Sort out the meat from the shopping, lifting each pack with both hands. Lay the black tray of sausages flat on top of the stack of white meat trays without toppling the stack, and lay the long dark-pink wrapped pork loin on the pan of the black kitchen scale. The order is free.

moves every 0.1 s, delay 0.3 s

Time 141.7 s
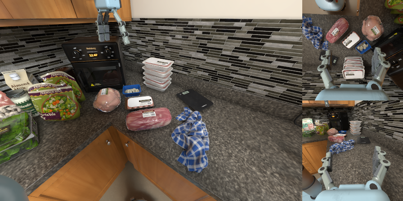C540 R630569264441506580581499559104e599535181 L464519362501600499417501556104e422414315 E534540

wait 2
L498501500500498499500
L497504501500496498500
L495507502499493497500
L492510504499490496500
L490514504499487494500
L489517504499484493500
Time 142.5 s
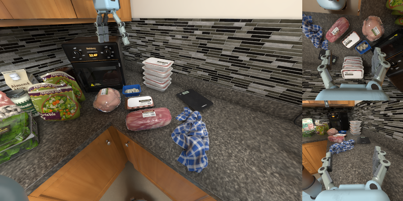C540 R630569264441506580580499559104e599535181 L463520363503600499415503552104e420415315 E534540

L488520504498482492500
L488523503497479492500
L487527502497477491500
L487530501496475490500
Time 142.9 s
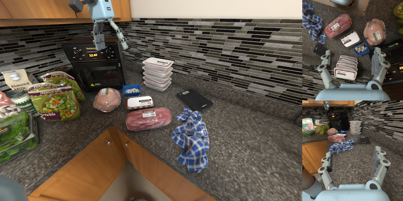C540 R630569264441506580580499559104e600535181 L460526364510599498408510537104e411422317 E534540

L487533499494473489500
L488536496493471489500
L490539494492470489500
L493541492491470489500
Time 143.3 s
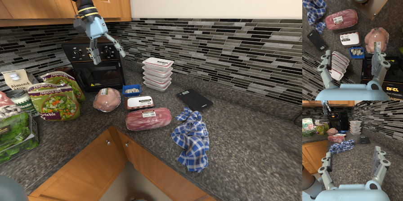C540 R630569264441506580580499559104e600535181 L455539365526597499403526500104e396437317 E534540

L495542489490469488500
L498542487489469488500e474563475
R499499499 L501542484488470488500e481560473
L503541483487470488500e487556471
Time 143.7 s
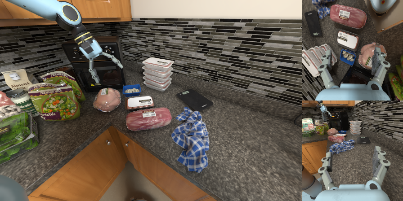C540 R630569264441506580580499559104e600535181 L451555362542591501419538456104e382459313 E534540

L506540481486471488500
L508538480486472489500
L510535479486474489500
L512531479487476490500
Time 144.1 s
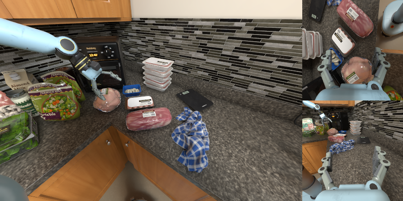C540 R630569264441507580581499559104e600535181 L452571357554584506449539423104e373485301 E534540

L513528480487478491500
L514525481488480491500
L513521482489482492500
L512517484490485493500
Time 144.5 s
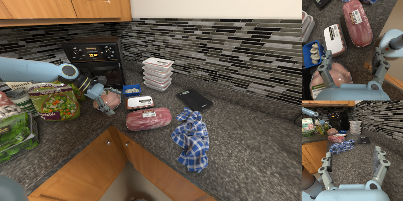C540 R630569264441506580581499559104e600535181 L457587347565575513492524403104e373507287 E534540

L511514487492488494500
L509511490493491495500
L507507493495493497500
L504504495497496498500
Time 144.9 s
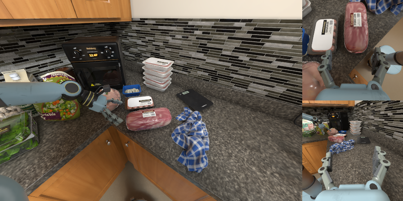C540 R630569264441506580581499559104e600535181 L463596340569570518518507402104e376520276 E534540

hold
hold
hold
L505506502
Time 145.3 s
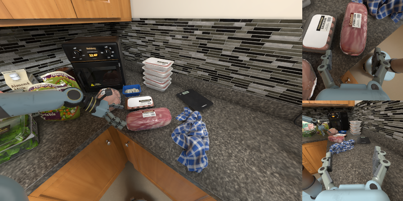C540 R630569264441506580581499559104e599535181 L465598337571568520527500404104e379525271 E534540

L511513504
L516519504
L518520505
L517519505500500501500
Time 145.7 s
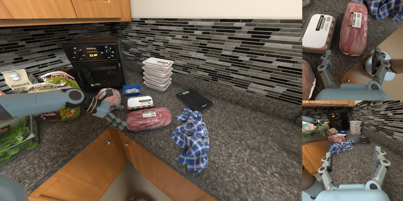C540 R630569264441506580581499559104e600535181 L467600338571568520527500404104e380527270 E534540

L515516504
L512513503
L509510503
L505506502
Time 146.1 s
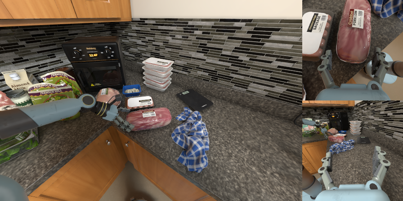C540 R630569264441506580581499559104e599535181 L474608340570568519526500404104e392538267 E534540

hold
hold
hold
hold
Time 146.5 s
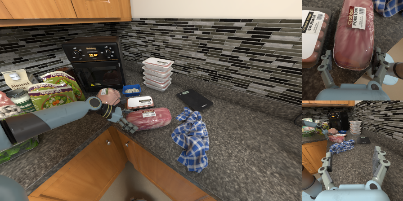C540 R630569264441506580581499559104e599535181 L478612341570568519526500404104e398543267 E534540

R494495506500498499500 L500499500500499500460
R487490513499496498500 L500500500500499500460
R479485521498494497500 L499500500500500500460
R473481527497493496500 L499500500500500500460
R468477533497492496500 L500500501500500500490
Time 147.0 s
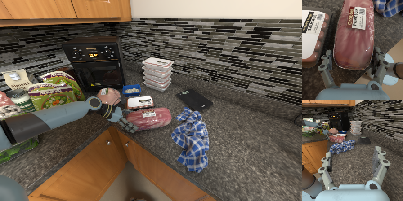C540 R628567265439507579579498561104e599535181 L477612341570569520527500404098e398543267 E534540

R466474536497490496500 L500501501500500500490
R465473537497490495500 L500502501500500500490
R464472537497490495500 L501501501500500500490
R463473537497489495500 L507501503500501500490
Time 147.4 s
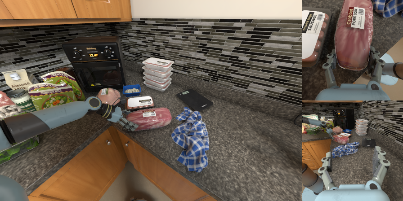C539 R616559277432514572572497569104e597538184 L477612341570568520527500404085e398542267 E534540

R464472538497489495500 L514501505500502500490
R465473538497490495500 L519501507500502500490
R466473538497490495500 L523501508500502500490
R466474537497490495500 L524501508500503500490
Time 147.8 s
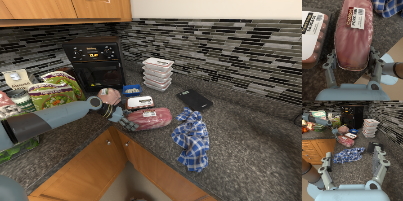C539 R603550290424521561562495578104e593540197 L478612341571568519526500403081e399543268 E534540

R466473537497489495500 L524502508500504500490
R466473537497489495500 L524502509500505500500
R466473538497490495500 L524501509500505500500
R466474538496490495500 L524501510500506500500
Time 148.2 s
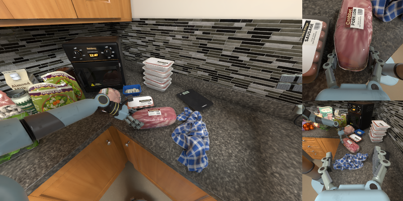C539 R586537308417531547548495588104e587538217 L486612344571569516521500402079e406546270 E534540

R466473537497490495500 L524502509500507500500
R466473537497490494500 L523502509500507500500
R467474536497491494500 L520502508500506500500
R470475533497491495500 L514502505
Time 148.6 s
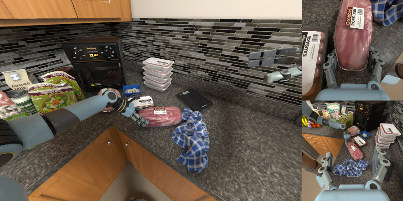C539 R571526323413538531533497594104e580527239 L494611348572569510513500401079e415549274 E534540

R475479529498493496500
R481484522499495497500
R487489515499497498500
R495494509
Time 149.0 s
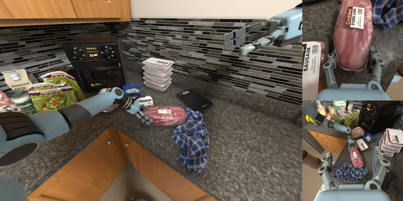C540 R557515337413546517518499598104e574509256 L499612350572569505507500400079e422550279 E534540

hold
R503501501500500500500
hold
hold
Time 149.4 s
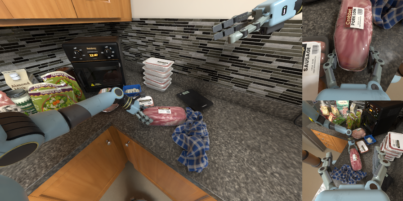C540 R552511343413548512514500599104e572496263 L500612350572569505507500400079e422550279 E534540

hold
R501500500
hold
hold
L505501500
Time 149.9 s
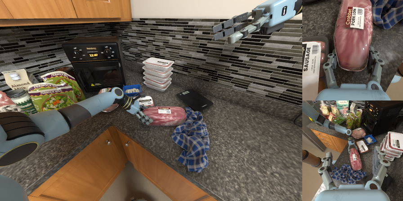C540 R552511343413548512514500599104e573495263 L499612350572569505507500400079e422550280 E534540

R501501501
R501502501
R501504500e500506500 Le502505501
R501506500e499508500
R501508500e500510500 Le500509500
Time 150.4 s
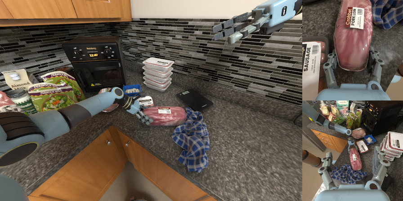C540 R552511343413548512514500599104e572495263 L499611350572569505507500400079e422550280 E534540

R501508501e500509500 Le500508500
R502510500e500511500 Le499510501
R502511500e500512500 Le499511501
R501512500e500513500 L505501500e498512501
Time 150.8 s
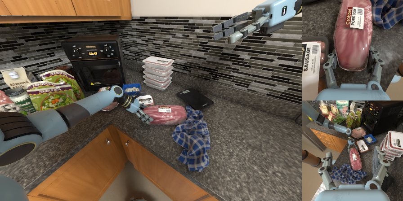C540 R552511343413548512514500599104e572495263 L500609350572569505507500400079e421549279 E534540

R501514501e500514500 Le498513501
R501515501e500516500 Le497514501
R501516500e500517500 Le497515502
R501517500e500518500 Le497515502
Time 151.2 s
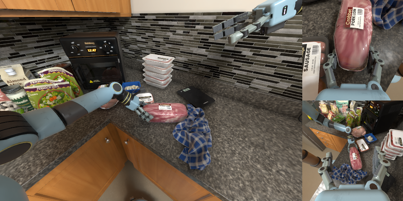C540 R552511343413548512514500599104e572495263 L500604350572569505507500400079e419548279 E534540

R501519500e500519500 L505501500e497516503
R501520500e500521500 Le496517503
R502520500e500522500 Le496518504
R501521500e500522500 L505500500e496518504
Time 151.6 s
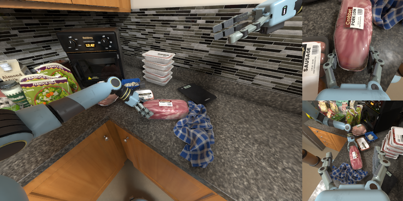C540 R552511343413548512514500599104e572495263 L499597350572569505507500400079e417547280 E534540

R501522501e500522500 Le496518504
R501523501e500523500 Le496518505
R501523500e500524500 Le496518506
R501523500e500525500 L505501499e496518506
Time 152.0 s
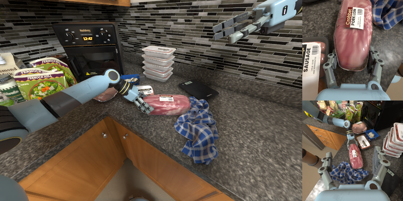C540 R552511343413548512514500599104e572495263 L500588350572569506507500400079e413545281 E534540

R501524500e500525500 Le496518506
R501525500e500525500 Le496518507
R502525500e500525500 Le496517508
R501525500e500526500 Le497517508
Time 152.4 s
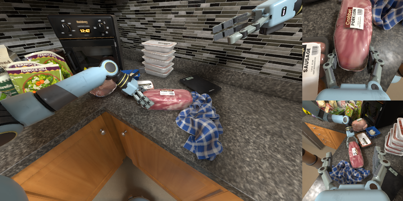C540 R552511343413548512514500599104e572495263 L500578350572569506507500400079e410542284 E534540

R501524500e500526500 Le497516509
R501523500e500525500 Le497516509
R501522500e500525500 Le497516509
R501523500e500525500 Le498516509
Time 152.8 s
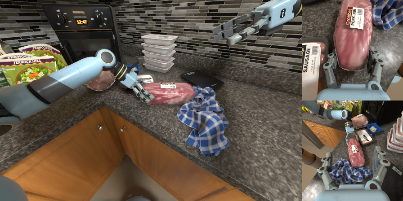C540 R552512343413548512514500599104e572496263 L499569350572569506507501400079e407539287 E534540

R501523500e500525500 Le498515510
R501521500e500524501 Le498515510
R501521500e500525501 L505501499e498515510
R501521500e500525501 Le498515510
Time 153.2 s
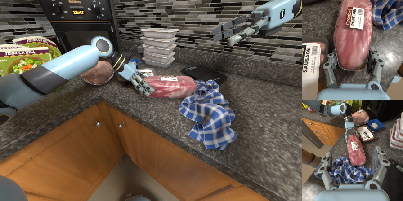C540 R552513342413548512514500599104e572497263 L499560350572569506508501400079e404536290 E534540

R501522500e500525501 Le498514511
R501520500e500525501 Le498513511
R501520500e500525501 Le498513511
R501519500e500525501 Le499513511
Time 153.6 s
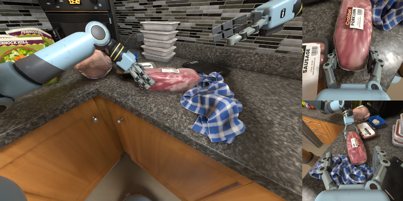C540 R552512342413548512514500599104e572498263 L499550350572569506508501400079e401531295 E534540

R501518500e500524501 Le499513511
R501516500e500521501 Le500511509
R501515500e500519501 Le500510508
R501514500e500517501 Le501509507
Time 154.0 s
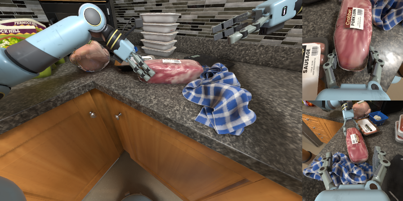C540 R552511342413548512514500599104e572499263 L499541349572569506507501400079e398526299 E534540

R501513500e500516500 Le501509506
R501511500e500514500 L503502499e502508505
R501510499e500512500 Le502508504
R501509500e500511500 Le503508503
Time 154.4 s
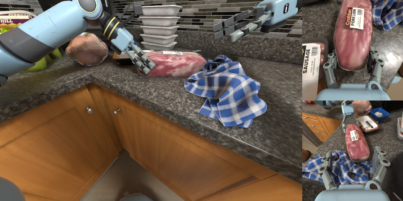C540 R552510342413548512514500599104e571500264 L499534349573569506508501400079e396522303 E534540

R501507500e500508500
R501506500e500507500
R501504500
hold
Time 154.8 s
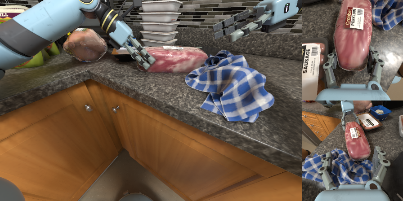C540 R551510342413548512514500599104e571501264 L499530349573569506507501400079e395519305 E534540

R501501500
hold
hold
hold
hold
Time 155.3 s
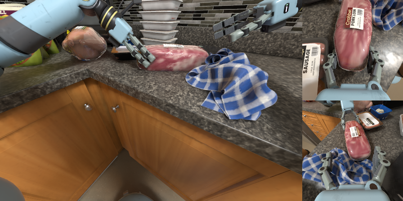C540 R551510342413548512514500599104e571502264 L499529349573569506507501400079e395518306 E534540

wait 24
L504502499499501500500
hold
hold
hold
hold
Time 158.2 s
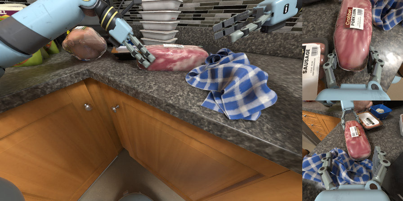C540 R552510342413548512514500599104e571502264 L499529349573569505507500400079e395518306 E534540

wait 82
R500506504
R500512509501501500500
R499517514501501501500 L503502499
R498519515
R494520512500501501500
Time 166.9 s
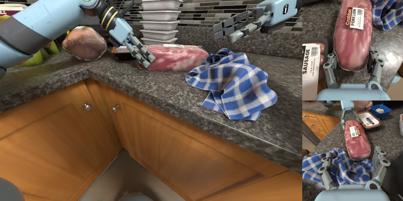C540 R551511342413548512514500599104e571502264 L499529349573569505507500400079e395519306 E534540

R489519509
R484518506
R482516505
R484513503
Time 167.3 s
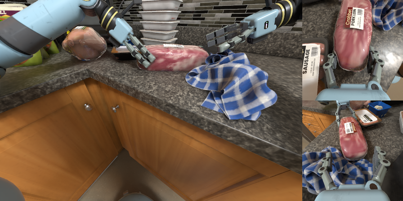C540 R550519348413547513515500599104e572496266 L499529349573569505507500400079e395518306 E534540

R487509502
R489508502
R491506502
R495504501
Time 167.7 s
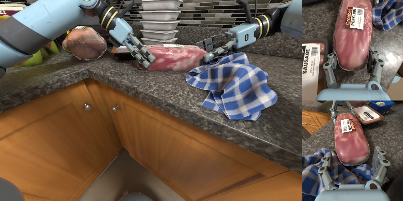C540 R543525350413547513515500599104e568498266 L499529349573569505507500400079e395518306 E534540

hold
hold
hold
hold
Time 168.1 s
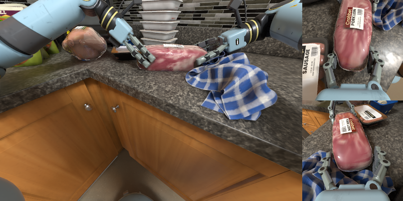C540 R539528350413547514515500599104e566500266 L499529349573569505507500400079e395518306 E534540

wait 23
R501500500500500500460
R501500500500500500460
R501500500500500500460
R501500500500500500490
R500500500500500500490
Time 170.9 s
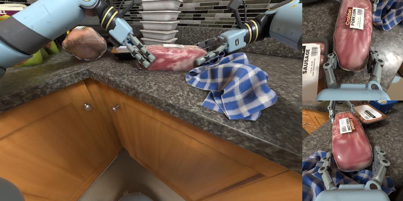C540 R539528350413547514515500599099e566500266 L499529349573569505507500400079e395518306 E534540

R500501500500500500490
R500501500500500500490
R500501500500500500490
R500501500500500500490
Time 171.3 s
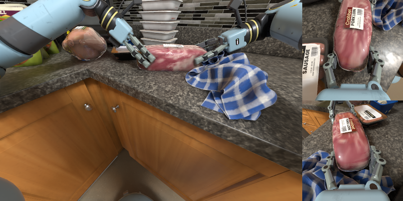C540 R539528350413547514515500599085e566500267 L499529349573569505507500400079e395518306 E534540

R500501500500500500490
R500501500500500501490
R499501500500500501490
hold
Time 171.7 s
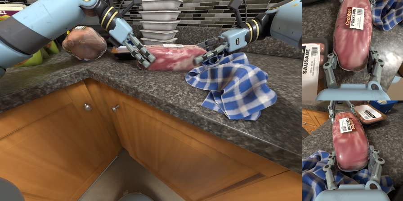C540 R539528350413547514515499599080e566500267 L499529349573569505507500400079e395518306 E534540

hold
R499499500499500500500 L503499499
R500494501499501500500 L504494501
R500488502 L504489502500502500500
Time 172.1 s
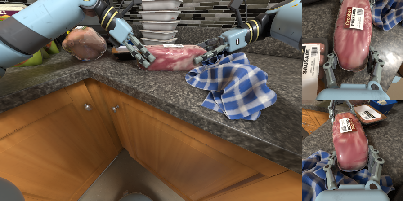C540 R539528350413547514515499599079e566500267 L499529349572569505507500400079e395518306 E534540

R500483502501501501500 L504485503
R499480502501501501500 L503482503500502499500
R499480501 L502481502
R498483500 L502484500
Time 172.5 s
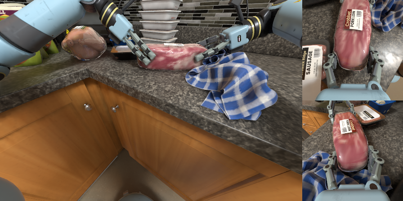C540 R539526351413548514517500599078e565500266 L499526350572569504506500400078e396518307 E534540

R498488500501500501500 L502490499
hold
hold
hold
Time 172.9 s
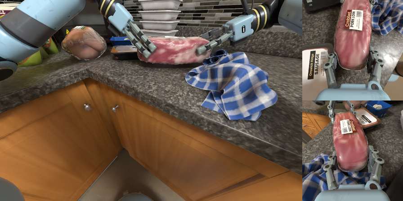C540 R540520351414548515518500598078e565498267 L500521351572569504505500400078e399518310 E534540

hold
hold
hold
hold
hold
hold
hold
hold
hold
L501496498
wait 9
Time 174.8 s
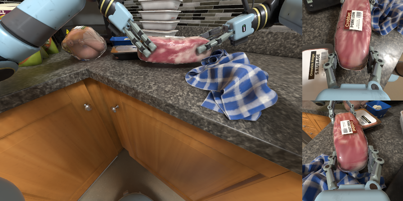C540 R540520352414548516518500598078e565498267 L500521351572569503505500400078e399518310 E534540

hold
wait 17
R499486501501501501500 L502488502501503499500
R500476504502503501500 L503478507501505499500
R503466507502506501500 L506467514502506499500
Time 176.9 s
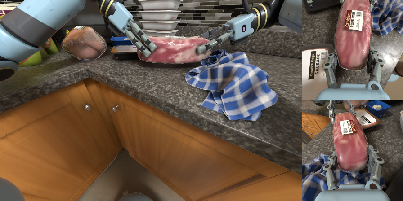C540 R540520352414548516518500598078e565499267 L500521351572569503505500400078e399518310 E534540

R507461509503508501500 L510463519502508499500
R516462509504510500500 L519465524503511498500
R524469508505512500500 L528471526505513498500
R530475506506513500500 L535478525506514498500
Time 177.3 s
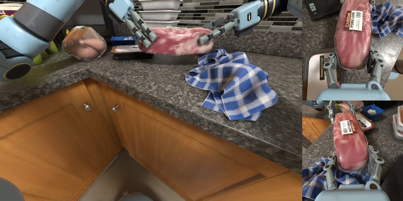C540 R541512354415548522524499597078e565498267 L501513356573569500499501400078e406518315 E534540

R532480505506514500500 L538481523506514498500
R533484504506514500500 L540484522506514498500
R534489505507513499500 L541487522507513498500
R537492506508512498500 L544492521508512497500
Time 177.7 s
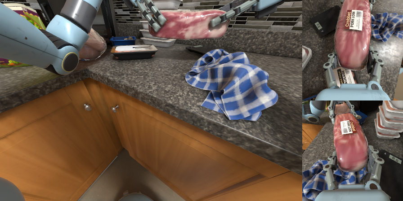C540 R551502358421547539541493591078e568500265 L513503367573568490480506402078e432519325 E534540

R540496506508510497500 L546496520509510496500
R541501507509509497500 L546501517509508496500
R541504507509507496500 L546503516509507495500
R541507507509506496500 L545505515509506495500
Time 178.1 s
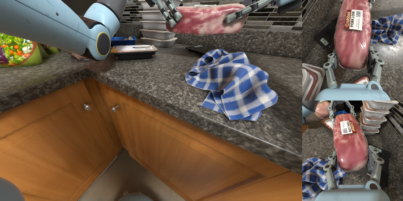C540 R564499360430545555555486582078e573504262 L528501376572567482465513407078e457511330 E534540

R540507507509506496500 L544506515510505495500
R538512507508506496500 L541510514509504495500
R534516507507506496500 L536514512508504496500
R524519505505504497500 L525517509506503497500
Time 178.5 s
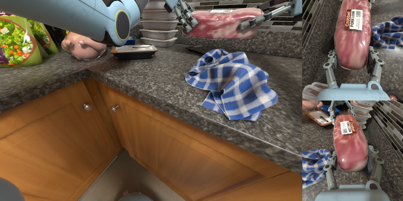C540 R583503364439541567562472573078e581503259 L549505384574565482455527415077e472502330 E534540

R513518503 L514517506504502498490
R505514501 L504513503
R501510500501501500500 L500508501502500499490
R501507499 L500505500502500500490
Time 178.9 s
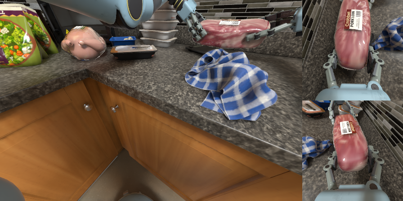C540 R596512368444538574565464567078e586500257 L563513389576563483452536420077e481493330 E534540

R500507499501501500500 L500505499501500500490
R501506500 L500504499
R500505499 L499505499
R500502499 L499502499
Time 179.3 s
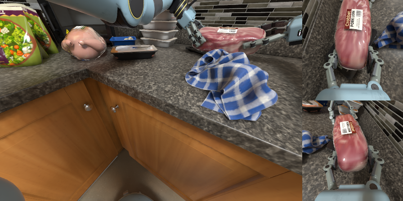C540 R597518368445538574565463567078e587499257 L564519390576563484453537420075e482492330 E534540

hold
L499500499
hold
hold
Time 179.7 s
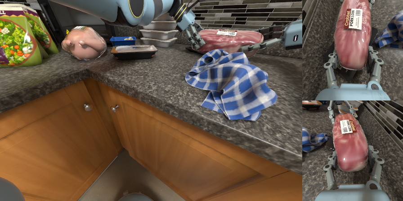C540 R597520369445537575566463566078e587498257 L564521391576562484453537420075e482492330 E534540

hold
R499498499
hold
hold
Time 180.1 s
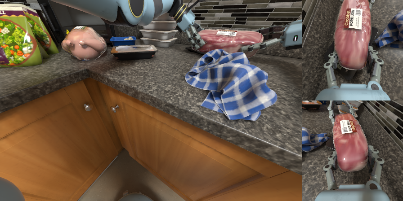C540 R597520369445537575566463566078e587498258 L564521391576563484453537420075e482491330 E534540

hold
hold
hold
hold
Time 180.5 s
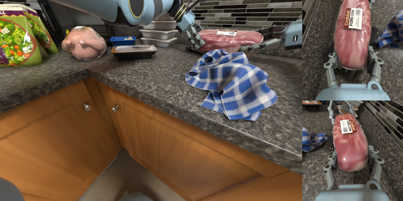C540 R597520369445537575566463566078e587498257 L564521391576563484453537420075e482491330 E534540

hold
hold
hold
hold
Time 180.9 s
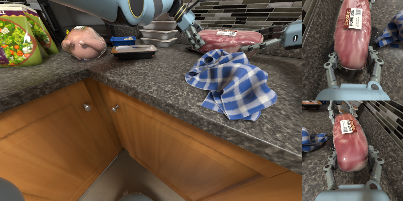C540 R597520369445537575566463566078e587498257 L564521391576563484453537420074e482491330 E534540

hold
hold
hold
hold
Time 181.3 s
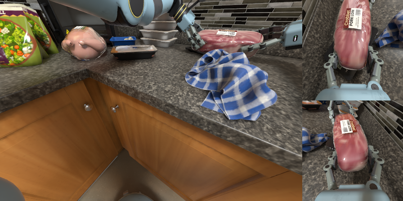C540 R597520369445537575566463566078e587498257 L564521391576563484453537420074e482491330 E534540

hold
hold
hold
hold
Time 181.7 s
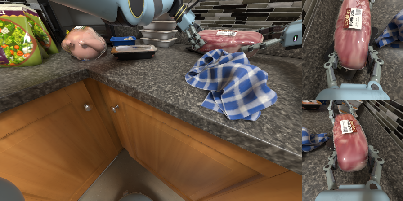C540 R597520369445537575566463566078e587498257 L564521391576563484453537420074e482492330 E534540

hold
hold
hold
hold
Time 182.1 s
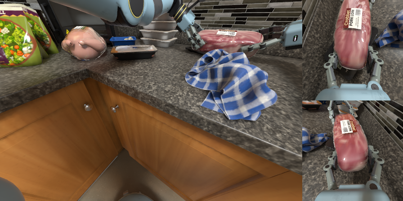C540 R597520369445537575566463566078e587498257 L564521391576563484453537420074e482492330 E534540

hold
hold
hold
L499497499500500500500
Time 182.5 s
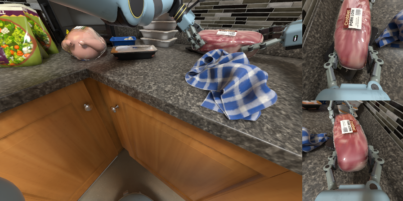C540 R597520369445537575566463566078e587498257 L564521391576563484453537420074e482492330 E534540

hold
hold
hold
R499498499501500500526 L498497498501501500529
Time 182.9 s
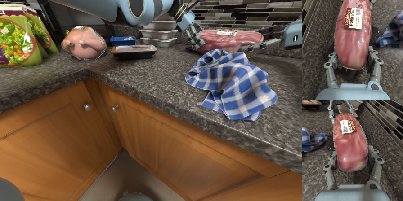C540 R597520369445537575566463566078e587498257 L564521391577562484454537420074e482492330 E534540

R499501499 L499499498
R499502499500499499500
R501501498 L498498498
R505495492 L493494500
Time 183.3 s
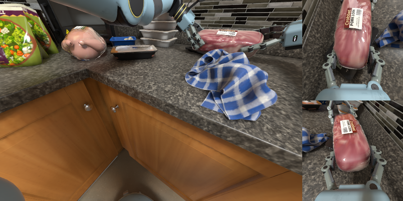C540 R597520369445537575566463566089e587498257 L564521391577562484453537420081e482491330 E534540

R510494484 L486490501
R512491479 L481484502500501500500
R512488477 L478482500
R508486475 L478482496
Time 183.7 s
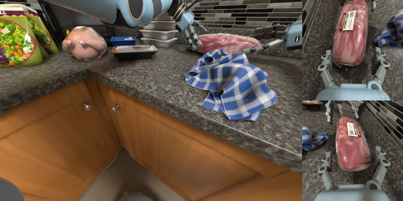C540 R598520367445537575565463566104e588498257 L563520391576563484453537420104e481492330 E534540

R503486474 L479483491
R499487476 L482486487
R497489481 L486489487
R498494489 L492494492
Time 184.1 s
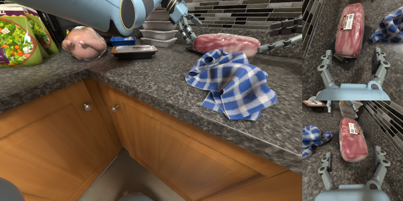C540 R603515357446538575565463566104e590508251 L554513391576563484452537420104e476497331 E534540

R499498496 L497497497
hold
hold
hold
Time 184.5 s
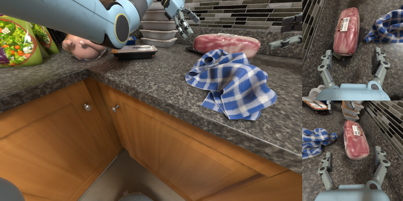C540 R602512351446538575565463566104e590515247 L549509387576563484453538420104e472503330 E534540

hold
R499499500 L500499499
R498498500 L500498499
hold
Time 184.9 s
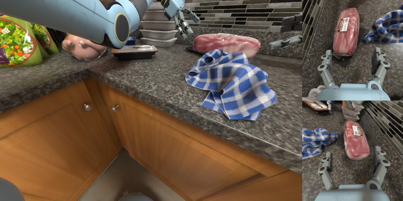C540 R602512351445537575565463566104e590514246 L549509387576563484452537420104e472503330 E534540

hold
hold
R500499499
R500494499e500495499 L499494500e500495500
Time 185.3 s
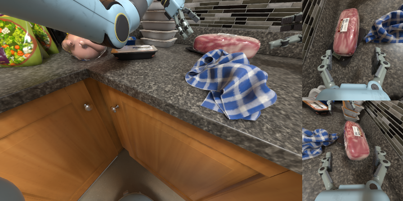C540 R602511351445537575565463566104e590514247 L549509387576563484452537420104e472503330 E534540

R500486499e500486499 L499486499e500486499
R500477499e500477499 L499477499501500500500e500477499
R500472499e500474500 L499472499e500473499
R500474500e500475500 L500474500e501474499
R500478500e499478499 L500479500e500477499
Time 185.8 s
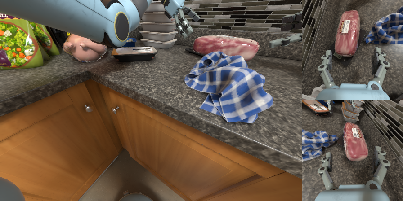C540 R602511351445537575565463566104e590514246 L549508387576562484452537420104e472503330 E534540

R499481500e499479499 L500481499e500479498
R499481499e499479498 L500480499e500478498
R500480499e499478499 L500480499e500477499
R500482499e499478499 L500481500e500478499
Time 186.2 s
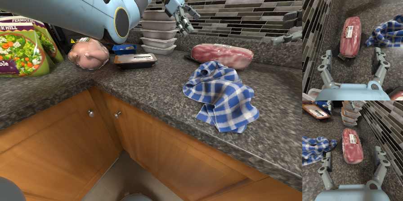C540 R602509351445537575565463566104e590513247 L549507387576563484452538421104e472502330 E534540

R500487500e499480498 L500487500e499480498
Re498488498 Le499489498
hold
hold
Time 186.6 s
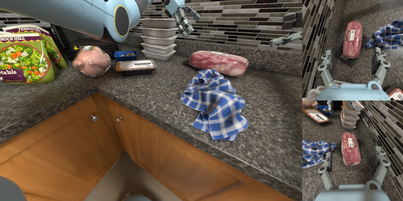C540 R602510352445537575565463566104e590513247 L549507388576563484452538421104e472501330 E534540

hold
hold
L499498499 E498497
E487480
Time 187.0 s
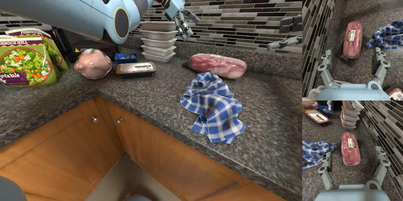C540 R602512352445537575565463566104e589512246 L549510387576563484452538421104e472501329 E534540

E472456
E460437
E462440
hold
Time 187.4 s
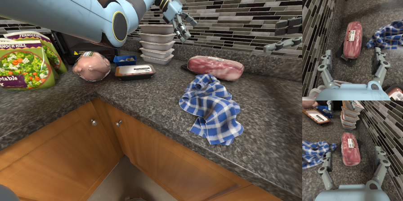C537 R599513354443537573563463568104e589513248 L545510388577563486454538420104e470502328 E533538

hold
hold
hold
hold
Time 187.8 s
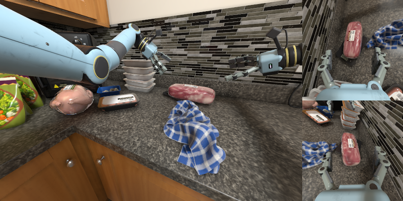C525 R581517365433537564553463576104e585518259 L522515391578563497466538414104e456507321 E525525

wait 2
L497502501502497501460
L494506502505494503460
L491510504509490505460
L489513505512487506460
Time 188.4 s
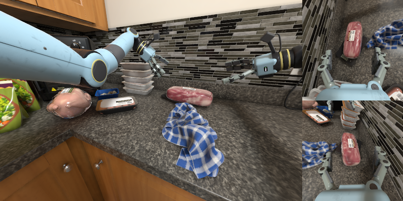C524 R579518366433537564552463577104e585518260 L521515391578563498467538413104e455507321 E524524

L486516507515485507460
L484517507516483508460
L483517507517482508473
L483517508517482508500
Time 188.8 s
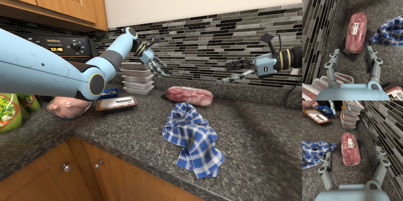C524 R579518366433537564552463577104e585518260 L517519393573567516476546414064e453517317 E524524

L483517508517482508500
L483517508517482508500
L483517507518482509500
L482517507518482509500
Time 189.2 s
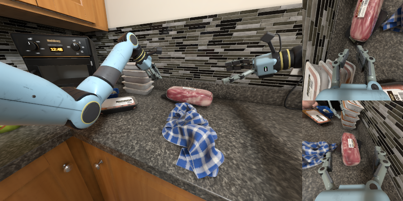C524 R579518366433537564552463577104e585518260 L510526397557566548491564423022e451531307 E524524

L482517507518481508500
L482517507517481508500
L482516506517481509500
L482517506517482509500
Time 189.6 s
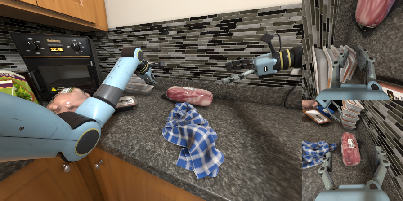C524 R579518366433537564552463577104e585518260 L503533400534556576500580440022e455542295 E524524

L485523506515484507500
L488530506512488505500
L494529505507494503500
L498526503
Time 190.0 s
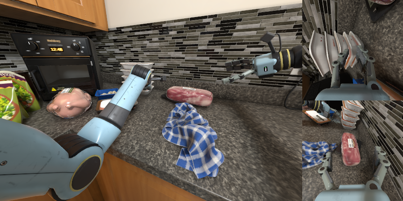C524 R579518366433537564552463577104e585518260 L495540403506538592503592462022e460549283 E524524

L499519502500499500500
L499515502
L500507501
L500503500
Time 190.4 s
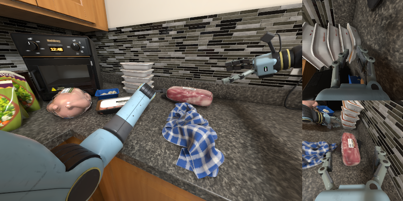C524 R579518366433537564552463577104e585518260 L492551405494527596502596473022e461550280 E524524

hold
hold
L500499500
L500498502
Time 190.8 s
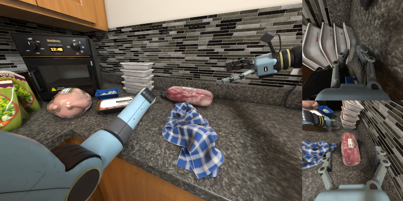C524 R579518366433537564552463577104e585518260 L492555406493528596503596473023e461550280 E524524

L499497504
L499497505
L499498505
L499499505
L499499506
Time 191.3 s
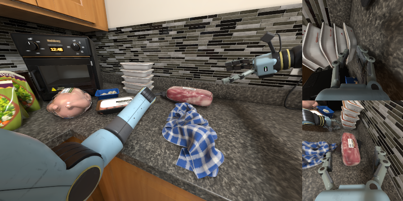C524 R579518366433537564552463577104e585518260 L492555407493528596503596472022e461550281 E524524

L500499506
L500499505
L499500505
L499499505
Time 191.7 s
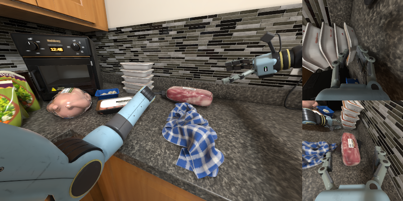C524 R579518366433537564552463577104e585518260 L491555409493528596503596472023e461549283 E524524

L499499505
L499499506
L499499506
L499500505
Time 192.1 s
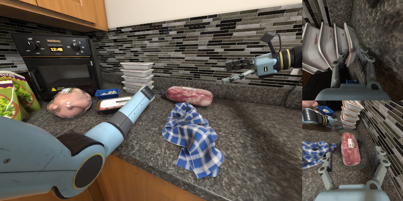C524 R579518366433537564552463577104e585518260 L491555412493528596503596472022e461547285 E524524

L499499506
L499499506
L499499507
L500500499
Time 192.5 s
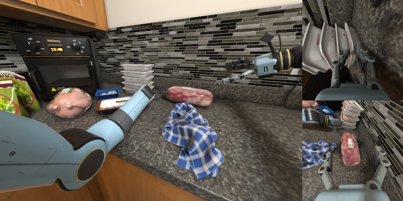C524 R579518366433537564552463577104e585518260 L491555414493528596502596472022e461546287 E524524

hold
hold
hold
hold
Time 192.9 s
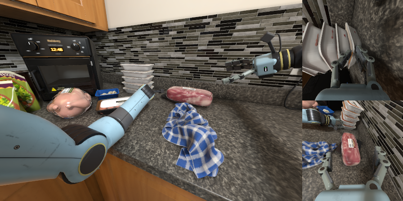C524 R579518366433537564552463577104e585518260 L491554415493528596502596472019e461545288 E524524

hold
hold
hold
hold
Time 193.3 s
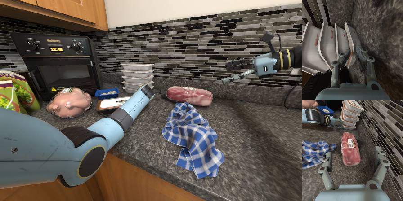C524 R579518366433537564552463577104e585518260 L491555415493528596502596472021e461546288 E524524

hold
hold
hold
hold
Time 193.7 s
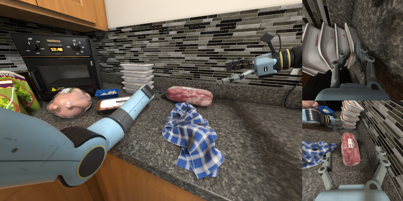C524 R579518366433537564552463577104e585518260 L491555415493528596502596472020e461546288 E524524

L500499499500500500477
hold
hold
hold
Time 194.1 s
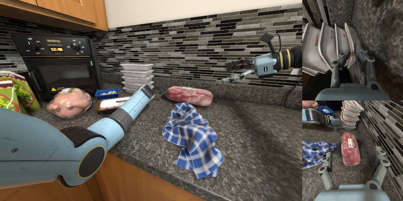C524 R579518366433537564552463577104e585518260 L491555415493528596502596472020e461546288 E524524

hold
hold
hold
hold
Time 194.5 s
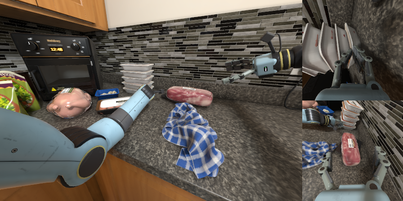C524 R579518366433537564552463577104e585518260 L491555415493528596502596472002e461546288 E524524

hold
hold
hold
hold
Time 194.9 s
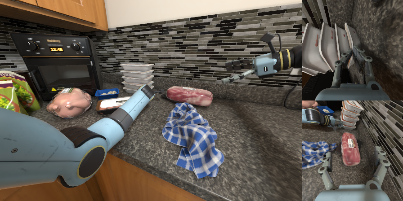C524 R579518366433537564552463577104e585518260 L491554415493528596502596472002e461546288 E524524

hold
L502499494500501500500
L505499487500503500500
L508500478500506500500
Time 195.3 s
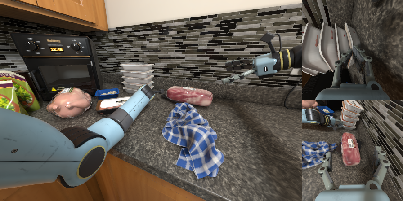C524 R579518366433537564552463577104e585518260 L491555415493528596502596472002e461546288 E524524

L511499471501508500500
L511499464501509500500
L512500462500510500500
L508500472500508500500
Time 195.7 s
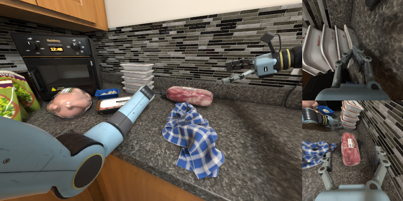C524 R579518366433537564552463577104e585518260 L493555410498528596501596472000e460548283 E524524

L503499488
hold
hold
L497500506500494500522
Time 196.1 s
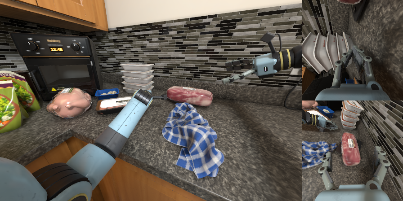C524 R579518366433537564552463577104e585518260 L497555396509528595498596472000e458555271 E524524

L494501513500488500500
L492501519500485500500
L492501520500484501500
L492500520500485501500
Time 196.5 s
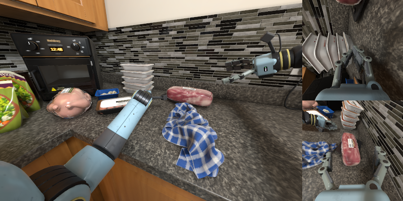C524 R579518366433537564552463577104e585518260 L497555397507528596499596472000e459555271 E524524

L493501519501488500500
L494501517
L495501515500498500500
L496500509
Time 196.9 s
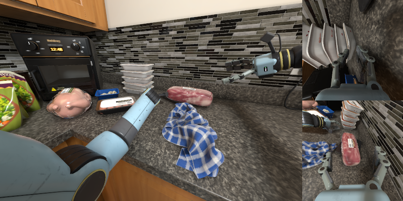C524 R579518366433537564552463577104e585518260 L494555405487528595504596472022e466549280 E524524

hold
hold
hold
hold
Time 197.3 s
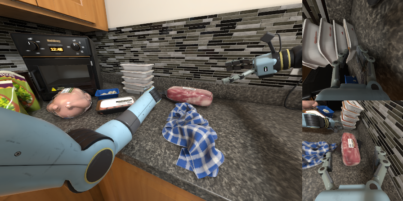C524 R579518366433537564552463577104e585518260 L492556411482527594505596473022e466545286 E524524

L500499500
L500499502
L499499504
L498500506
L498499506
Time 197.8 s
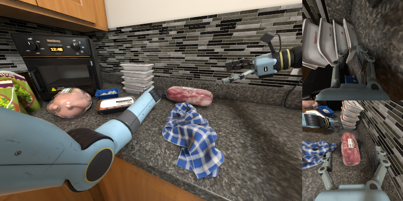C524 R579518366433537564552463577104e585518260 L492556411482527594505596473022e466545286 E524524

L499499505
L499499504
L499500505
L498499505
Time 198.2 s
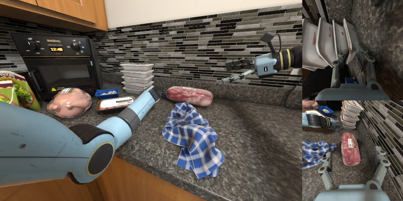C524 R579518366433537564552463577104e585518260 L491556414482527594505596473022e466544288 E524524

L498499505
L498499505
L498499506
L498500506
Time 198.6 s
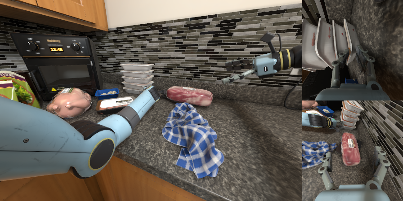C524 R579518366433537564552463577104e585518260 L491556416482527594505596473021e466543290 E524524

L500500500
hold
L499500499
hold
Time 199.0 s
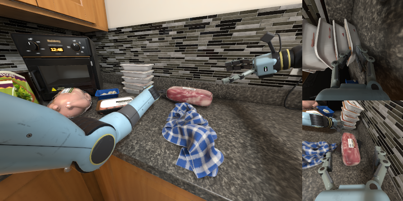C524 R579518366433537564552463577104e585518260 L491556417482527595505596473020e466541292 E524524

hold
hold
hold
hold
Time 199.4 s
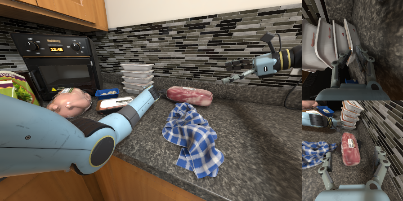C524 R579518366433537564552463577104e585518260 L491556416482527595505596473020e466542291 E524524

hold
hold
hold
hold
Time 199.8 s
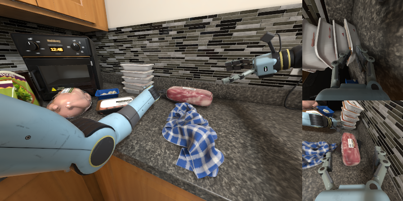C524 R579518366433537564552463577104e585518260 L491556416482527594505596473020e466542291 E524524

L499500501500499500490
L499500501500499500490
L499500500500500500490
L499500500500500500493
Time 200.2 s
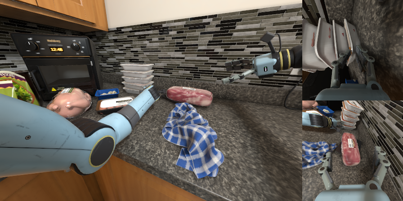C524 R579518366433537564552463577104e585518260 L491556416482527594505596473020e466542291 E524524

L499500501500500500495
hold
hold
hold
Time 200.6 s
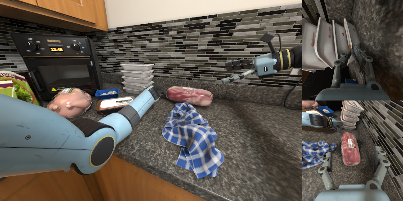C524 R579518366433537564552463577104e585518260 L491556416481527594505596473006e466542291 E524524

hold
hold
hold
hold
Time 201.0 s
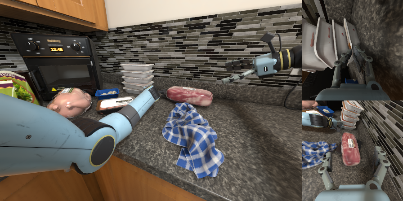C524 R579518366433537564552463577104e585518260 L491556417481527594505596473004e466542291 E524524

hold
hold
hold
hold
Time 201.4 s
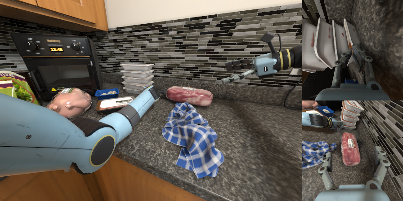C524 R579518366433537564552463577104e585518260 L491556417482527594505596473003e466542291 E524524

hold
hold
hold
hold
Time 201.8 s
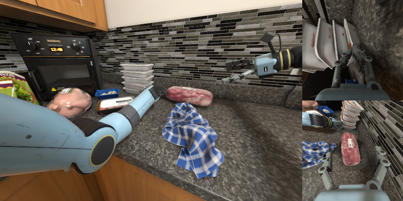C524 R579518366433537564552463577104e585518260 L491556417482527594505596473002e466542291 E524524

hold
hold
hold
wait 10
L499500500
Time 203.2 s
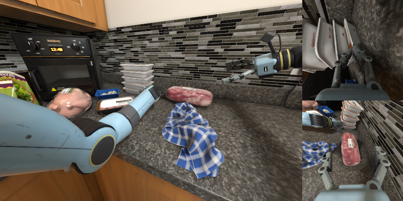C524 R579518366433537564552463577104e585518260 L491556417482527594505596473002e466542291 E524524

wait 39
L501500493500502500500
L503500485500504500500
L506501476499507500500
L509500468500509500500
L513500459500512500500
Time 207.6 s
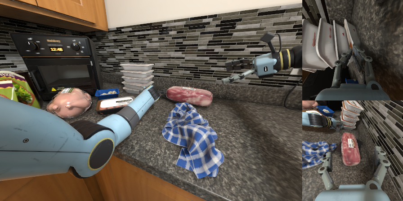C524 R579518366433537564552463577104e585518260 L491556415483527595505596473002e466543290 E524524

L515499454500514500500
R500499498 L515499453500515500500
R501499498 L515499453500516500500
R499499500 L510500461500515500495
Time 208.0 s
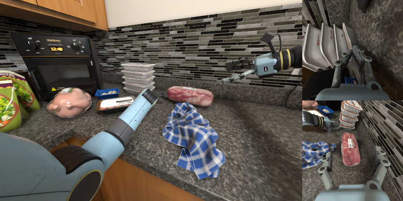C524 R580518366433538564552463577104e586518260 L494556403496528596501596472001e463550278 E524524

L508500469500513500500
R499500501 L505500482501508500500
L502499493
R501500499
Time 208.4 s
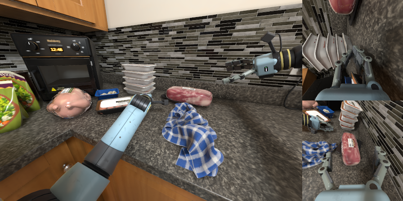C524 R579518366433537564552463577104e585518260 L499556386516528595495596472000e458558262 E524524

hold
hold
hold
hold
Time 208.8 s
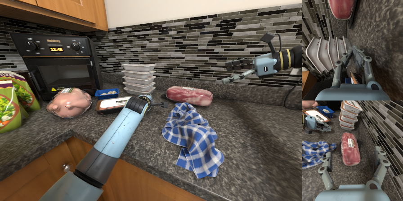C524 R580518366433537564552463577104e585518260 L499556383520527594494596473000e456559258 E524524

hold
hold
hold
hold
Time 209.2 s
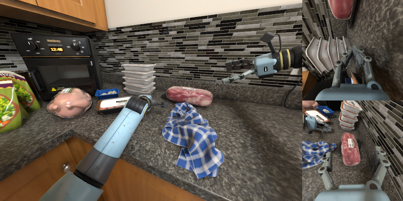C524 R579518366433537564552463577104e585518260 L499556383520527594494596473000e456559258 E524524

hold
hold
hold
hold
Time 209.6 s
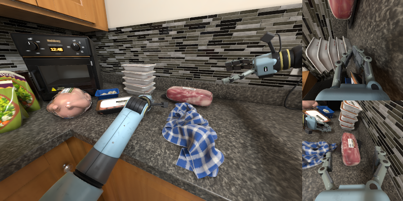C524 R579518366433537564552463577104e585518260 L499556383520527594494596473000e456559258 E524524

hold
hold
L495499508501495500528
L491500516502490500500
L489500523502487500500
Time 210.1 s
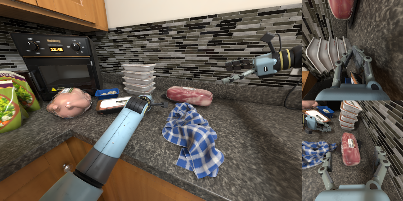C524 R579518366433537564552463577104e585518260 L499556383520527594494596473000e456559258 E524524

L488499525503485499500
L487499527503484499500
L488500526503485500500
L491500523502488500500
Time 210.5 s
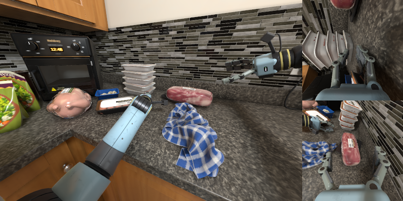C524 R579518366433537564552463577104e585518260 L496556390507525597498597475027e458558262 E524524

L494500519502491500500
L497500511
hold
hold
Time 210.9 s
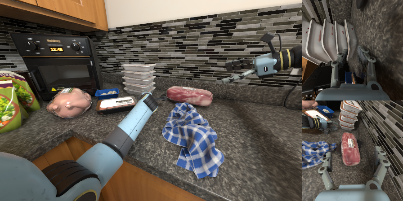C524 R580518366433537564552463577104e585518260 L492556399490521597502598479028e463553272 E524524

hold
hold
hold
hold
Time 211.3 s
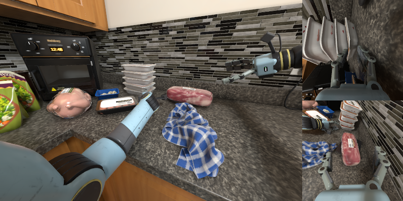C524 R579518366433537564552463577104e585518260 L492556402486521597503598480028e464552275 E524524

L500500500
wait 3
L499499501
L499498503
L499498505
L499499505
L499499505
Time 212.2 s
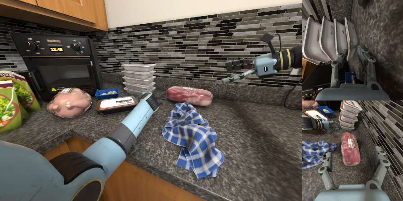C524 R579518366433537564552463577104e585518260 L492556402486521597503598480028e464552276 E524524

L498499505
L498499505
L499500506
L499499506
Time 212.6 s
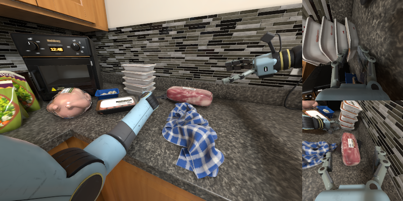C524 R579518366433537564552463577104e585518260 L491556404487521597503598480028e464551278 E524524

L499499505
L499500505
L499499505
L499499505
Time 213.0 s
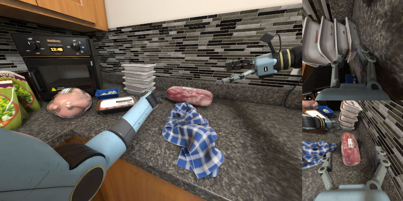C524 R579518366433537564552463577104e585518260 L491556407487520597503598480028e463549280 E524524

L499500506
L498500506
L498500506
L499500505
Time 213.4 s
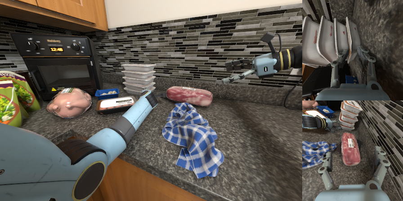C524 R579518366433537564552463577104e585518260 L491556409487520597503598480027e463549282 E524524

L499499504
L499499503
L499499503
L499499502500499500497
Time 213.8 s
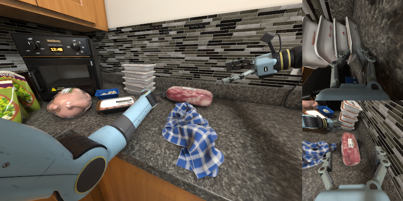C524 R579518366433537564552463577104e585518260 L491556411487520597503598480025e463548284 E524524

L499499502500499500508
hold
L499499501500500500490
L499499501500500500509
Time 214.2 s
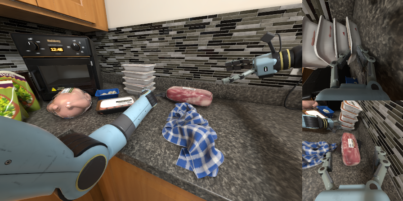C524 R579518366433537564552463577104e585518260 L490556411486520597503598480024e463547284 E524524

hold
L499499501500500500490
hold
hold
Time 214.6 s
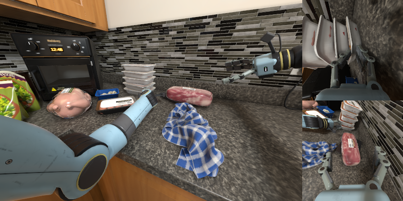C524 R579518366433537564552463577104e585518260 L490556411486521597503598480024e463547284 E524524

L499499501500500500507
hold
L499499502500500500490
L499500502500500500471
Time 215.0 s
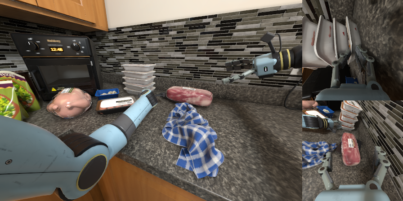C524 R579518366433537564552463577104e585518260 L490556411486521597503598480017e463547284 E524524

L499500502
L499500502
hold
hold
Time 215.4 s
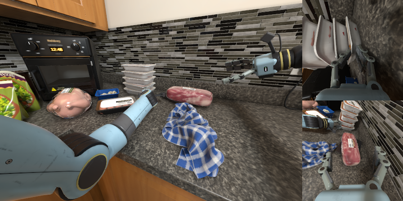C524 R579518366433537564552463577104e585518260 L490556411486521597503598479021e463547284 E524524

L501498499501501499500
L503498491501503499500
L507498481501506500500
L511498471501509500500
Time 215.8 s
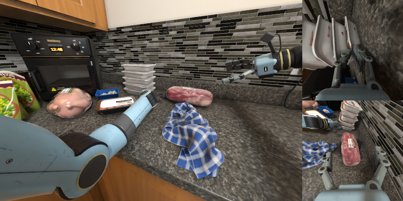C524 R579518366433537564552463577104e585518260 L490557411486521597502598479004e463547285 E524524

L515498461501512500500
L518498453500515500500
L519498451500516500500
R500499498 L517498455501515500500
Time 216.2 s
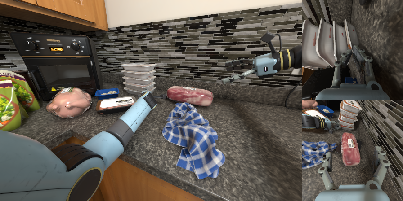C524 R580518366433538564552463577104e585518259 L492557405493521597501598479003e462551277 E524524

L514498462501514500500
L510498470501511500500
R500499499 L507497479501507500500
L504497487501504500500
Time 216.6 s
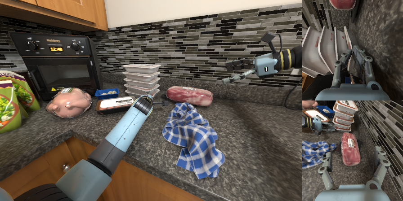C524 R580518365433537564552463577104e585518259 L498557391510522597498598478003e458558262 E524524

hold
hold
hold
hold
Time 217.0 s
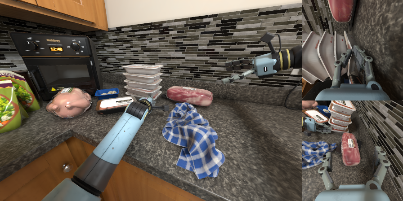C524 R579518366433538564552463577104e585518259 L501557381523522595495598478004e456559255 E524524

hold
R500498498
hold
hold
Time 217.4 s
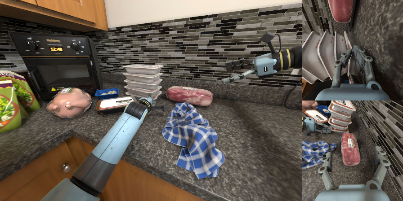C524 R580518366433537564552463577104e585518259 L501557381524522595495598479004e455559255 E524524

hold
hold
L500496496
hold
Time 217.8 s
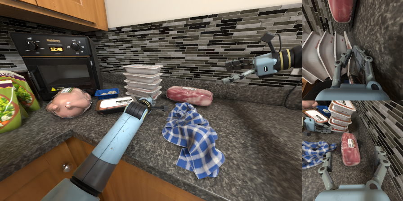C524 R579518366433537564552463577104e585518259 L501557381524522595495598479004e455559255 E524524

hold
hold
hold
hold
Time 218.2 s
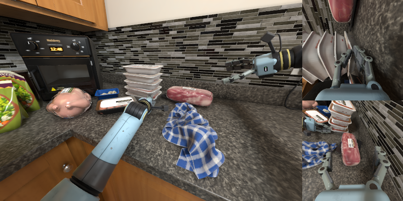C524 R580518366433537564552463577104e585518259 L501557381524522595495598479004e455559255 E524524

hold
hold
hold
L504497494501503500500
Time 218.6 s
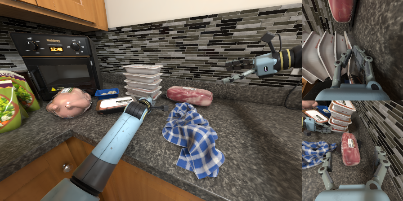C524 R580518366433537564552463577104e585518259 L501557381524522595495598479004e455559255 E524524

L507497492501506500500
L508497490502509500500
L508497490502509500500
L506496492501506500500
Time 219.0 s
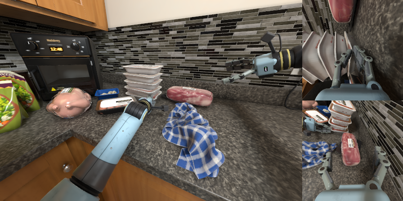C524 R580518366433537564552463577104e585518259 L501557381524522595495598479004e455560255 E524524

L503496494501503501500
hold
hold
hold
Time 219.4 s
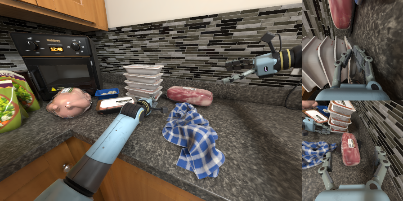C524 R580518366433538564552463577104e585518259 L504557379535522591493598479004e452560255 E524524

hold
hold
hold
hold
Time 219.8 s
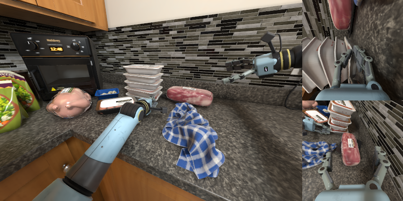C524 R580518366433538564552463577104e585518259 L504557379536522591492598479004e451560255 E524524

hold
hold
hold
hold
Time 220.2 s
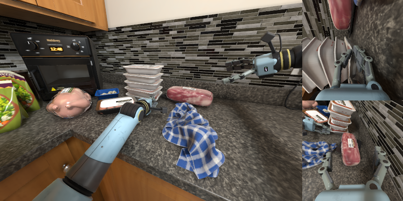C524 R580518366433538564552463577104e585518259 L504557379536522591492598479004e451560255 E524524

hold
hold
hold
hold
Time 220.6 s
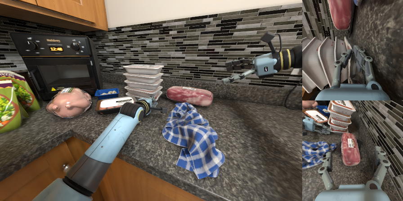C524 R580518366433538564552463577104e585518259 L504557379536522591492598479004e451560255 E524524

hold
hold
hold
hold
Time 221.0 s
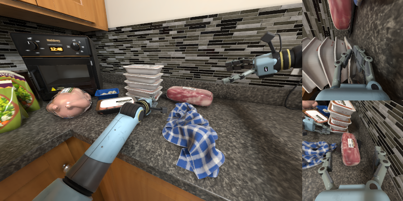C524 R580518366433538564552463577104e585518259 L504557379536522591492598479004e451560255 E524524

L500498498500500500500
hold
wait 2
R500499498500500500460 L501496496502500501524
R497500497497501502460
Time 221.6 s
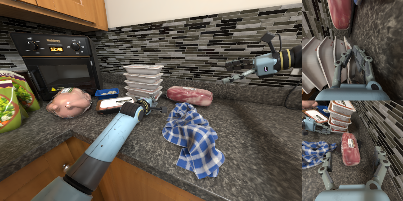C524 R580518366433538564552463577104e585518259 L504558379536523590493597478003e451560256 E524524

R493502496494502504460
R488504496490502506460
R485506497488503507460 L499501499
R483505496486503508470 L497499491501500500500
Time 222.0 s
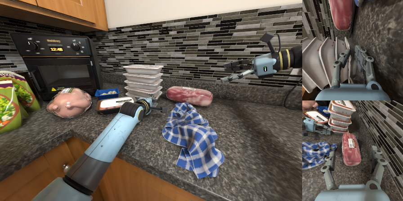C524 R579518365433538563554466577085e585518260 L504557379536522591493598479019e451560256 E524524

R483506494485503508500 L494495481
R483506494485503508500 L490488474
R482507494484504509500 L488480472
R481506495484504509500 L486467478499500499500
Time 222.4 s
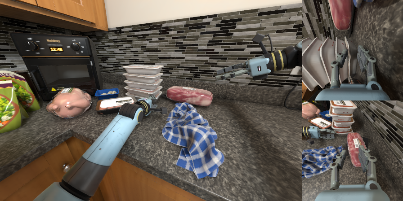C524 R573520364431542559559486579034e582520260 L503557376536521591492598480030e451560254 E524524

R481506495484504509500 L484458486495500497500
R481506495484504509500 L480466494488500494500
R482507495484503509500 L476481499481500491500
R482506495485503509500 L473490501478500489500
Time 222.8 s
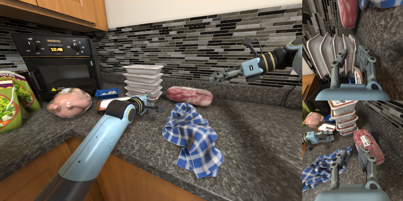C524 R565523362429547552564512576034e578521261 L498547367536522591493598479030e448561246 E524524

R481506495485504509500 L473492500477499489500
R481506494484504509500 L473493500476499489500
R482506494484504509500 L474492500476500489500
R482506494484503509500 L473492500476500489500
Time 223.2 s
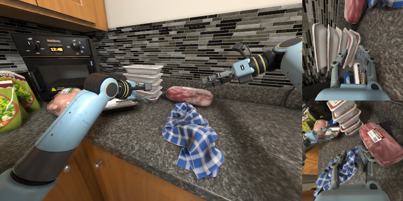C524 R557526359425548545564537567034e574522262 L488539365540540582506589454030e433560258 E524524

R482506494484503509500 L473493499476499489500
R482505494484504509500 L472495501476496490500
R482505494485504509500 L473498504477493492500
R482506495485504509500 L473501507477489494500
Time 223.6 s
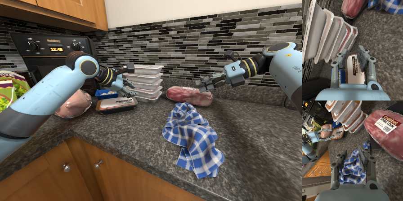C524 R550529357421549538562559552034e570523263 L478537365548558566519567428030e407547276 E524524

R482507495484503509500 L474504509478487496500
R482506495484503509500 L475505510478486497500
R482505495484504509500 L475505509479486497500
R482505494485504509500 L477506508480487497500
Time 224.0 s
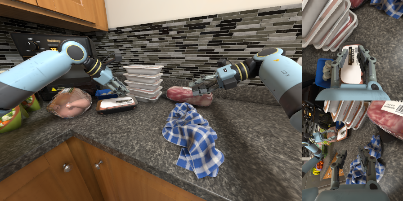C524 R542532355417546532556576533034e567524263 L467537367549572550534537414030e391532285 E524524

R482505494485503509500 L480508507483489498500
R484505495486503508500 L486515505488492499500
R486505496487503507500 L493520503494496500500
R489504496490503506500 L498519500
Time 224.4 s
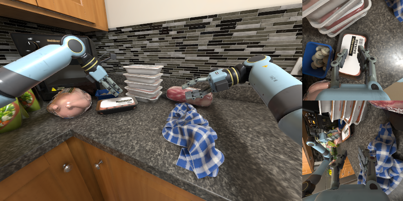C524 R535534353413542526546588511034e563525263 L457540371544582535552509415030e391527290 E524524

R491502497493502504500 L499514499
R495501498496501502500 L499508499
R498500499 L500502500
hold
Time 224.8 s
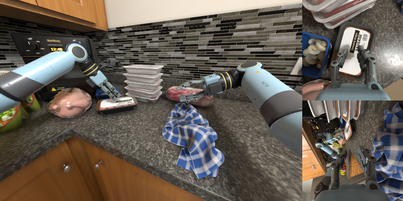C524 R529536351410538523538592493034e560526262 L454547372543585530556501417030e393528291 E524524

hold
hold
hold
L500500500500500499540
L501502501499499499540
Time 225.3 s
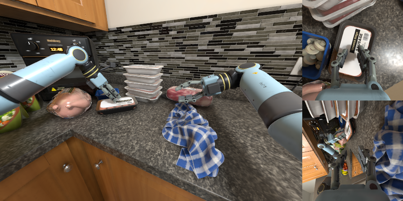C524 R528536351410538523537593491034e560527262 L454549372543585531556502417030e393529290 E524524

L501504503499499499540
L501505502499500499535
L500505501
L500505500
L500505499
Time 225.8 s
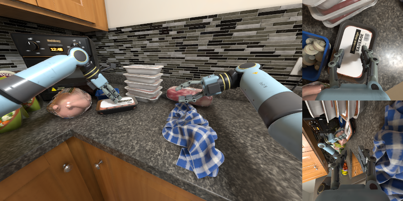C524 R528536351410538523537593491034e560527262 L455550373544585530557500418056e393529290 E524524

L500505499
L500506499
L500507500
L499507500
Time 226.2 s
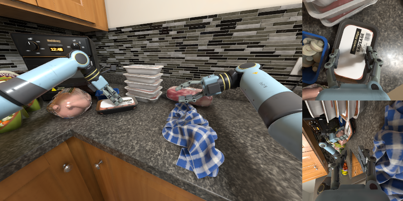C524 R528536351410538523537593491034e560527262 L455552373544585530556499417072e394530289 E524524

L499508500
L500499500
hold
hold
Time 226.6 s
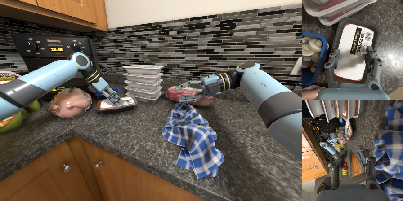C524 R528536351410538523537593491034e560527262 L455554373545584529556499417072e394531289 E524524

hold
hold
hold
L499504500
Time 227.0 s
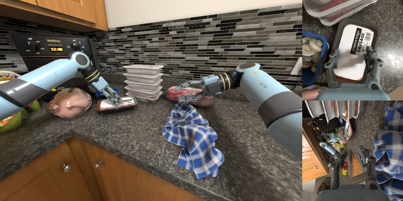C524 R528536351410538523537593491034e560527262 L455553373545585529556499417072e394531289 E524524

L500506498
L504505494500503501500
L509504489500507501500
L515504484500510501500
L519503481500512500497
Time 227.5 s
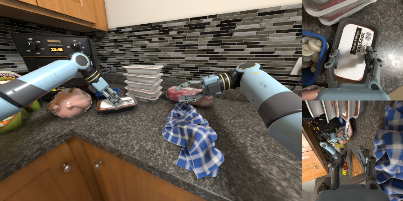C524 R528536351410538523537593491034e560527262 L455554373545584529556499417072e394531289 E524524

L523502481500514500500
L525502483499515499500
L527502485499515499500
L527502486499515500500
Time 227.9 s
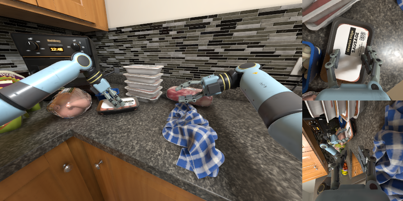C524 R528536351410538523537593491034e560527262 L461554367547585523544500410069e396533288 E524524

L527502487499515500500
L527502488499514500500
L527502489500514499500
L528502489500514499500
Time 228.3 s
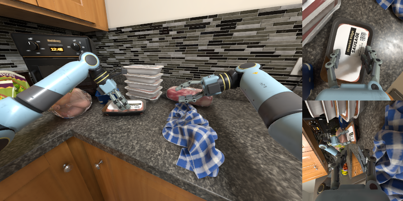C524 R528536351410538523537593491034e560527262 L470554362551585514526500404067e405538290 E524524

L527503490500514500500
L527502492499514500500
L526502493499514499500
L525503493500513499500
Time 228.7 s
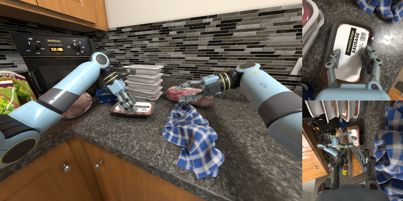C524 R528536351410538523537593491034e560527262 L481554357553585503505500400067e417542292 E524524

L521503494500511500496
L517502494500509500509
L511502496
hold
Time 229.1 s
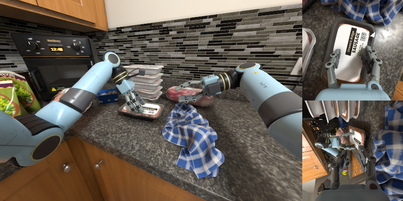C524 R528536351410538523537593491034e560527262 L490554355552585493488500401067e430543295 E524524

hold
L502503499499500499497
hold
hold
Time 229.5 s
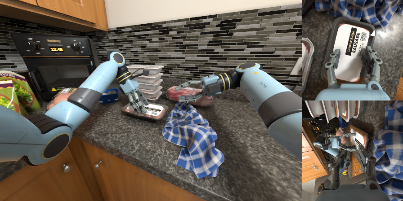C524 R528536351410538523537593491034e560527262 L494554354551585490480500402069e435543296 E524524

hold
R500503500 L500494499500501500490
R499506501 L497485498501501499490
R499508501 L491481499507502498490
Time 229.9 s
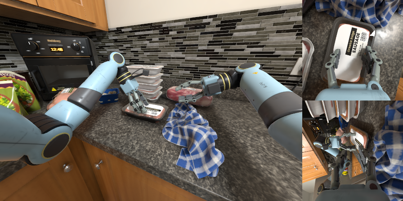C524 R528536351410538523537593491034e560527262 L493554354552585489480500402068e435543296 E524524

R498507501 L483482499514504497470
R498508500 L478487499520506496500
R498508501 L476493499523507495500
R498509501 L476496499525507495500
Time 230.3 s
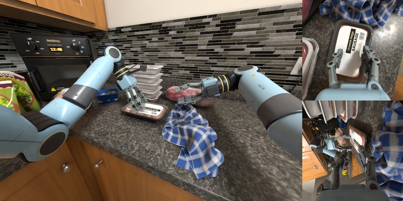C524 R528539351410538522536593491034e559527262 L491548353553585494478506403054e432542296 E524524

R498508501 L476496499525507495500
R498508500 L477496499525508495500
R499508501 L478497499525508495500
R499509501 L481501497525508495500
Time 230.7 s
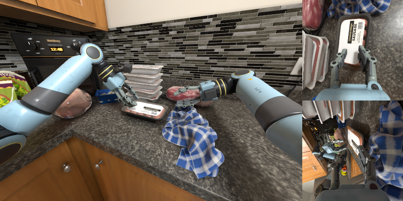C524 R527542352410537522536593491034e559527262 L481545353558580517471540413034e411541289 E524524

R499508501 L484504495525508494500
R499508500 L486506493525507494500
R499508501 L486506492525507495500
R498509501 L488507492524508495500
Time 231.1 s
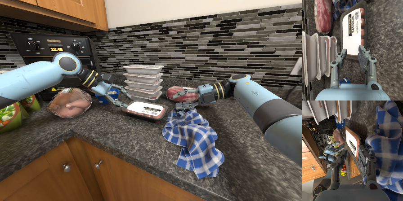C524 R526546352410537522536593491034e560527262 L472545352566566536466569436034e383528278 E524524

R498508501500500500500 L489509493522507495500
R499508501 L490515496515504497500
R499507501 L493520497509502498500
R499507501 L497519499504501499500
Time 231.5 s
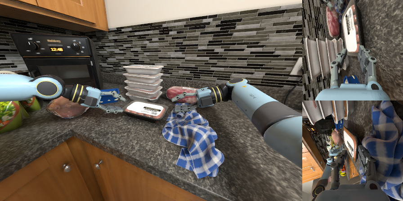C524 R526550353410537522536593491034e559526262 L467548349574545549467589468034e365505272 E524524

R499506501 L500514499
R499504500 L500508500
R500502500
hold
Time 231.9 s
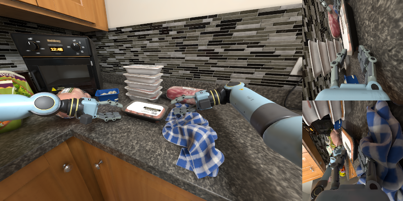C524 R525553353410537522536593491034e560525263 L464556348577537552469593479034e366512265 E524524

hold
hold
hold
hold
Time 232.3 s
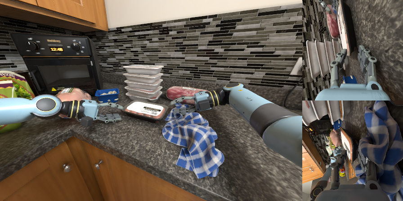C524 R525554353410537522536593491034e560525263 L464557348577538552469593479034e367515263 E524524

hold
hold
R495503501 L505499503
R489505502 L511499507
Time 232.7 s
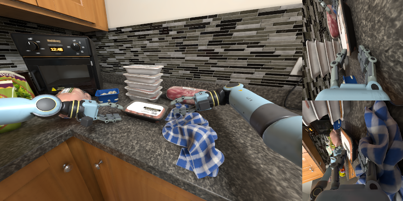C524 R525554353410537522536593491034e560525263 L464557348577538552469593479034e367515263 E524524

R485506503 L514500510
R484506504 L515500510
R485505503 L514499509
R488503503 L511499508
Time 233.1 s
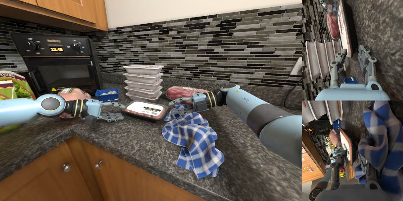C524 R522555354410537522536593491034e559525264 L467557350577538552469593479034e370521262 E524524

L507499505
R497500500 L503499501500499499500
hold
R498500500
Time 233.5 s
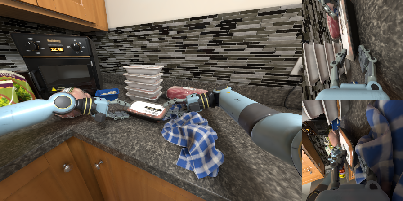C524 R517557355410538522536593491034e556523265 L472557354577538552468593479034e379532262 E524524

hold
hold
hold
hold
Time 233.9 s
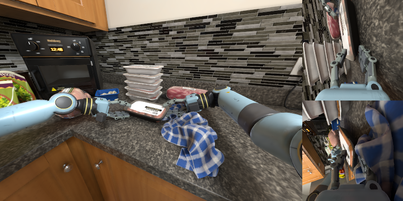C524 R517557355410538522537593491034e556523265 L472557354576537552469593479034e379533262 E524524

R499500500500500500466 L501499500500501500466
hold
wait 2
L502499499
hold
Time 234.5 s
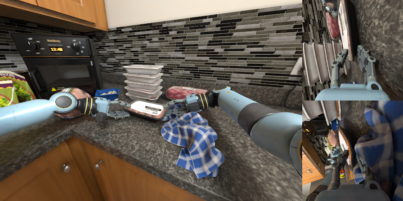C524 R517558355410538522537592491020e556523265 L472557354577538552469593479022e379533262 E524524

hold
hold
hold
hold
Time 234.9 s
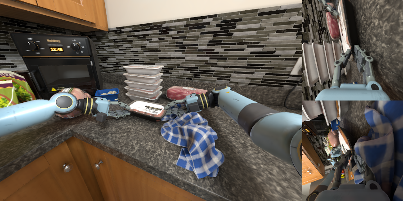C524 R517558355410538522537592491005e556523265 L473557354577538552468592479007e380533262 E524524

R498498499500500501500
hold
R500496500 L502495499
R502491499 L504490498
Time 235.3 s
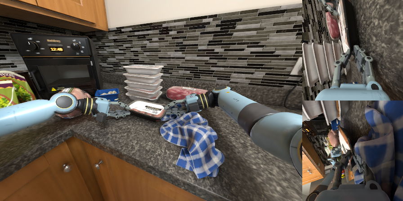C524 R517558355410538522537592491003e556523265 L473557354577538552468592479005e380533262 E524524

R504485498 L506485497
R505481497 L507481496
R505481497 L507480496
R505483497 L507483497
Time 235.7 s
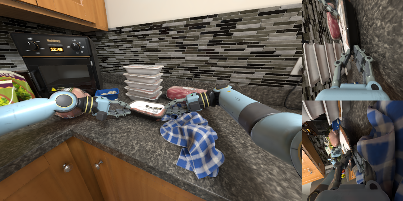C524 R517555355410538522537593491003e556523264 L473555354577538552468592479005e380533262 E524524

R503487497 L505487498
hold
R500497499 L501497499
hold
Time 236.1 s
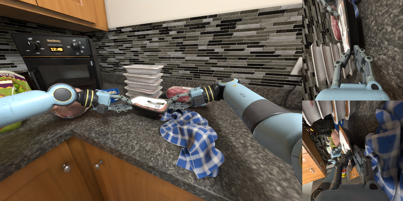C524 R520549354410538522537593491003e556525263 L476549353577538552468592479005e378530265 E524524

hold
hold
hold
hold
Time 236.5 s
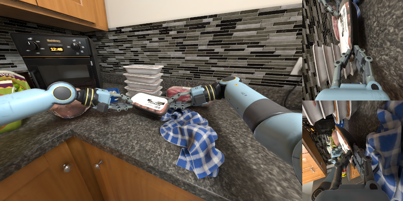C524 R520548354410538522537593491002e556525263 L476548353577538552468592479005e378530265 E524524

hold
hold
hold
hold
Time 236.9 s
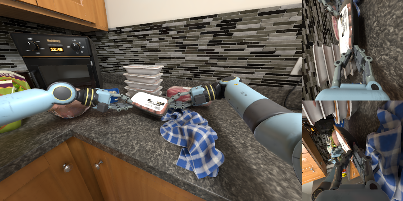C524 R520548354410538522537593491002e556525263 L476548353577538552468592479004e378530265 E524524

hold
hold
hold
hold
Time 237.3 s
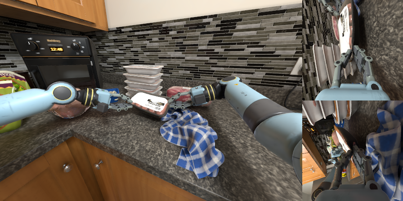C524 R520548354410538522537593491002e556525263 L476548353577538551468592479004e378530265 E524524

hold
hold
hold
hold
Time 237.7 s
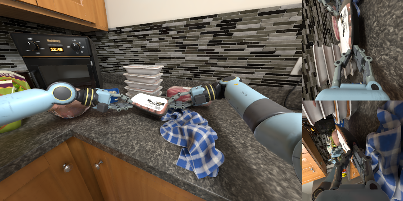C524 R520548354410538522537593491002e556525263 L476548353577538552468592479003e378530265 E524524

hold
hold
hold
hold
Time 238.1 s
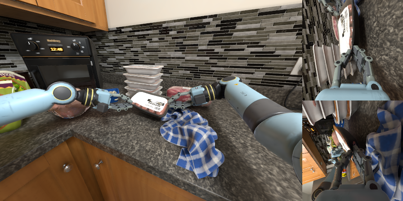C524 R520548354410538522537593491002e556525263 L476548353577538551468592479003e378530265 E524524

hold
hold
hold
hold
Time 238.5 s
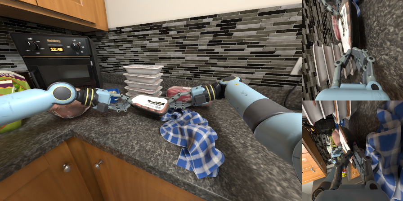C524 R520548354410538522537593491002e556525263 L476548353577538552468593479002e378530265 E524524

hold
hold
hold
hold
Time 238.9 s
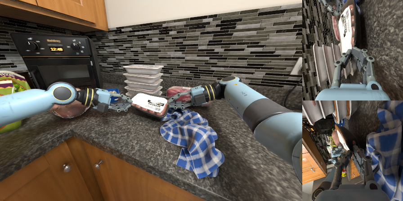C524 R520548354410538522537593491002e556525263 L476548353577538552469593479003e378530265 E524524

hold
hold
hold
hold
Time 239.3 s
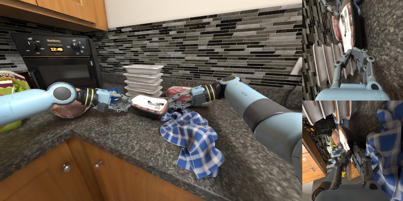C524 R520548354410538522537593491003e556525263 L476548353577538552469593479003e378530265 E524524

hold
hold
hold
hold
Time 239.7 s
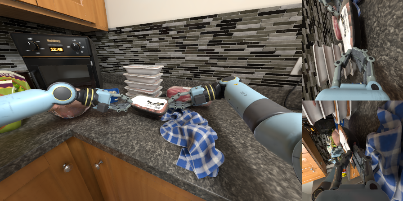C524 R520548354410538522537593491002e556525263 L476548353577538552469593479003e378530265 E524524

hold
hold
hold
hold
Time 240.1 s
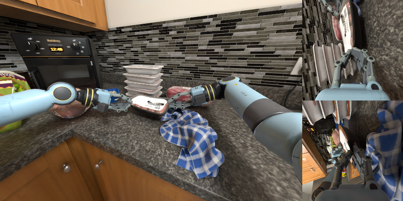C524 R520548354410538522537593491002e556525263 L476548353577538552469593479003e378530265 E524524

hold
hold
hold
hold
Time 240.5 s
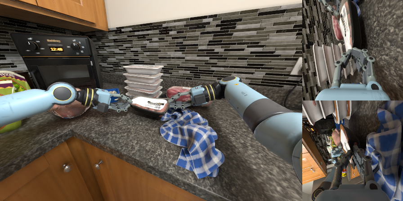C524 R520548354410538522537593491002e556525263 L476548353577538552469593479002e378530265 E524524

hold
hold
hold
hold
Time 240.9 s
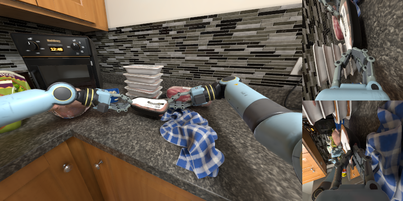C524 R520548354410538522537593491002e556525263 L476548353577538552469593479002e378530265 E524524

hold
hold
R499497499 L501497499
R500491499 L502491499
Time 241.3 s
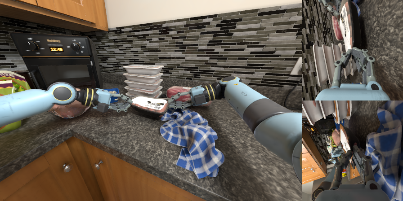C524 R520548354410538522537593491002e556525263 L476548353577538552469593479002e378530265 E524524

R502483498 L503483498
R504474498 L505474498
R504468497500501501500 L506468498500501500500
R505461497 L507461498
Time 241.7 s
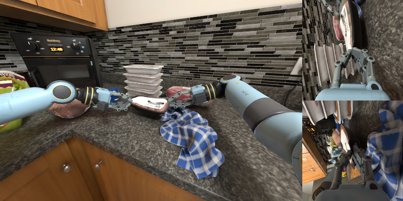C524 R520546354410538522537593491002e556525263 L477546353577538552469593479002e378530265 E524524

R506456496500501501500 L508456498501502499500
R507452496 L509453498501502499500
R507452495501501501500 L509452498
R506452495501501501500 L509452498
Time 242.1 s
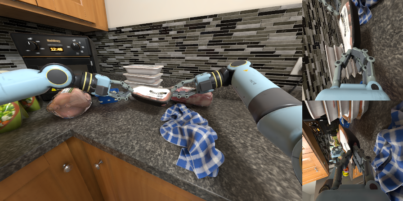C524 R523532353410538523537593490002e556525263 L479532353577538551468592479002e374522272 E524524

R506452496500501501500 L509453498501502499500
R507452498500502501500 L508453500
R506454502500503501500 L507454506500503499500
R504461512501505501500 L505462522500505499500
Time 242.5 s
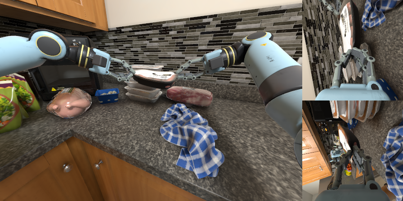C524 R526516352411538525536593490002e557522265 L482515352578538550468592479002e373512280 E524524

R501471524500508501500 L503471537501508499500
R497484533500510500500 L500484549501510499500
R495492537500511500500 L498492553501511499500
R494497538501512500500 L497497554501511499500
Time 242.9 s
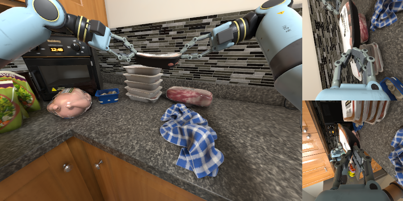C524 R528496355412538530536593488002e560514270 L484496358581538545467592481003e381515290 E524524

R494497538501512501500 L498498554501510499500
R494498537501512501500 L498500554500509500500
R495499536501511500500 L498500553500509500500
R495503532501510500500 L499504546501508500500
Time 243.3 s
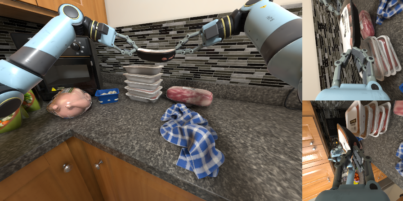C524 R526494370418538542534593482002e559505274 L483493380587538531465593487003e402521304 E524524

R496508527500509500500 L500510536501506500500
R498513517500506500500 L500515522501503500500
R499515508 L500516511501501500500
R500514502501502500500 L501515504
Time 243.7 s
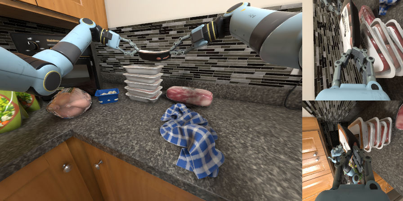C524 R523495384424537553530593478002e558495277 L482495400591537518463593492003e421511318 E524524

R500512500 L501513500
R500511500 L500512499
R500511500 L500510499
R500507499 L500506499
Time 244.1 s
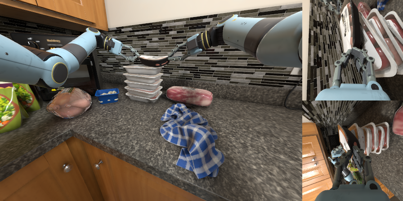C524 R523501388427538557530593477002e557492277 L483501405591538517463593493002e426507321 E524524

R499502499500500500500
hold
R499499500
hold
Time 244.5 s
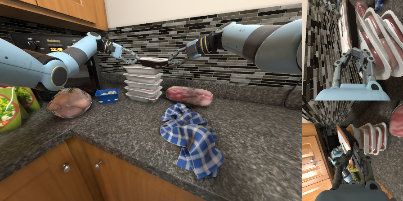C524 R523505388427537557529593477002e557494277 L482505405591538517463593493002e426509320 E524524

hold
hold
hold
hold
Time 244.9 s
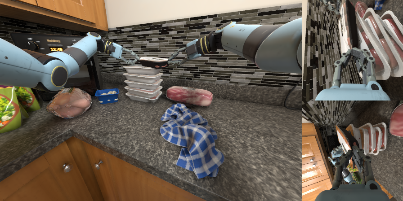C524 R523505388427537557530593477001e557494277 L482505405591538517463593493002e426509320 E524524

hold
hold
hold
hold
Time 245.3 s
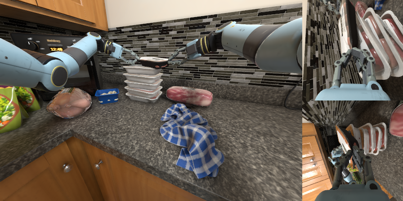C524 R523505388427538557530593477002e557494277 L482505405591538517463593493002e426509320 E524524

hold
hold
hold
hold
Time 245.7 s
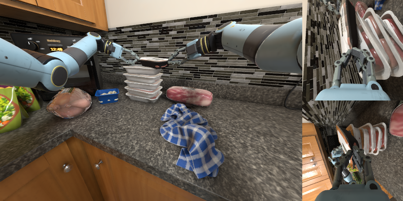C524 R523505388427538557530593477002e557494277 L482505405591538517463593493002e426509320 E524524

hold
hold
hold
hold
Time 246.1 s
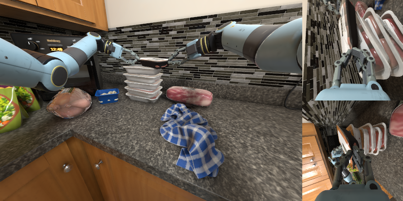C524 R523505388427538557530593477002e557494277 L482505405591538517463593493002e426509320 E524524

hold
hold
R499500500500500500540
hold
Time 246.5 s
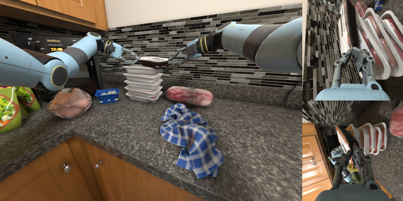C524 R523505388427538557530593477001e557494277 L482505405591538517463593493002e426509320 E524524

hold
hold
hold
hold
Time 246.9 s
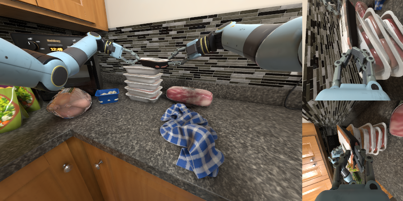C524 R523505388427538557530593477019e557493277 L482505405591538516463593493002e426508320 E524524

hold
hold
hold
hold
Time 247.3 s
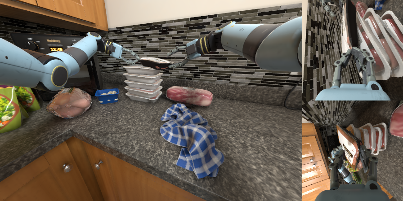C524 R523505388427538557530593477046e557493277 L483505405591538516463593493003e426509320 E524524

hold
hold
R502500497 L498499500
R508500492 L492499501500498500500
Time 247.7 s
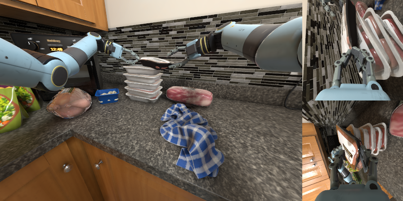C524 R523505388427538557530593477045e557493277 L483505405591538516463593493002e426509320 E524524

R515500487 L487498501500496500500
R522498482 L484498501501494500500
R525497477 L483498501501494500500
R526496474 L482498501500495500500
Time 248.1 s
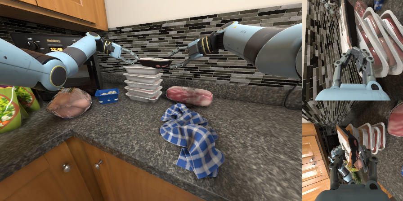C524 R524505387427538557530593477046e557496276 L481505405591538517463593493002e425508320 E524524

R525494471 L483498501500495500500
R524490470 L484498501500495500500
R522489470 L488498501500496499500
R520489472 L493499500
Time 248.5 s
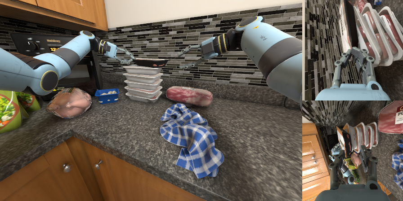C524 R536504377427538557530593477046e560509272 L474504406589538524464593490002e419511318 E524524

R517491476 L497499500501499500500
R513493481
R508495487
hold
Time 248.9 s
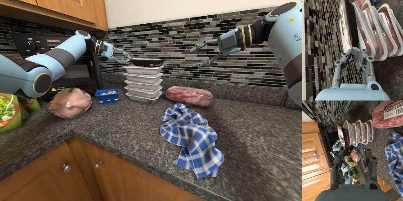C524 R545501365427538557530593477046e565517267 L471504406588537528465593488001e416512316 E524524

R501498498
hold
hold
hold
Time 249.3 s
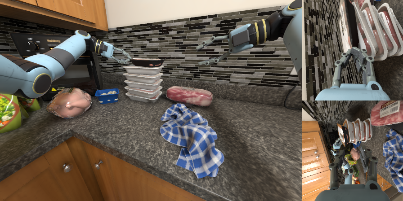C524 R548499361427538557529593477046e567520265 L470504407588538529464593488001e415512316 E524524

hold
R499498499
hold
hold
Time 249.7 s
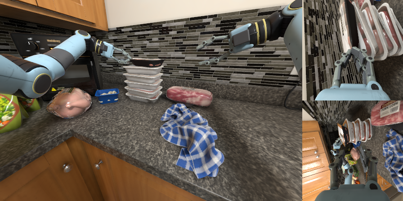C524 R548499361427538557530593477046e568520265 L470504407588538529464593488001e415512316 E524524

hold
hold
hold
hold
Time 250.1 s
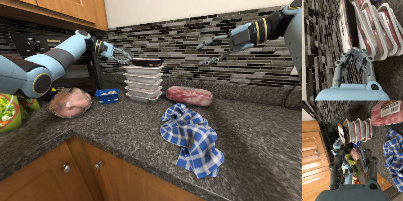C524 R548499361427538557530593477046e567520265 L470504407588538529464593488001e415512316 E524524

hold
hold
hold
hold
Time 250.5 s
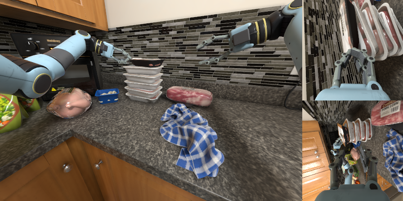C524 R548499361427538557530593477046e567520265 L470504407588538529464593488001e415512316 E524524

hold
hold
hold
hold
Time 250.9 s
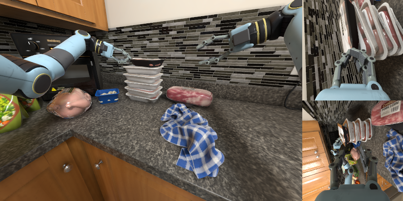C524 R548499361427538557530593477046e568520265 L470504407588538529464593488002e415512316 E524524

hold
hold
hold
hold
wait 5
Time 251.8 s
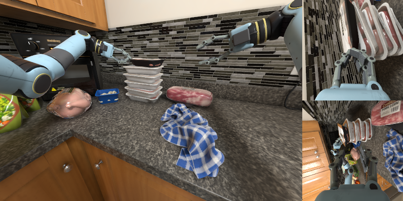C524 R548499361427538557530593477046e568520265 L470504407588538529464593488002e415512316 E524524

hold
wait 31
L500498499500500500517
hold
L500497499
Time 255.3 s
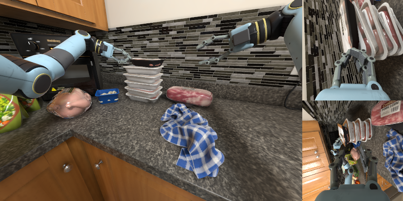C524 R548499361427538557530593477046e568520265 L470504407588538529464593488002e415512316 E524524

L499497499
L494497495500499500500
L487497490500498500500
L479498485500497500500
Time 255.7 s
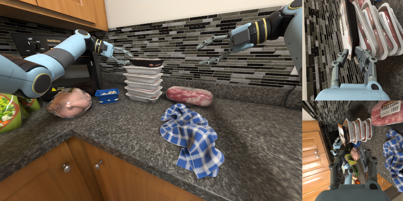C524 R548499361427538557530593477046e568520265 L470504407588538529464593488026e415512316 E524524

L475497481500496500500
L475500475501493499500
L481504469501490499500
L496511468501487499500
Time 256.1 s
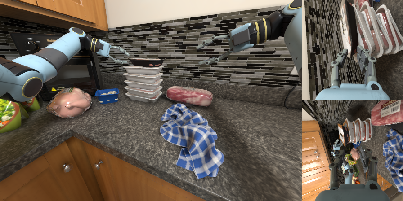C524 R548499361427538557530593477046e568520265 L467503404587538531465593487029e409513312 E524524

L512517471501485498500
R501500500 L523521474501484498500
L527522475502484497500
L527523474502485497500
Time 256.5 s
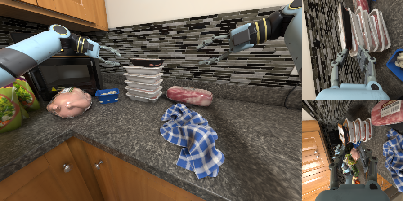C524 R548499361427538557530593477046e568520265 L458505392582537545468593483030e388515297 E524524

L528525474502485497500
L529529478502485498500
L529534481503486498500
L529537484503488498500
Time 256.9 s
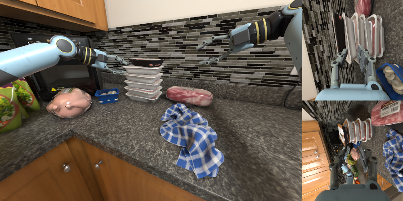C524 R548499361427538557530593477046e568520265 L468514381570533564476595478030e380519285 E524524

L528540486503489498500
L528540487502489498500
L528541488502490498500
L528539491503491499500
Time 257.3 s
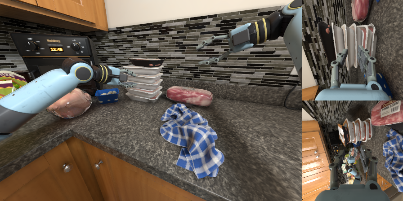C524 R548499361427538557530593477046e567520265 L478526374558528577483596478030e400545274 E524524

L527537496503492499500
L524531502502494499500
L520525507501496499500
L514517509501497499500
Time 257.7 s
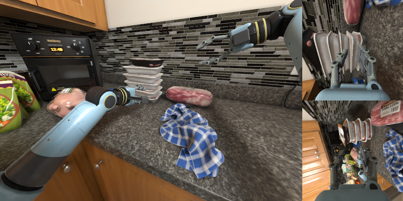C524 R548499361427538557530593477046e568520265 L491544369545523586489597480030e430560254 E524524

L510512508
L505506505500499500500
hold
hold
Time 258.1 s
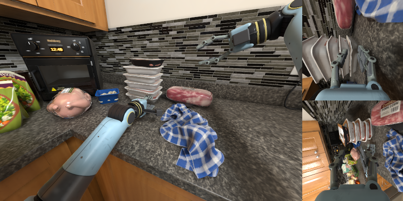C524 R548499361427538557530593477046e567520265 L500555371539520590492598481030e446561249 E524524

hold
hold
hold
hold
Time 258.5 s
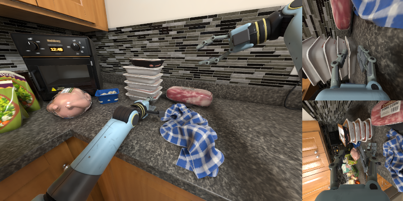C524 R548499361427538557530593477046e568520265 L501557373538520590492598481030e448561250 E524524

L502499506500500500492
L505498512
L507497517
L507498518499499499500
L506498518
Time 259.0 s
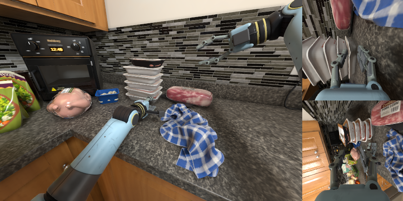C524 R548499361427538557530593477046e568520265 L501557373538521590492598481030e448561251 E524524

L505499517500499500500
L500499518500498501500
L495499519500497500500
L492500521500497500500
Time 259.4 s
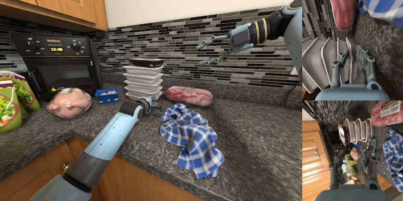C524 R548499361427538557530593477046e568520265 L505556381537521590493598480022e451560258 E524524

L490500523500497500500
L488501523500496500500
R499500501 L487499523500496500500
L487499523500496500500
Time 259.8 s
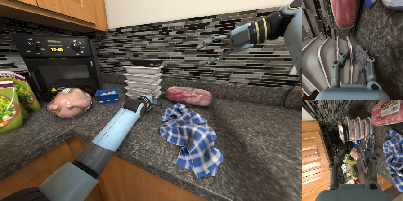C524 R548499361427537557529593477046e567520266 L504556388535520592493598481020e451558264 E524524

L487499523500497500500
L488499521500497500500
R498500501 L489499518500497501500
L492499512
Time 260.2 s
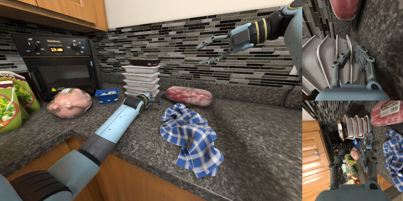C524 R548499361427537557530593477046e567520266 L501556394531521593494598480019e450557270 E524524

hold
L497499505
hold
hold
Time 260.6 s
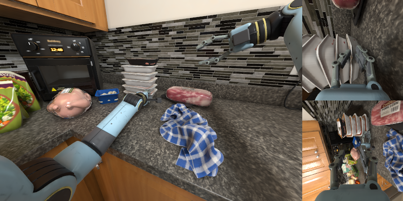C524 R548499361427537557529593477046e567520265 L497556400528521594494598480019e449555275 E524524

hold
hold
hold
hold
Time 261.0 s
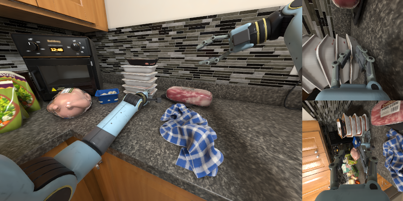C524 R548499361427537557529593477046e567520265 L497556401527521594495598480019e449555275 E524524

hold
hold
hold
hold
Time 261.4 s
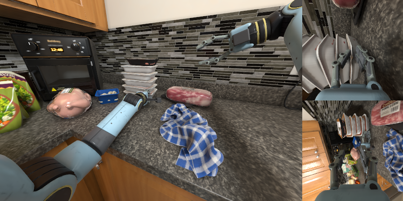C524 R548499361427537557529593477046e567520265 L497556401527521594495598480019e449555275 E524524

hold
hold
hold
hold
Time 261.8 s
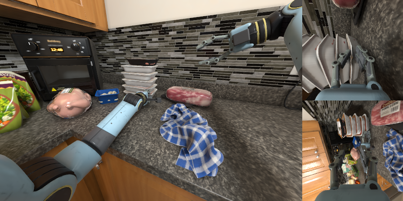C524 R548499361427537557529593477046e567520265 L497556401527521594495598480019e449555275 E524524

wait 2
L494499510501498500500
L491499517501497500500
L489498523500497500500
L487498525500497500500
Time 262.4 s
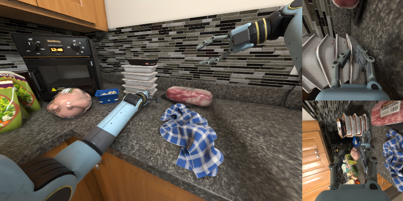C524 R548499361427537557529593477046e567520265 L497556401527521594495598479019e449555275 E524524

L486498525500496501500
R499500501 L487499524501496501500
L487499524
L487499524500497500500
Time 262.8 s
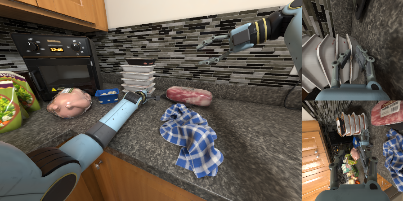C524 R548499361427537557529593477046e567520265 L494556407524521595496598480019e448553280 E524524

L487498522500496500500
L489498517
L492498506500498501500
L494499493
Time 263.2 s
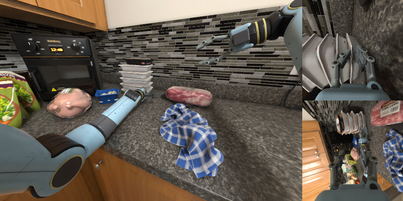C524 R548499361427537557529593477046e567520265 L490556415521521596496598480019e448549287 E524524

L496498482
L497498475
R499499499 L497497471
L498498471501500500500
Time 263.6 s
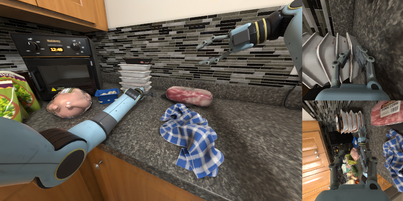C524 R548499361427537557529593477046e567520265 L488556417518521596496598479020e448548288 E524524

L500499476
R500500500 L500500482
L500500490
hold
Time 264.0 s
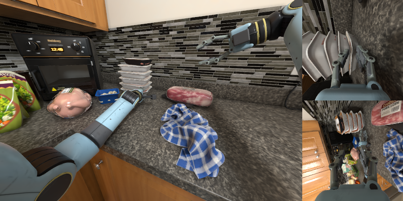C524 R548499361427538557530593477046e568520265 L487555406518521596496598480022e446554278 E524524

hold
hold
R500499499 L500499499
hold
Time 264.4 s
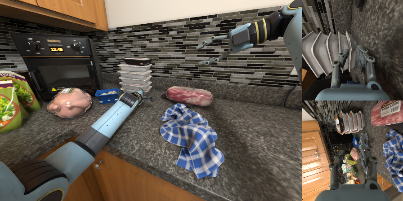C524 R548499361427538557530593477046e567520265 L487555401518520596496598480022e445556274 E524524

hold
hold
hold
hold
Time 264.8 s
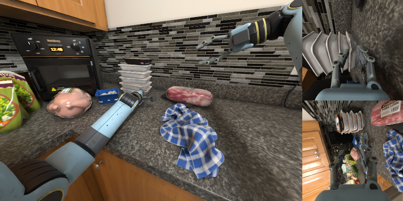C524 R548499361427538557530593477046e567520265 L487555401518520596496598480022e445556274 E524524

hold
hold
hold
hold
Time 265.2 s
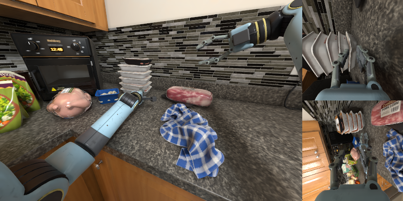C524 R548499361427538557530593477046e567520265 L487555401518520596496598480022e445556274 E524524

L500499500
hold
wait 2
L499495494499501500518
L497490488498502501500
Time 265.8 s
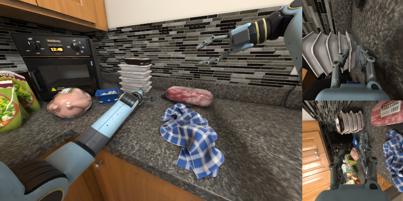C524 R548499361427538557530593477046e567520265 L487555401518520596496598480022e445556274 E524524

L495484482496503501500
L494480479495504501500
L493474476493505502500
L491469474492506502500
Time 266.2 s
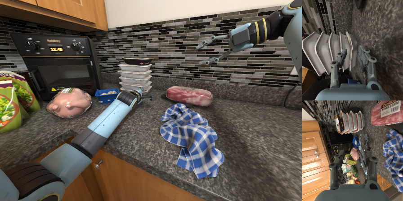C524 R548499361427538557530593477046e567520265 L487553398519523596495597478039e444556273 E524524

L491466474491506503500
L491466475490506503500
L492469478491506503500
L493474482492505503500
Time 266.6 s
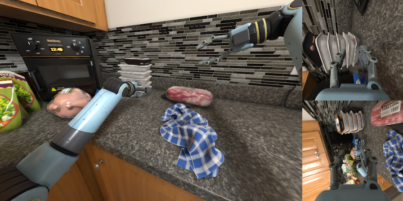C524 R548499361427537557529593477046e567520265 L483542388525532591491595469040e436557271 E524524

L494480486494504502500
L496485490496503501500
L497492495497501501500
L499497498
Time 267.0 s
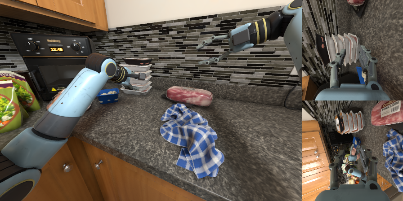C524 R548499361427538557530593477046e568520265 L480530379530544584485590459040e428553277 E524524

hold
hold
hold
hold
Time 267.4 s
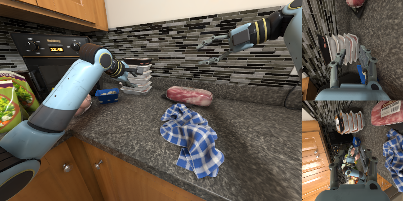C524 R548499361427538557530593477046e567520265 L479527377531547582483588456040e425551280 E524524

hold
hold
hold
hold
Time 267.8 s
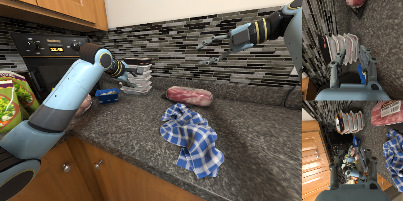C524 R548499361427538557530593477046e567520265 L479527377531547582483588456040e425551281 E524524

hold
hold
hold
hold
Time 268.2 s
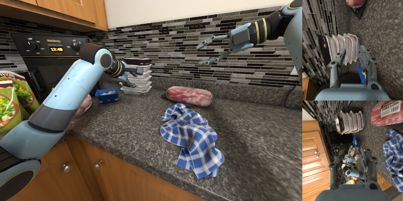C524 R548499361427538557530593477046e567520265 L479527377531547582483588456040e425551281 E524524

done
